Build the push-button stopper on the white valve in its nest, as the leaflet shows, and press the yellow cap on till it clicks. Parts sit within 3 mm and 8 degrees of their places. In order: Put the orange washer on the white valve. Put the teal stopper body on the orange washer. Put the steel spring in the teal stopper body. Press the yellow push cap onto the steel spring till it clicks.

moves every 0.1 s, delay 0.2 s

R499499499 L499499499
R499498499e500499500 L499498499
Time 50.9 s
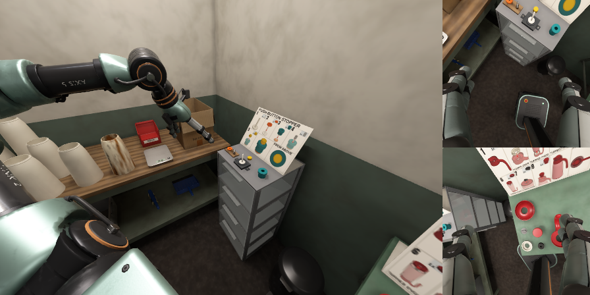C534 R621564246521590538533530411126t500425646i512574647m488574647e614547153 L472562362525590536589494454126t500575645i512426647m488426647e390519301

R499494499e501498501 L499495499e500495500
R499490499e501492501 L499490499e500490500
R500485499e500485500 L500485499e500486500
R499481499e500481500 L499481499e500482500
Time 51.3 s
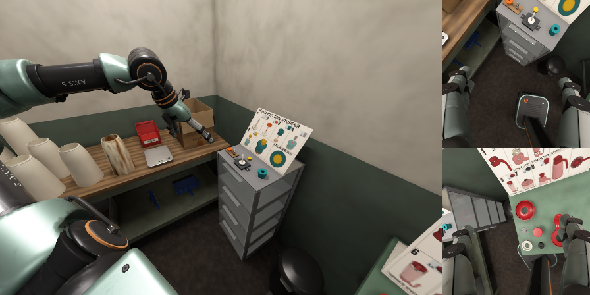C534 R621564246521590538533530411126t500425646i512574647m488574647e614547153 L472562362525590536589494454126t500575645i512426647m488426647e390519300

R499476499e494467495 L499477499e501476498
R499473499e483447488 L499473499e503471496
R499474499e485451490 L499474499e502472496
R499475499e492464496 L499475499e502474497
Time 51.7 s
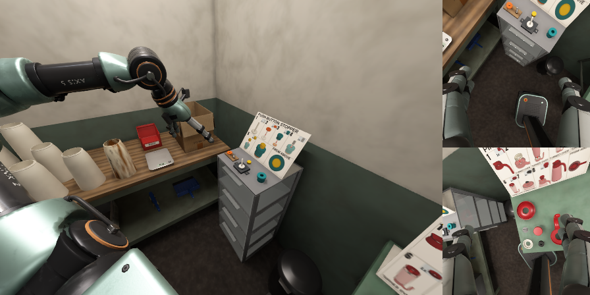C534 R621563246521590538533530411126t500425646i512574647m488574647e611540150 L472561362525590536589494454126t500575645i512426647m488426647e390517299

R499478500e499477499 L500478499e501478499
R500478500e500480500 L500478499e500479500
R500478500e500480500 L500479499e499480500
R500478499e503483501 L499479499e499480501
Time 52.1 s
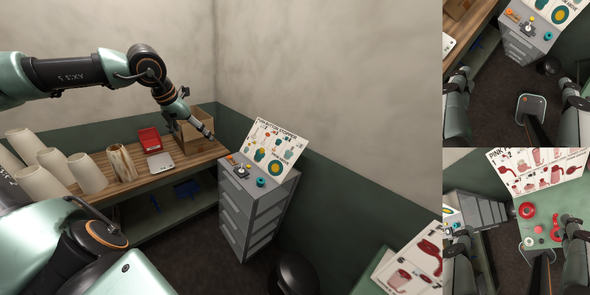C534 R621563246521590538533530411126t500425646i512574647m488574647e609537149 L472560362525590536589494454126t500575645i512426647m488426647e391516299

R499479499e501482501 L498479499e500481501
R498477499e498475499 L499477499e500478499
R499479499e501480500 L499478499e500479500
R499478499e500479500 L499478499e500478500
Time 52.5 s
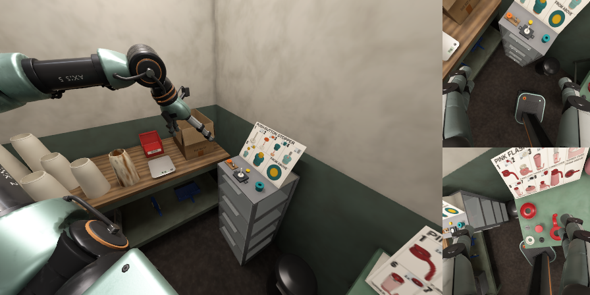C534 R621563246521590538533530411126t500425646i512574647m488574647e609536149 L472560362525590536589494454126t500575645i512426647m488426647e390516299

R499479499e502482501 L500479499e500480501
R500479499e502482501 L499479499e500480501
R499478499e500479500 L499478499e500479500
R499478499e498476499 L499477499e500479499
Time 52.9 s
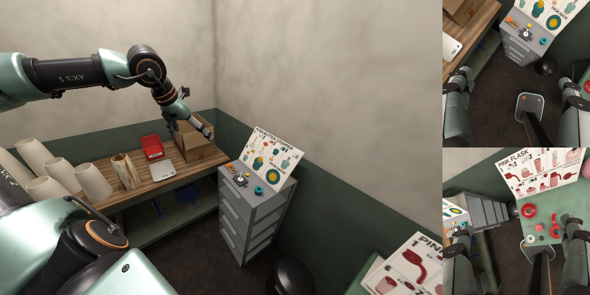C534 R621563247521590538533530411126t500425646i512574647m488574647e609538150 L472561362525590536589494454126t500575645i512426647m488426647e390516299

R499478499e500479500 L499478498e500479500
R499477499e500479500 L499478498e500479500
R499478499e501480500 L499478499e500479500
R499477499e499477500 L499477499e500478500
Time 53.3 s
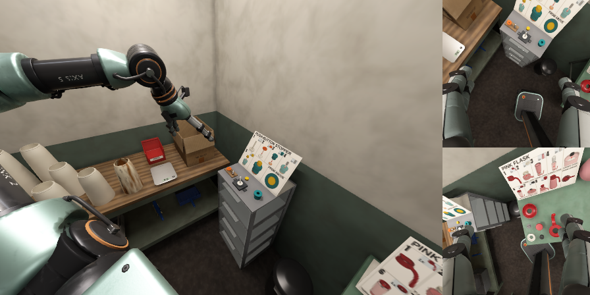C534 R621563247521590538533530411126t500425646i512574647m488574647e609537149 L472560362525590536589494454126t500575645i512426647m488426647e391516299

R499477499e500478500 L499477499e500478500
R499477498e501481501 L499478499e500478500
R499481499e506490503 L499481499e499483502
R499484499e519515514 L499484498e497488506
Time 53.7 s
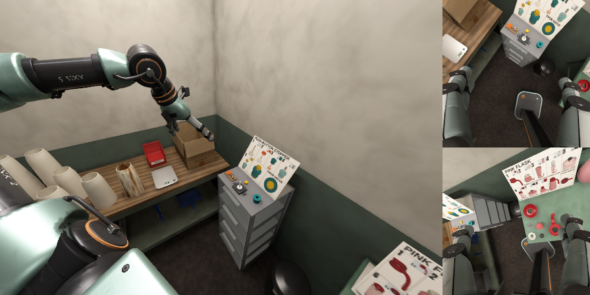C534 R621563246521590538533530411126t500425646i512574647m488574647e609538149 L472560362525590536589494454126t500575645i512426647m488426647e391516299

R499490499e516516512 L500489499e497493505
R500494500e504504504 L501494499
R500498498e499498499 L499498499
Re499500499
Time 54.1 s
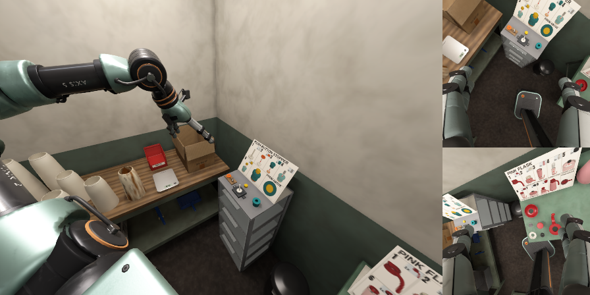C534 R621565247520590538533530411126t500425646i512574647m488574647e614547153 L472562362525590536589494454126t500575645i512426647m488426647e389519301

hold
hold
hold
B500503497
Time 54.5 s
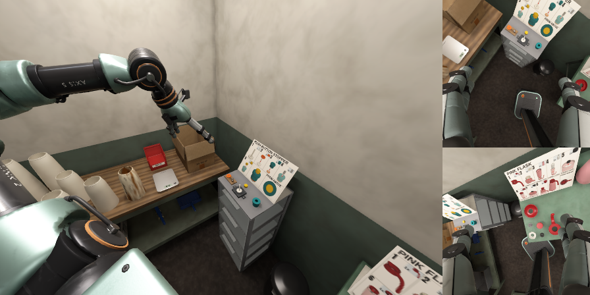C534 R621564246521590538533530411126t500425646i512574647m488574647e614547153 L472562362525590536589494454126t500575645i512426647m488426647e390519301

B500509489
B500519478
B500529467
B500538457
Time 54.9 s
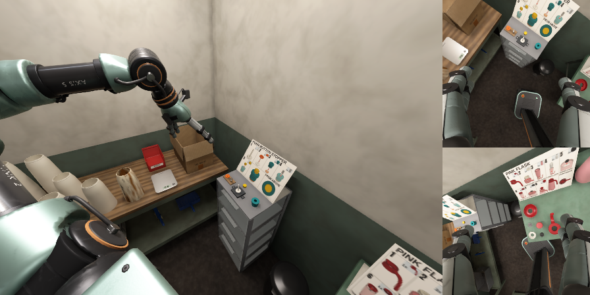C534 R621565247520590538533531411126t500425646i512574647m488574647e612547154 L472562362524590536589494454126t500575645i512426647m488426647e388519301

B501545448
B501552439
B502558432
B502561429
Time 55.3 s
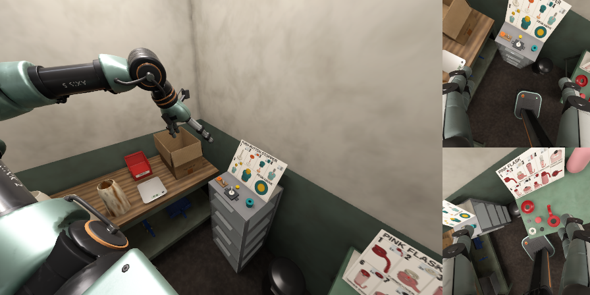C534 R621565247521590538533530411126t500425646i512574647m488574647e614547154 L472562362525590536589494454126t500575645i512426647m488426647e389520302

B503566424
B504569420
B504568420
B503567421
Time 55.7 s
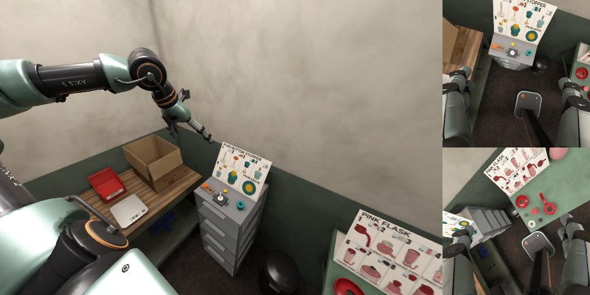C534 R621565247520590538533531411126t500425646i512574647m488574647e614547154 L472562362525590536589494454126t500575645i512426647m488426647e389519302

B503566423
B503562428
B502558432
B502551439
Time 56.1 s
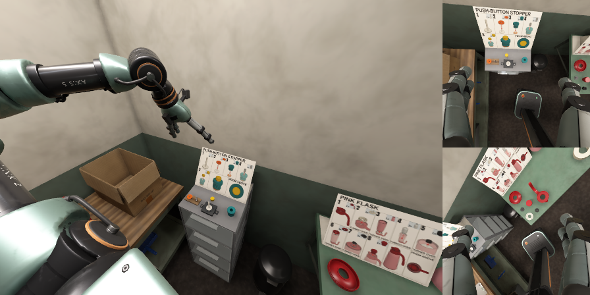C534 R621564247521590538533530411126t500425646i512574647m488574647e615547153 L472562362525590536589494454126t500575645i512426647m488426647e391519301

B501545446
B501538456
B500530465
B500520477
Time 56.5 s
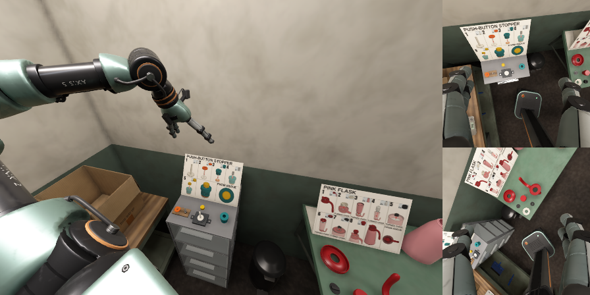C534 R621564246521590538533530411126t500425646i512574647m488574647e615547152 L472562362525590535589493454126t500575645i512426647m488426647e390519300

B500510488
hold
hold
hold
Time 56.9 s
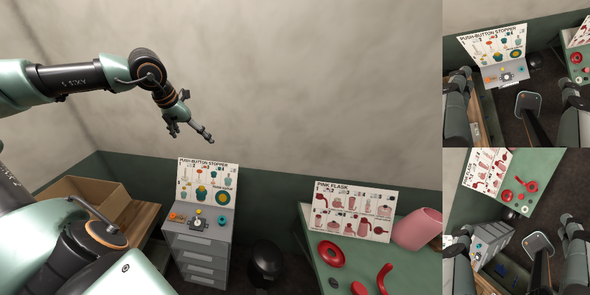C534 R621564246521590538533530411126t500425646i512574647m488574647e615547152 L473562361525590535589493454126t500575645i512426647m488426647e391518300

hold
hold
hold
hold
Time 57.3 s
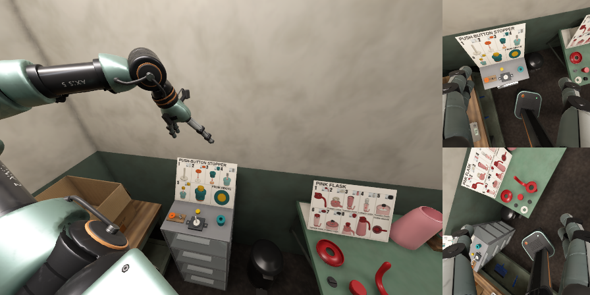C534 R621565246520590538533530411126t500425646i512574647m488574647e614547153 L472562362525590536589494454126t500575645i512426647m488426647e389519301

L499502501
L500507504501501501500
L498512509502502503500
L496518514502503504500
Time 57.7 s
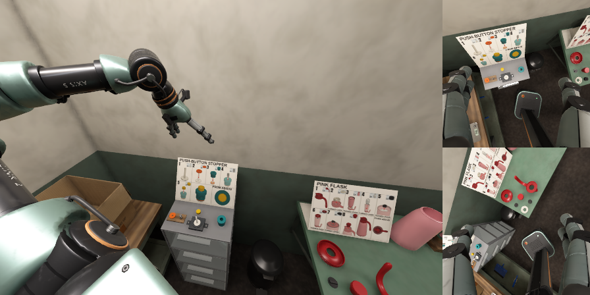C534 R621564246521590538533530411126t500425646i512574647m488574647e614546153 L472564363525590536588494454126t500575645i512426647m488426647e390521302

L495524518502504504500
L495530520503504505500
L494536522503504505500
L493540522504504506500
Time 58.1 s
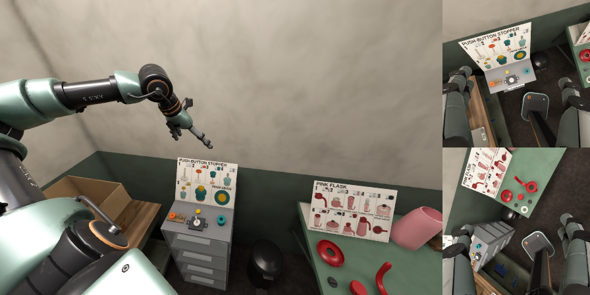C534 R621564246521590538533530411126t500425646i512574647m488574647e614546153 L471574370521590537586501449126t500575645i512426647m488426647e390528309

L492544521504504506500
L490549520504503507500
L489554517504503508500e502543511
Re502504502 L487555513504502508500e502544506
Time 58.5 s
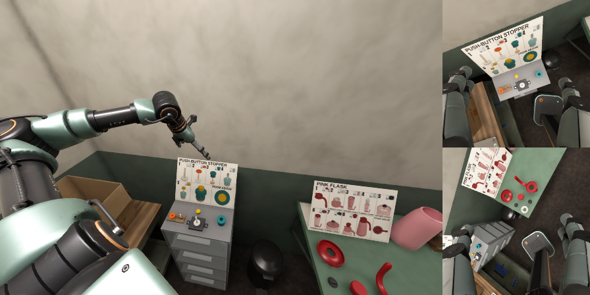C534 R621564246521590538533530411126t500425646i512574647m488574647e614546152 L467593380515590541582511444126t500575645i512426647m488426647e390548317

L485558509503501508500e502550502
L484557505503501508500e502549497
L482556501503501509500
L481553496502500509500
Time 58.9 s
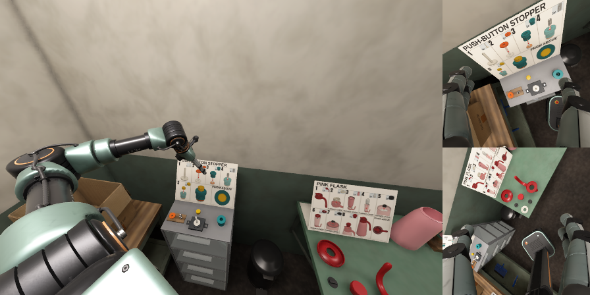C534 R621564246521590538533530411126t500425646i512574647m488574647e614546153 L462619386505589544579524443126t500575645i512426647m488426647e390568318

L481549492502499508500
L482545489502499508500
L482540487501499508500
L484534487500499507500
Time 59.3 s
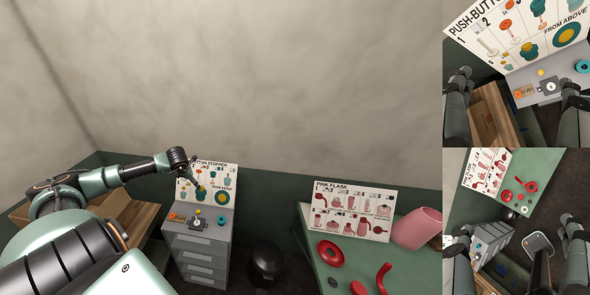C534 R621564246521590538533530411126t500425646i512574647m488574647e614546153 L454641384494588547575535444126t500575645i512426647m488426647e391585312

L486528488500499506500
L489521490500499505500
L491514492500499504500
L495508494
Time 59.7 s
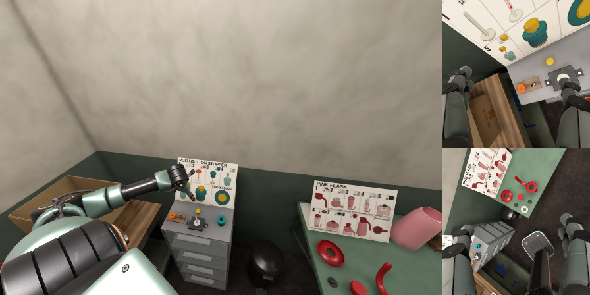C534 R621564246521590538533530411126t500425646i512574647m488574647e614546153 L448653379486587547572542445126t500575645i512426647m488426647e392596305

L498502497
hold
hold
hold
hold
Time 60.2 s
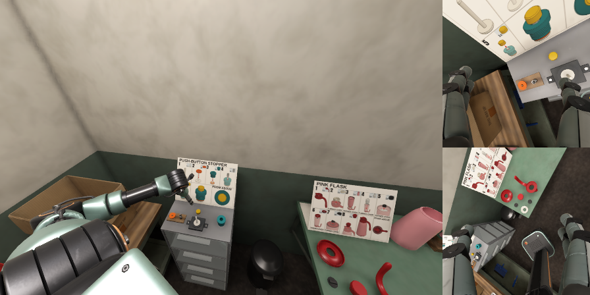C534 R621564246521590538533530411126t500425646i512574647m488574647e614546153 L446655378484587547572543445126t500575645i512426647m488426647e392597304

hold
L499498498
hold
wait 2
L496505499498500500500t500492500i500509500m500509500
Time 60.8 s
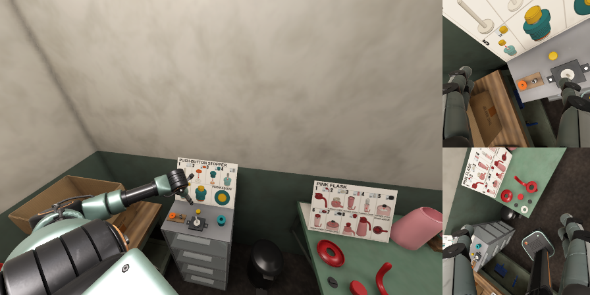C534 R621564246521590538533530411126t500425646i512574647m488574647e614546153 L446655378484587547572543445126t500575645i512426647m488426647e392596304

L492512498494500500500t500488500i500512500m500512500
L489517498491500500500t500489500i500511500m500511500
L488519498491500500500t500491499i500511499m500511499
L487521497490500499500t500493500i500511500m500511500
L486522497490500499500t500494500i500511500m500511500
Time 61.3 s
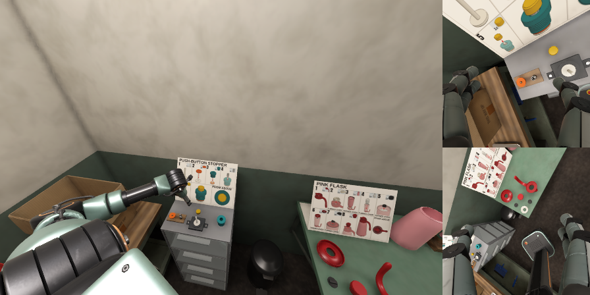C534 R621564246521590538533530411126t500425646i512574647m488574647e614546153 L443661377484591538572538441108t500564646i512438647m488438647e393598304

L486522498490500498500t500494500i500512500m500512500
L486522497490500497500t500493500i500512500m500512500
L486522497491499496500t500493500i500512500m500512500
L485523497491499496500t500492500i500510500m500510500
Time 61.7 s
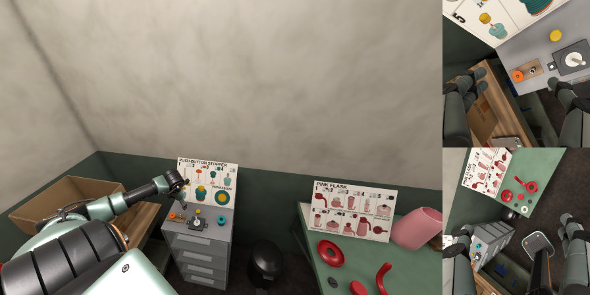C534 R621564246521590538533530411126t500425646i512574647m488574647e614546153 L437671376486596524573527437087t500556646i512452647m488452647e394601303

L486523498491500496500t500491500i500505500m500505500
L486523498492500495500t500491500i500504500m500504500
L487519497493500495500t500491500
L488516498495500496500t500502500i500501500m500501500
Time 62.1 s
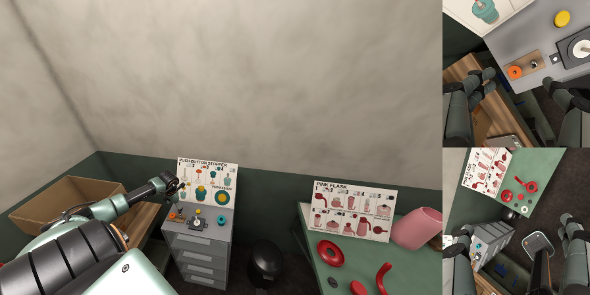C534 R621564246521590538533530411126t500425646i512574647m488574647e614546153 L432682375492599510574513434068t500546646i512462647m488462647e397604303

L491513498496500496500t500495499i500507499m500507499
L494510497497499497500t500497500i500501500m500501500
L496506498t500493499i500504499m500504499
Lt500487498i500507499m500507499
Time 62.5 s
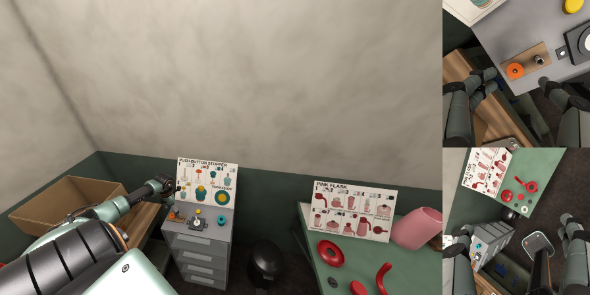C534 R621564246521590538533530411126t500425646i512574647m488574647e614546153 L428689374498600502575503434059t500542645i512466646m488466646e399606303

L499499500500500500500t500499500i500498500m500498500
hold
Lt500505501
L500500499t500497500i500503500m500503500
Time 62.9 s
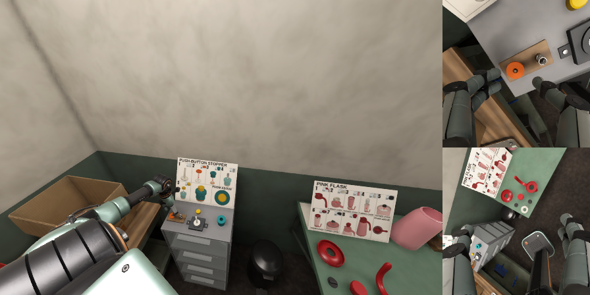C534 R621564246521590538533530411126t500425646i512574647m488574647e614546153 L427690374499600501575502434048t500533645i512468646m488468646e399606303

L500507499500501500500t500493500i500505500m500505500
L499514499t500497500i500503500m500503500
L499518499t500494499i500505499m500505499
L500518499t500486497i500511498m500511498
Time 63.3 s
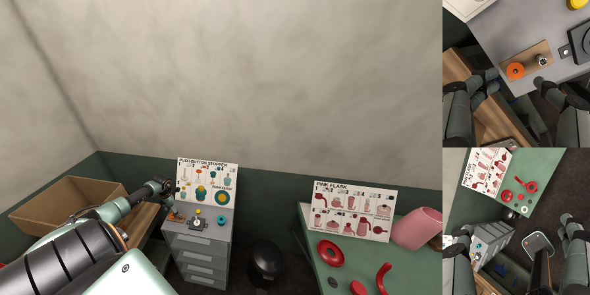C534 R621564246521590538533530411126t500425646i512574647m488574647e614546153 L427692374499600501575502434047t500532645i512468646m488468646e401609303

L500515499t500500501i500500501m500500501
L499510499t500504501
L499505499i500495501m500495501
hold
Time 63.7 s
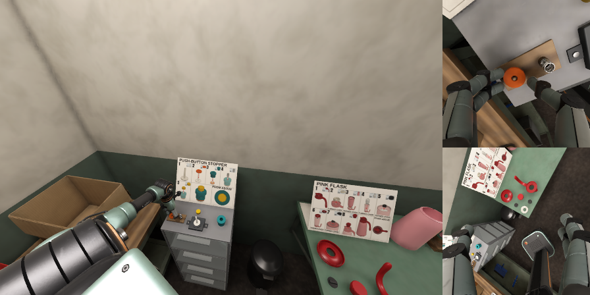C534 R621564246521590538533530411126t500425646i512574647m488574647e614546153 L427699374499600501575502434035t500526645i512474646m488474646e405613302

hold
hold
Lt500496500i500504500m500504500
Lt500495500i500505500m500505500
Lt500495500
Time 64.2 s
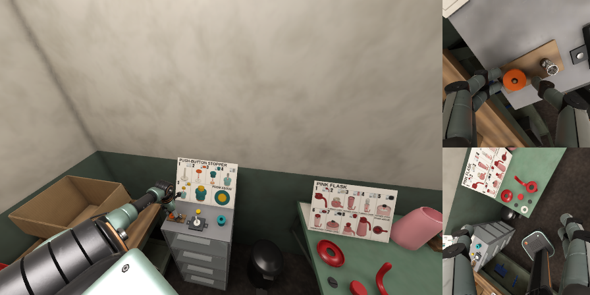C534 R621564246521590538533530411126t500425646i512574647m488574647e614546153 L427700374499600501575502434044t500531645i512470646m488470646e405613302

Lt500495500i500505500m500505500
Lt500495500i500505500m500505500
Lt500495500
Lt500499500i500505500m500505500
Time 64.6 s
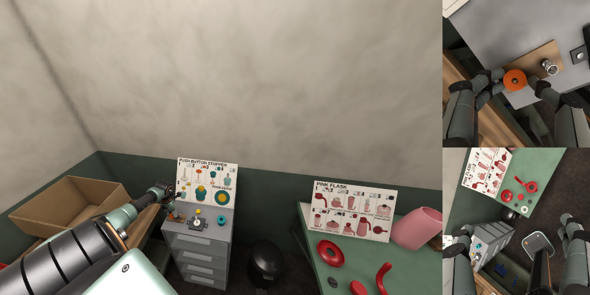C534 R621564246521590538533530411126t500425646i512574647m488574647e614546153 L427700374499600501575502434032t500525645i512476646m488476646e405613302

Lt500497499i500502499m500501499
L500498499t500495498i500503499m500503499
L500494499i500502499m500502499
L501488499i500503499m500504499
L507482497t500495499i500504499
L516477495
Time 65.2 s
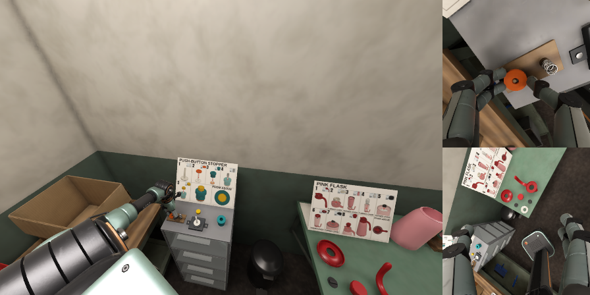C534 R621564246521590538533530411126t500425646i512574647m488574647e614546153 L427699374499600501575502434029t500524645i512477647m488477646e404612302

L528477491
L538479489
L544482487
L545485487
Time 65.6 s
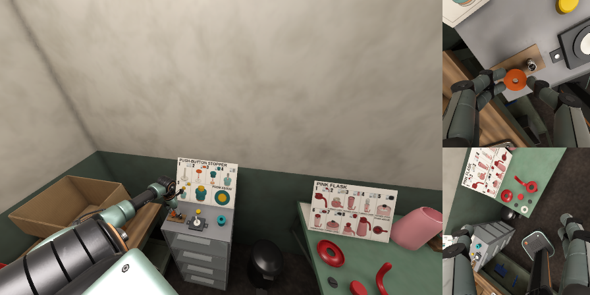C534 R621564246521590538533530411126t500425646i512574647m488574647e614546153 L436690371499600502575502434029t500523645i512477646m488477646e403612301

L544488487
L541490488
L534495490
L526499492
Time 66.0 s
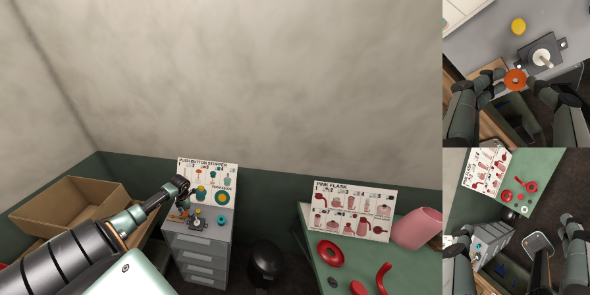C534 R621565246521590538533530411126t500425646i512574647m488574647e614546153 L455684366499600502575502434029t500523645i512477646m488477646e412620299

L514500495
hold
hold
hold
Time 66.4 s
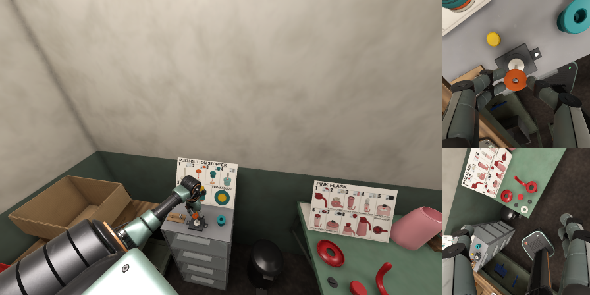C534 R621565246521590538533530411126t500425646i512574647m488574647e614546153 L464684364499600501575502434029t500523645i512477646m488477646e418624298

hold
hold
L499500499
hold
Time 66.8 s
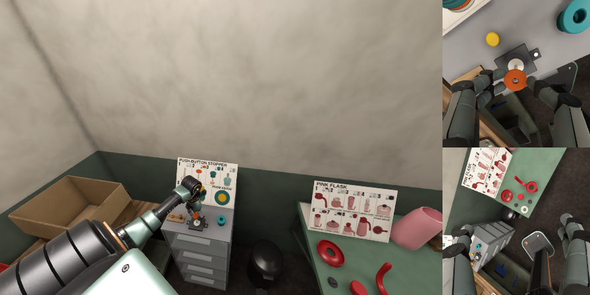C534 R621564246521590538533530411126t500425646i512574647m488574647e614546153 L464684364499600501575502434029t500523645i512477646m488477646e419624298

hold
L499500500
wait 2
L499502499
L499506499
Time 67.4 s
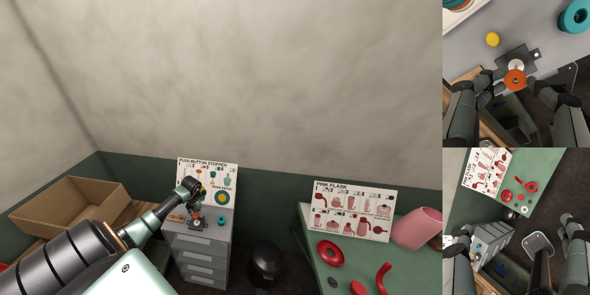C534 R621564246521590538533530411126t500425646i512574647m488574647e614546153 L464684364499600501575502434029t500523645i512477646m488477646e419624298

L498509499
L499511499
L499517499
L499523499
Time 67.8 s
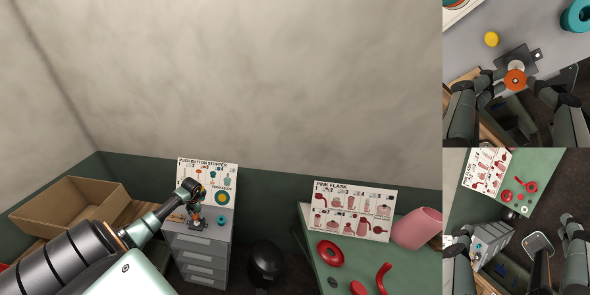C534 R621564246521590538533530411126t500425646i512574647m488574647e614546153 L464688364499600501575502434029t500523645i512477646m488477646e420625297

L500521500
L500516500
L499508499
L499502499
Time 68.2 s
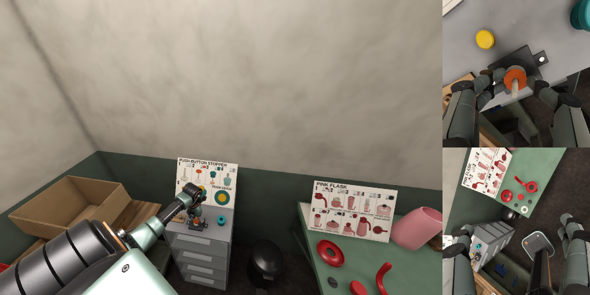C534 R621564246521590538533530411126t500425646i512574647m488574647e614546153 L464697364499600501575502434029t500523645i512477646m488477646e424628295

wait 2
Lt500498500i500502500m500502500
L499500499t500500499i500501500m500501500
Lt500501500i500498500m500498500
L499498499t500503500i500497500m500497500
L499491500t500504500i500496500m500496500
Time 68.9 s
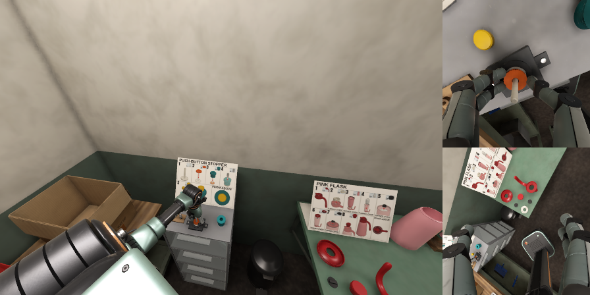C534 R621564246521590538533530411126t500425646i512574647m488574647e614546153 L463698364499600501575502434031t500524645i512477647m488477647e424628295

L499483500t500508500i500492500m500492500
L500470500t500513500i500487500m500487500
L502462499500500499500
L516472500505501495500
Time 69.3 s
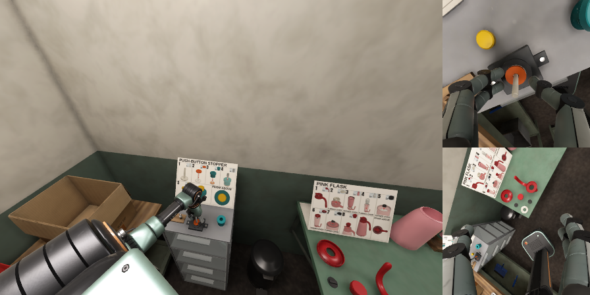C534 R621564246521590538533530411126t500425646i512574647m488574647e614546153 L463693364499600501575502434042t500530645i512471647m488471647e421626296

L531488500510503490500
L540500499512503488500
L542505500512503488500
L543508500513503487500
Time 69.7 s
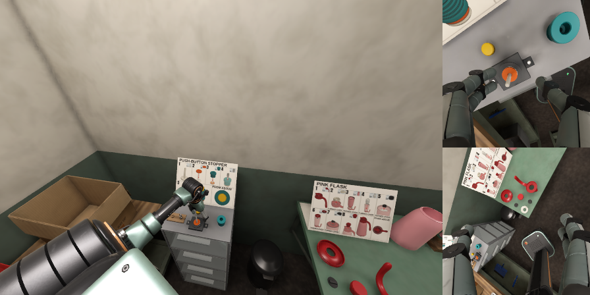C534 R621564246521590538533530411126t500425646i512574647m488574647e614546153 L473683364509599511573501432060t500539645i512462647m488462647e421627293

L540510500513503487500
L534511500511503489500
L525511500509502491500
L513507500505501494500
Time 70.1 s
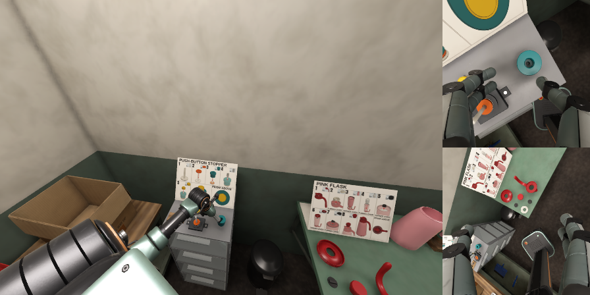C534 R621565246521590538533530411126t500425646i512574647m488574647e614546153 L491687365527592528570501429060t500539645i512462647m488462647e429633284

hold
hold
hold
L499509499501500500500
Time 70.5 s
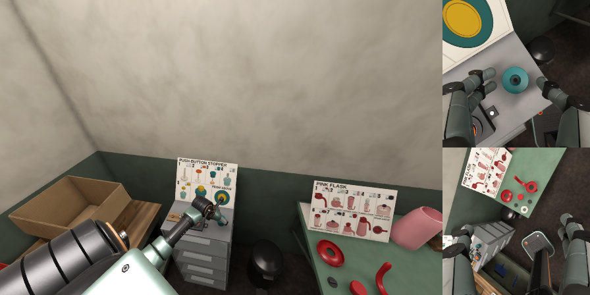C534 R621565246521590538533530411126t500425646i512574647m488574647e614546153 L497690365533588533569501428060t500539645i512462647m488462647e430634282

L499517499
L500518499
L500512500
L499507500
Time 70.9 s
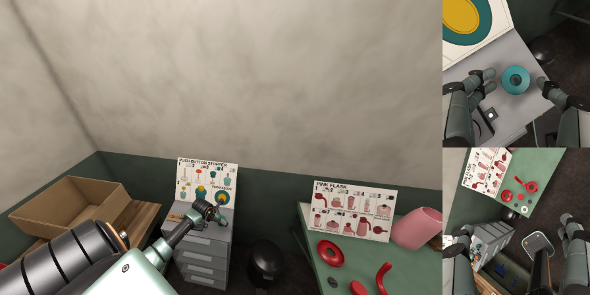C534 R621564246521590538533530411126t500425646i512574647m488574647e614546153 L497695365533588533569501428060t500539645i512462647m488462647e432635281

hold
hold
hold
Lt500495500i500505500m500505500
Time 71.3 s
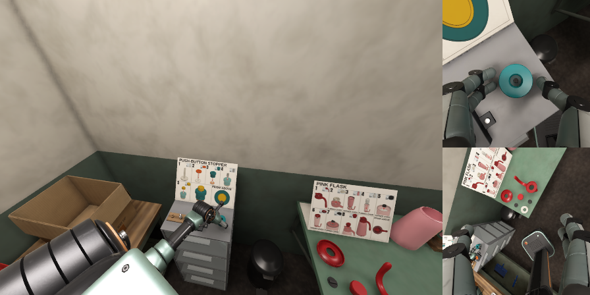C534 R621564246521590538533530411126t500425646i512574647m488574647e614546153 L497697365533588533569501428060t500539645i512462647m488462647e433635281

L499499499
Lt500495500i500505500m500505500
Lt500495500i500505500m500505500
Lt500495500i500505500m500505500
Lt500495500i500505500m500505500
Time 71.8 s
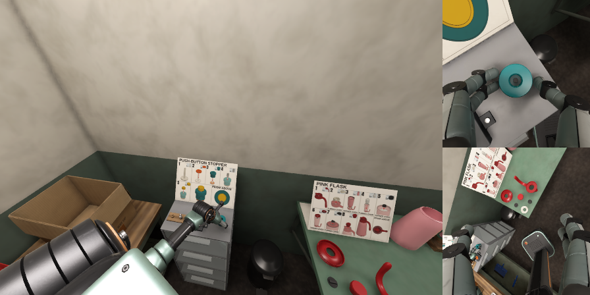C534 R621564246521590538533530411126t500425646i512574647m488574647e614546153 L497697365533588533569501428050t500534646i512467647m488467647e433635281

Lt500495500i500505500m500505500
Lt500498500i500501500m500501500
Lt500495499i500504499m500504499
Lt500491497i500506498m500506498
L495494500t500490497i500507498m500507498
L489485499i500508498m500508498
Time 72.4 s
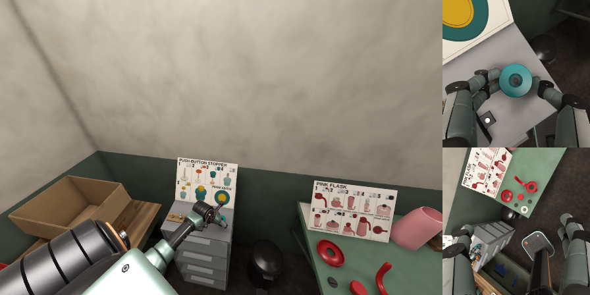C534 R621564246521590538533530411126t500425646i512574647m488574647e614546153 L497697365533588533569501428044t500531646i512470647m488470647e433635281

L479477499
L469473498
L461472497
L458472497
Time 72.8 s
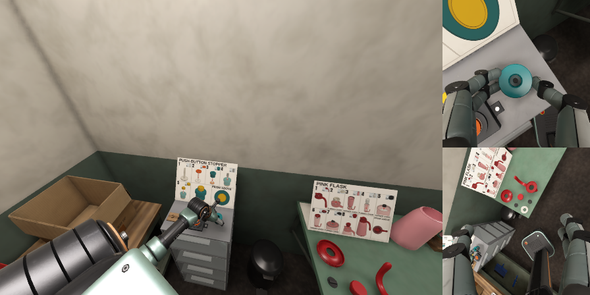C534 R621565246520590538533530411126t500425646i512574647m488574647e614546153 L489689365533588534569501428043t500530645i512470646m488470646e421631282

L459474498
L460478498
L464484497
L471493497
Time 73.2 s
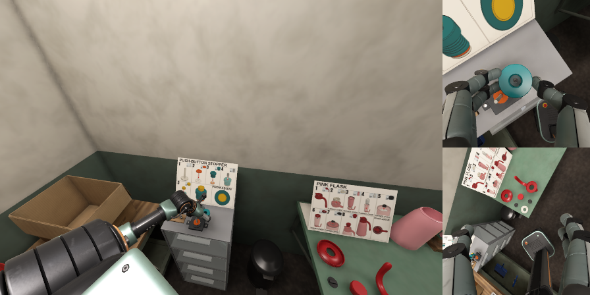C534 R621564246521590538533530411126t500425646i512574647m488574647e614546153 L472678364533588534569501428043t500530645i512470646m488470646e397612290

L480499498
L490501499
hold
hold
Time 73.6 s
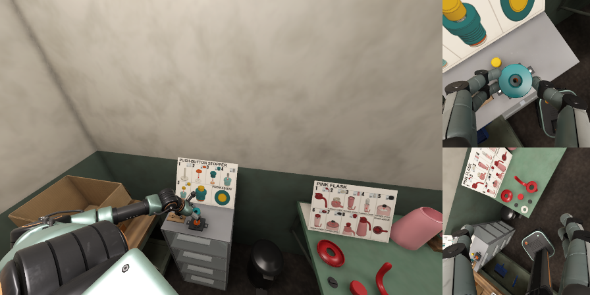C534 R621564246521590538533530411126t500425646i512574647m488574647e614546153 L463677363533588533569501428043t500530645i512470646m488470646e387597295

hold
hold
L499502499
L499505499
L499506499
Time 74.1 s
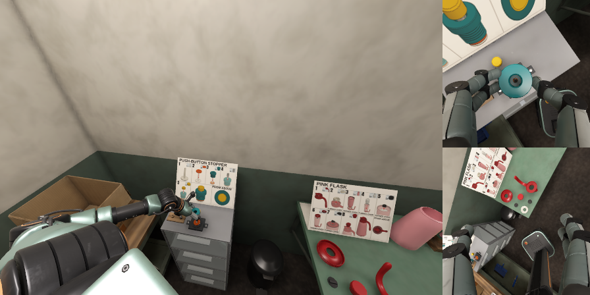C534 R621565246521590538533530411126t500425646i512574647m488574647e614546153 L463678363533588533569501428043t500530645i512470646m488470646e388598295

L500507499
L499511499
L499516499
L500519499
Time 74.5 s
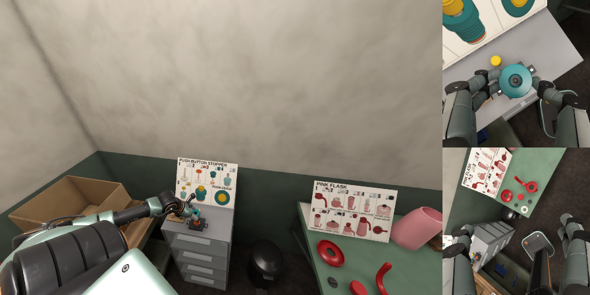C534 R621565246521590538533530411126t500425646i512574647m488574647e614546153 L463682363533588533569501428043t500530645i512470646m488470646e390603292

L500520499
L499517499
L499512499
L499506499
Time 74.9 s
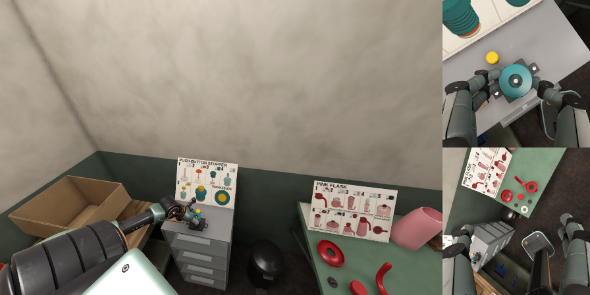C534 R621565246521590538533530411126t500425646i512574647m488574647e614546153 L463690363533588533569501428043t500530645i512470646m488470646e395612287

hold
hold
Lt500493499i500505499m500506499
L500500499t500498500i500502500m500502500
Lt500501500i500499500m500499500
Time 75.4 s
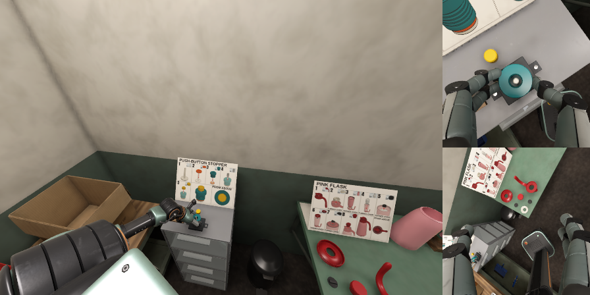C534 R621565246521590538533530411126t500425646i512574647m488574647e614546153 L463691363533588533569501428043t500530645i512470646m488470646e396613286

L499498499t500502500i500498500m500498500
L499493499t500503500i500497500m500497500
L499486500t500504500i500496500m500496500
L497479501498498501500t500504500i500496500m500496500
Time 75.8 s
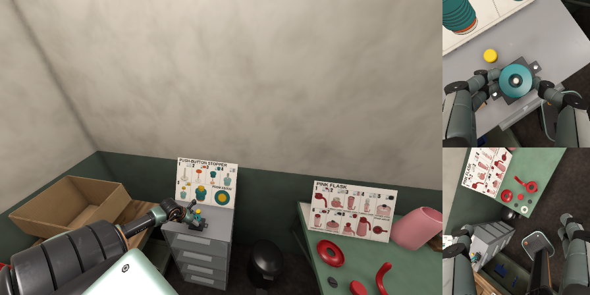C534 R621565246521590538533530411126t500425646i512574647m488574647e614546153 L463691363533588533569501428047t500532645i512469647m488469646e395612286

L493477502496496503500
L486483504494492506500
L480492506492490507500
L479497508491489508500i500499500
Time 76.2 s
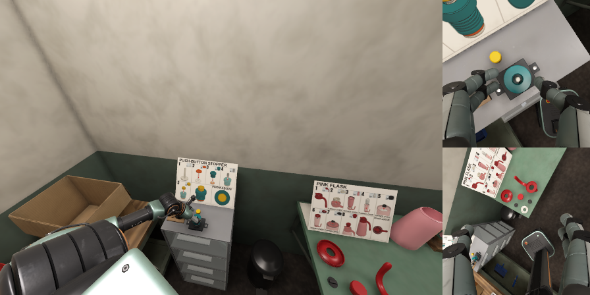C534 R621564246521590538533530411126t500425646i512574647m488574647e614546153 L461683364529590531572501431054t500536645i512465647m488465646e391604293

L478500509491488508500
L478502508491488508500
L478503508490488509500
L479505508490488509500
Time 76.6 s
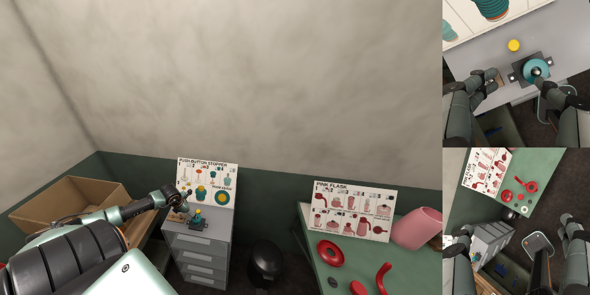C534 R621565246521590538533530411126t500425646i512574647m488574647e614546153 L451682368513596523583502444055t500537645i512464646m488465646e394605297

L480507507491488509500
L483512506491489508500
L487514505492490508500
L494509502495494505500
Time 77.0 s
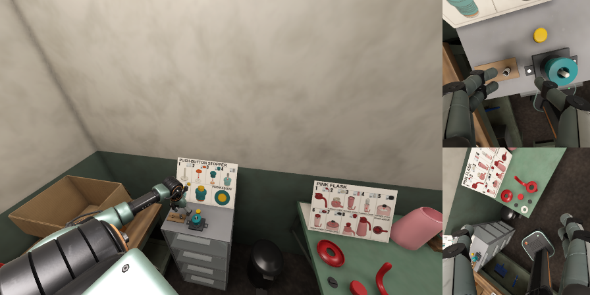C534 R621564246521590538533530411126t500425646i512574647m488574647e614546153 L443685371498600510591506459055t500537645i512464646m488465646e403612300

hold
hold
hold
hold
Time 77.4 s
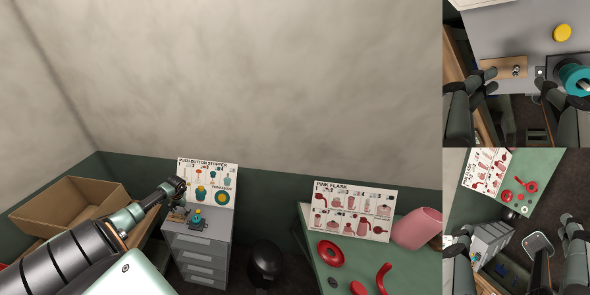C534 R621564246521590538533530411126t500425646i512574647m488574647e614546152 L440689372492600503594508466055t500537645i512464646m488465646e407615301

L499506499t500496500i500504500m500504500
L499512500t500488500i500512500m500512500
L500513500t500488500
L500511499t500498500i500501500m500501500
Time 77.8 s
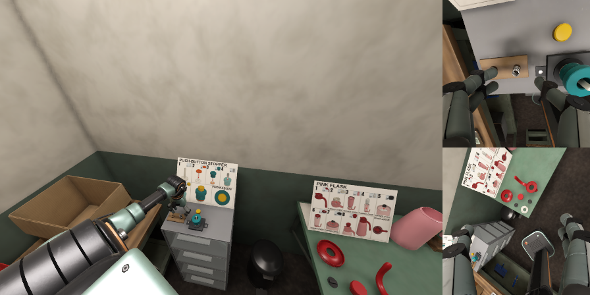C534 R621564246521590538533530411126t500425646i512574647m488574647e614546153 L440691372492600503594508466052t500535645i512466647m488466646e409617301

L499509498t500495499i500504499m500503499
L499507499t500497500i500503500m500503500
L499504499i500503500m500503500
Lt500495499i500504500m500504500
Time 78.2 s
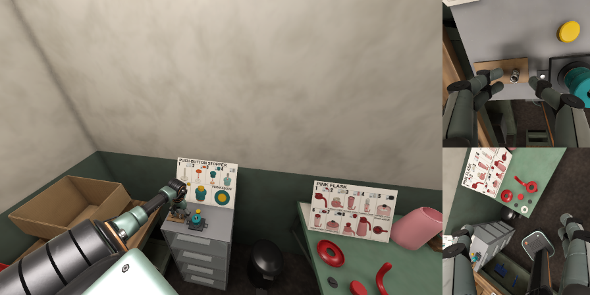C534 R621564246521590538533530411126t500425646i512574647m488574647e614546153 L440696372492600503594508466036t500527645i512473646m488473646e411619300

Lt500499500m500502500
Lt500498500i500502500
Lt500497500i500503500m500503500
Lt500496500i500504500m500504500
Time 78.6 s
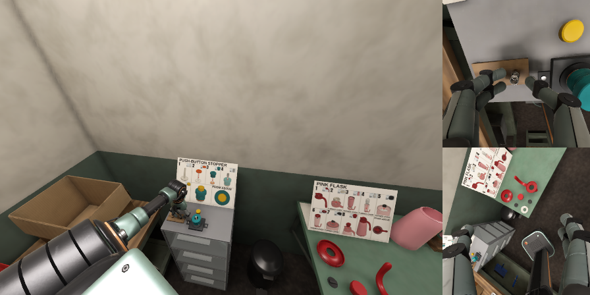C534 R621564246521590538533530411126t500425646i512574647m488574647e614546153 L440696372492600503594508466027t500522645i512478646m488477646e411619300

Lt500496500i500504500m500504500
Lt500496500i500504500m500504500
Lt500496500i500504500m500504500
Lt500496500i500504500m500504500
Lt500496500i500504500m500504500
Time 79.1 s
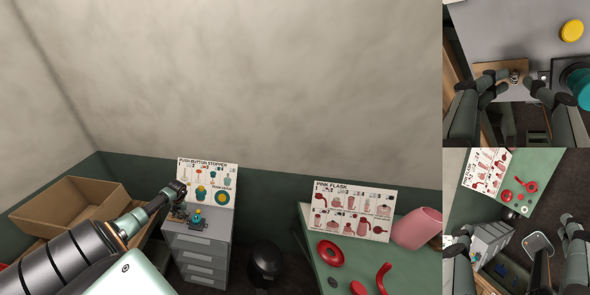C534 R621564246521590538533530411126t500425646i512574647m488574647e614546153 L440696372492600503594508466018t500517645i512482646m488482646e411619300

Lt500496500i500504500m500504500
Lt500496500i500504500m500504500
Lt500496500i500504500m500504500
Lt500496500i500505500m500504500
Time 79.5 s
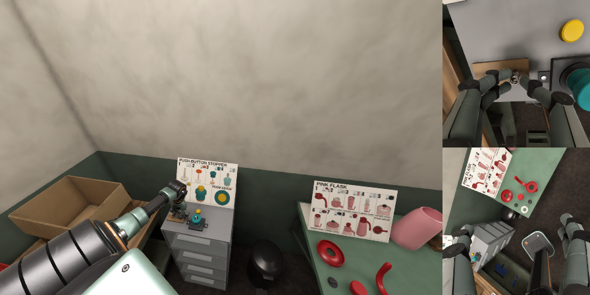C534 R621564246521590538533530411126t500425646i512574647m488574647e614546153 L440696372492600503594508466009t500512645i512486646m488486646e411619300

Lt500501500i500499500m500502500
Lt500498499i500502499m500502499
Lt500495497i500503498m500503498
L500499499
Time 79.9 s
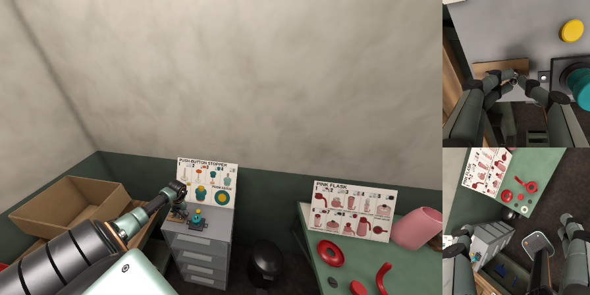C534 R621564246521590538533530411126t500425646i512574647m488574647e614546153 L440696372492600503594508466006t500511646i512488647m488488647e411619300

L500494499t500496498i500503499m500502499
L501489499m500503499
L506484497
L515480494
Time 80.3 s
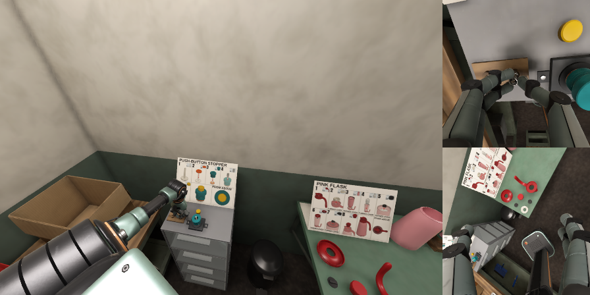C534 R621564246521590538533530411126t500425646i512574647m488574647e614546153 L440695372492600503594508466004t500510644i512489646m488489646e410618300

L526477491
L533477489t500496499i500503499
L537479487
L535482487
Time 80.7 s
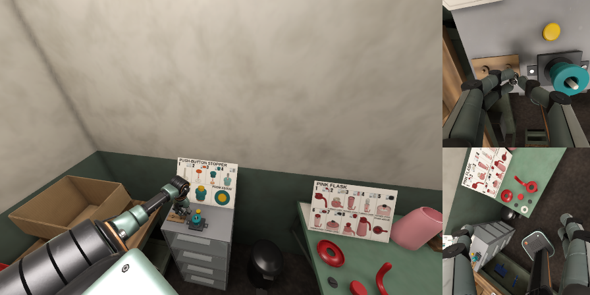C534 R621564246521590538533530411126t500425646i512574647m488574647e614546153 L448687369492600503594508466004t500510644i512489646m488489646e412619300

L530488490
L522494492
L512497495
hold
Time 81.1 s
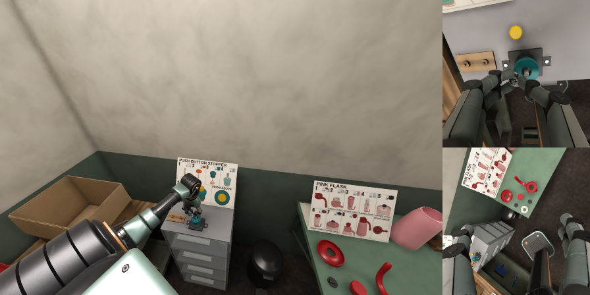C534 R621565246521590538533530411126t500425646i512574647m488574647e614546153 L462680364492600503594509466004t500510645i512489646m488489646e420625298

hold
hold
L499503499
L500506499
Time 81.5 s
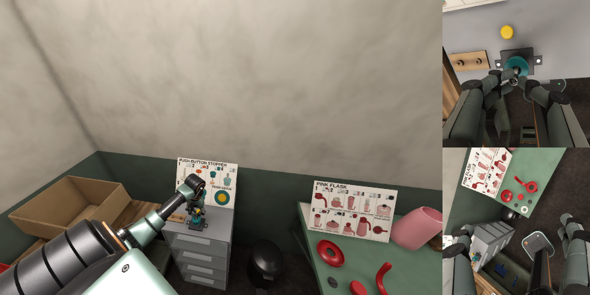C534 R621564246521590538533530411126t500425646i512574647m488574647e614546153 L464680364492600503594508466004t500510645i512489646m488489646e422626298

L500508499
L499508499
L499510499
L499511499
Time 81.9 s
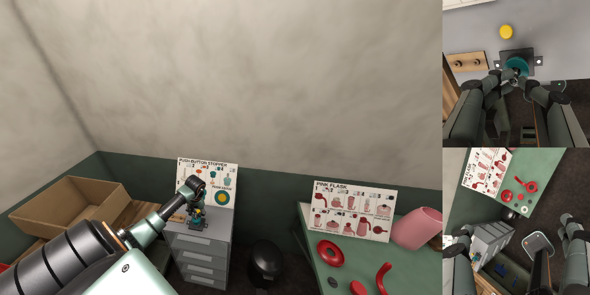C534 R621564246521590538533530411126t500425646i512574647m488574647e614546153 L464683364492600503594508466004t500510645i512489646m488489646e423627297

L499507499
hold
hold
L499500500t500497499
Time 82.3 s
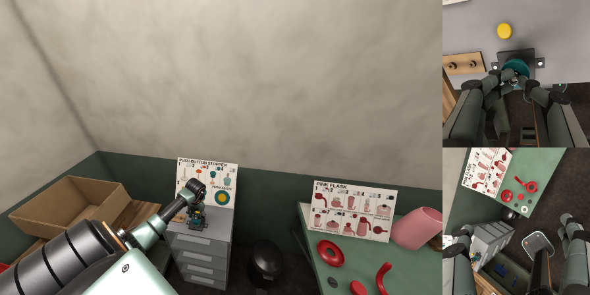C534 R621564246521590538533530411126t500425646i512574647m488574647e614546153 L464687363492600503594508466004t500510645i512489646m488489646e424627296

Lt500499500i500501500m500501500
Lt500501500i500499500m500499500
L500497499t500502500i500498500m500498500
L500492499t500503500i500496500m500496500
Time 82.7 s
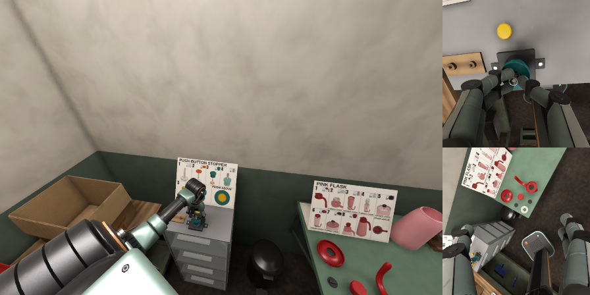C534 R621564246521590538533530411126t500425646i512574647m488574647e614546153 L464687364492600503594508466006t500511645i512488646m488488646e424627296

L499489502t500504500i500495500m500495500
L497494515500498499500t500513500i500487500m500487500
L496502529499497498500t500514500m500489500
L496513537499497497500
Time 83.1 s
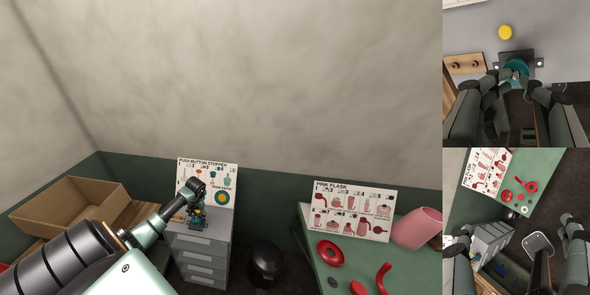C534 R621564246521590538533530411126t500425646i512574647m488574647e614546153 L464684366492600503594508467016t500516645i512483646m488483646e424626299

L497521536499497497500
L498523526500497497500
L498521514500498498500
L498513505
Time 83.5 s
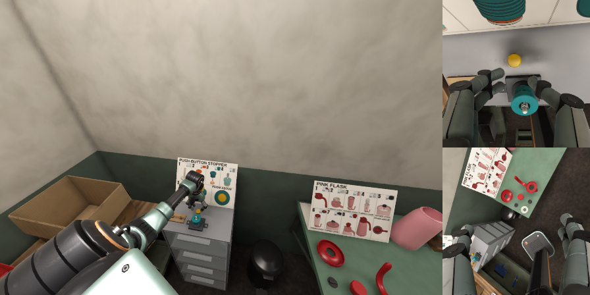C534 R621564246521590538533530411126t500425646i512574647m488574647e614546152 L463692380497600500596503471036t500527645i512474646m488474646e432624308

hold
hold
hold
L500509500501499500500
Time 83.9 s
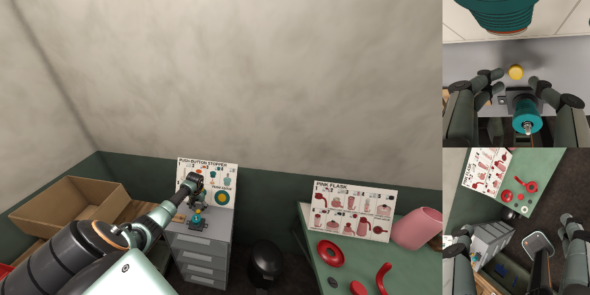C534 R621564246521590538533530411126t500425646i512574647m488574647e614546153 L463695382497600500596503472036t500527645i512474646m488474646e434624309

L500518500
L500517499
L499512499
L499506499
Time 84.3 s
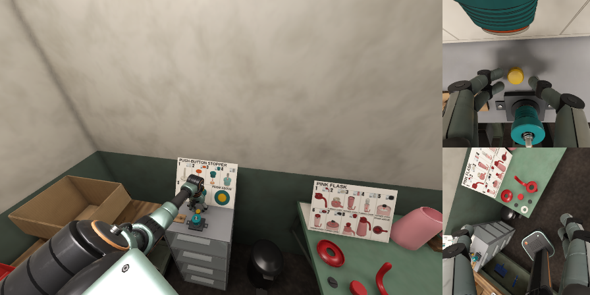C534 R621564246521590538533530411126t500425646i512574647m488574647e614546153 L463701382497600501596503473036t500527645i512474646m488474646e437624309

hold
hold
hold
Lt500496500i500504500m500504500
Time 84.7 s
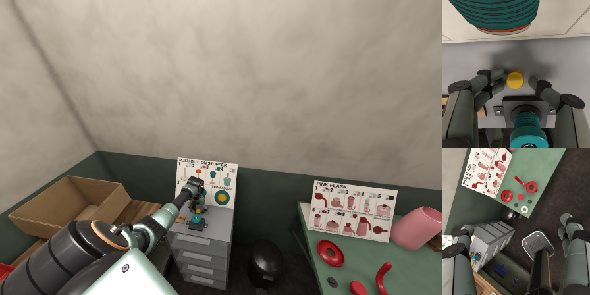C534 R621564246521590538533530411126t500425646i512574647m488574647e614546153 L463703382497600501596503472036t500527645i512474646m488474646e437625309

hold
Lt500496500i500504500m500504500
Lt500496500i500504500m500504500
Lt500496500i500504500m500504500
Lt500496500i500504500m500504500
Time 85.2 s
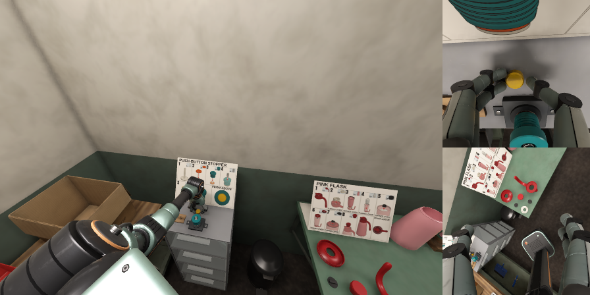C534 R621564246521590538533530411126t500425646i512574647m488574647e614546153 L463703382497600501596503472028t500523645i512478646m488479646e437625309

Lt500496500i500504500m500504500
Lt500501500i500505500m500504500
Lt500496499i500503499m500502499
Lt500487495i500509497m500509497
Lt500477490i500515494m500515494
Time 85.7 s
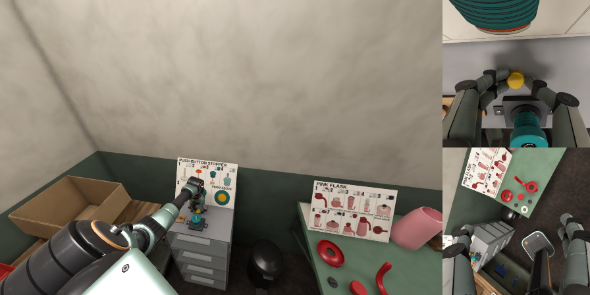C534 R621564246521590538533530411126t500425646i512574647m488574647e614546153 L463703382497600501596503472022t500521645i512482647m488482647e437625309

Lt500475488i500518493m500518493
L500497500t500476489i500519492m500518493
L500487499m500519492
L499475497
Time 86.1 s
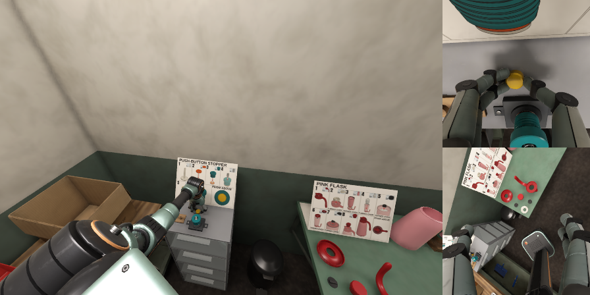C534 R621564246521590538533530411126t500425646i512574647m488574647e614546153 L463702382497600501596503472018t500517644i512482646m488483646e437625309

L499465490t500478490
L499461481
L500464471
L500472465
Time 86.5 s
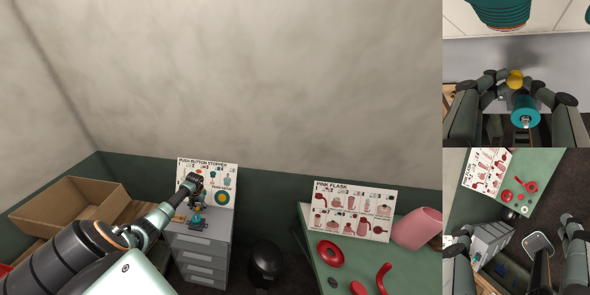C534 R621564246521590538533530411126t500425646i512574647m488574647e614546152 L463689378497600502596503472018t500517644i512482646m488483646e429624306

L500486466
L501497473
L500501485
hold
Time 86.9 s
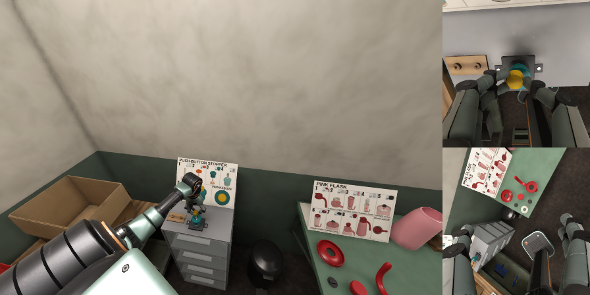C534 R621564246521590538533530411126t500425646i512574647m488574647e614546153 L464682365497600502596503472018t500517644i512482646m488483646e420624299

hold
hold
L499502499
L500504498
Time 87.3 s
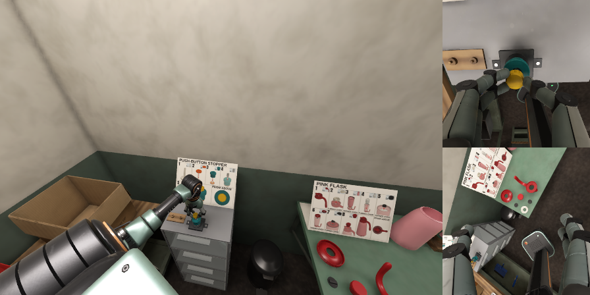C534 R621565246521590538533530411126t500425646i512574647m488574647e614546153 L464683364497600501596503472018t500517644i512482646m488483646e419624298

L500505498
L499505500
L499506500
L500506500
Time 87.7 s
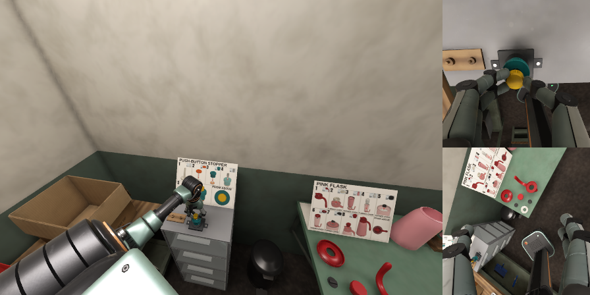C534 R621564246521590538533530411126t500425646i512574647m488574647e614546153 L464685364497600501596503472018t500517644i512482646m488483646e420625298

L500505499
L499506499
L499509499
L499510499
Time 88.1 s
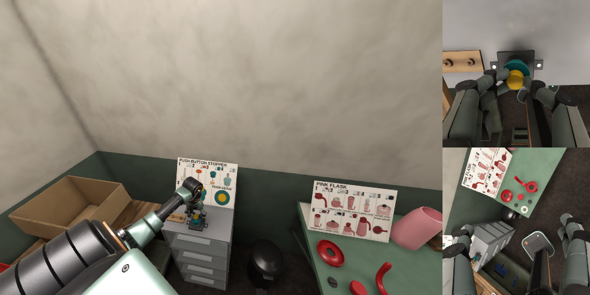C534 R621565247521590538533530411126t500425646i512574647m488574647e614547153 L464686364497600502596503472017t500517644i512483646m488483646e421626298

hold
L498509499
hold
hold
L498505499
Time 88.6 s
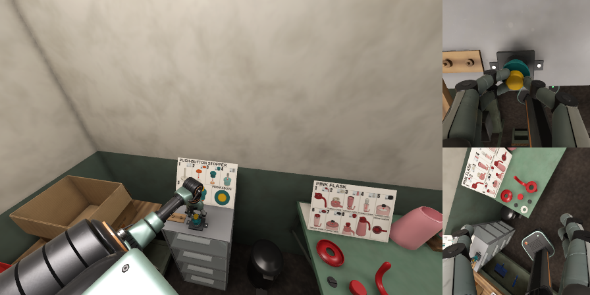C534 R621565247521590538533530411126t500425646i512574647m488574647e614547154 L464687365497600502596503472017t500517644i512483646m488483645e421626298

L498502499
L498499499
L499497499
L499497499
hold
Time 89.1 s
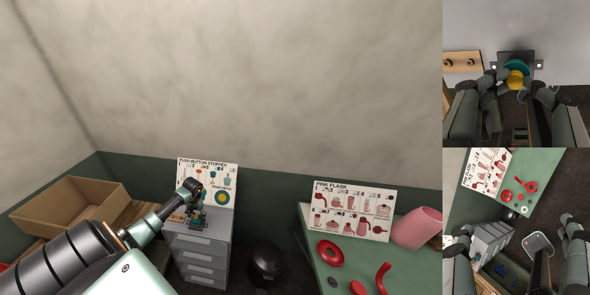C534 R621565246521590538533530411126t500425646i512574647m488574647e614546153 L464686364497600501596503472017t500518644i512483646m488483645e421625297

hold
hold
hold
hold
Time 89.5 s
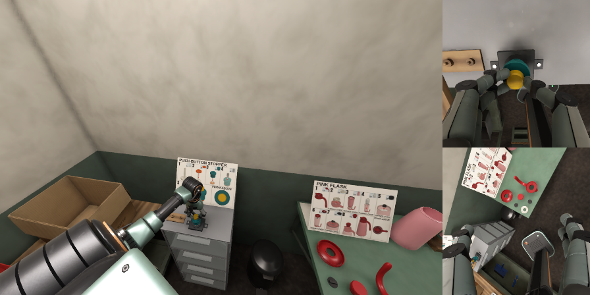C534 R621564246521590538533530411126t500425646i512574647m488574647e614546153 L464686364497600501596503472018t500518644i512483646m488483645e420625297

L499500500
L499501499
hold
hold
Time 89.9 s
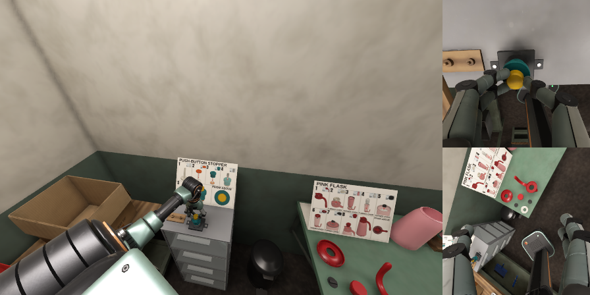C534 R621564246521590538533530411126t500425646i512574647m488574647e614546153 L464686364497600501596503472018t500518644i512483646m488483645e420625297

hold
L499500500t500488495i500510497m500509497
L500501500t500500499i500501500m500501500
Lt500502500i500499500m500499500
L499499499t500502500i500497500m500497500
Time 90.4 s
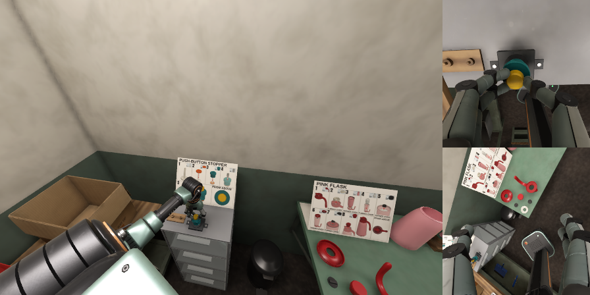C534 R621564246521590538533530411126t500425646i512574647m488574647e614546153 L464686364497600501596503472018t500518644i512483646m488483646e421625297

L499494499t500503500i500496500m500496500
L499488499501500500500t500508500i500491500m500491500
L499484499506500499500t500517501i500483500m500483501
L498484499511500498500t500521501i500479500m500479501
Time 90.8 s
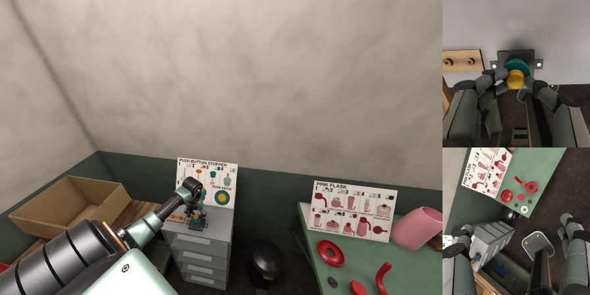C534 R621564246521590538533530411126t500425646i512574647m488574647e614546153 L464684364497600501596503472025t500522645i512479646m488480646e419625298

L498485497515500498500
L498486497517500498500m500490500
L499487497517500498500
L499487498517500498500
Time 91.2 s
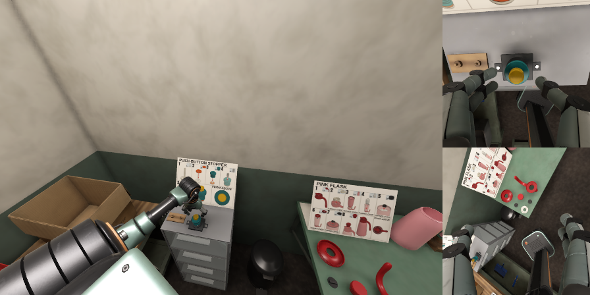C534 R621564246521590538533530411126t500425646i512574647m488574647e614546153 L464678364499598519596506473065t500542646i512459646m488460647e409621292

L499487498517500497500
L499487498515500497500
L499492499509500498500
hold
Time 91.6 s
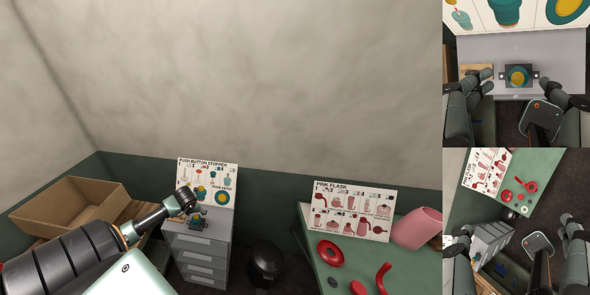C534 R621565246521590538533530411126t500425646i512574647m488574647e614546153 L464673364503591542596509475069t500544646i512457646m488457647e401617286

L500499500501500500500
hold
hold
hold
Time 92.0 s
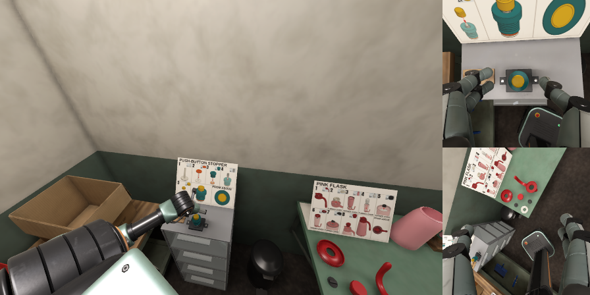C534 R621565246521590538533530411126t500425646i512574647m488574647e614546153 L464671364504588547597509475069t500544646i512457646m488457647e400617286

hold
hold
hold
hold
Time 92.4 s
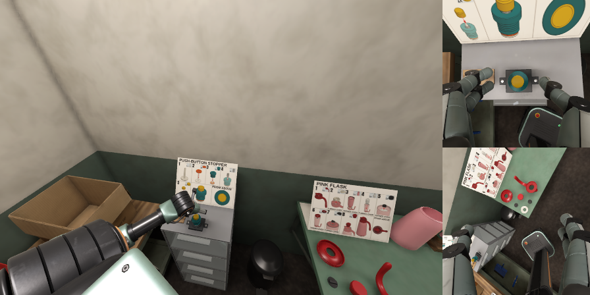C534 R621564246521590538533530411126t500425646i512574647m488574647e614546153 L464671364504588547597509475069t500544646i512457646m488457647e400617286

hold
hold
hold
hold
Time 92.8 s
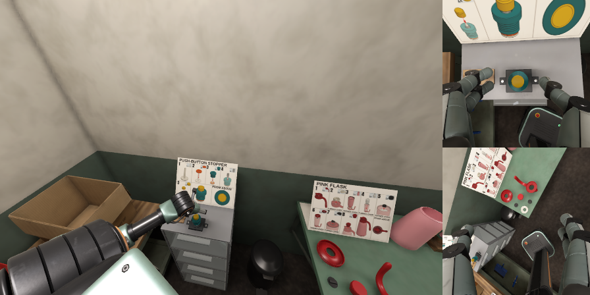C534 R621565246521590538533530411126t500425646i512574647m488574647e614546153 L464671364504588547596509475069t500544646i512457646m488457647e400617285

done
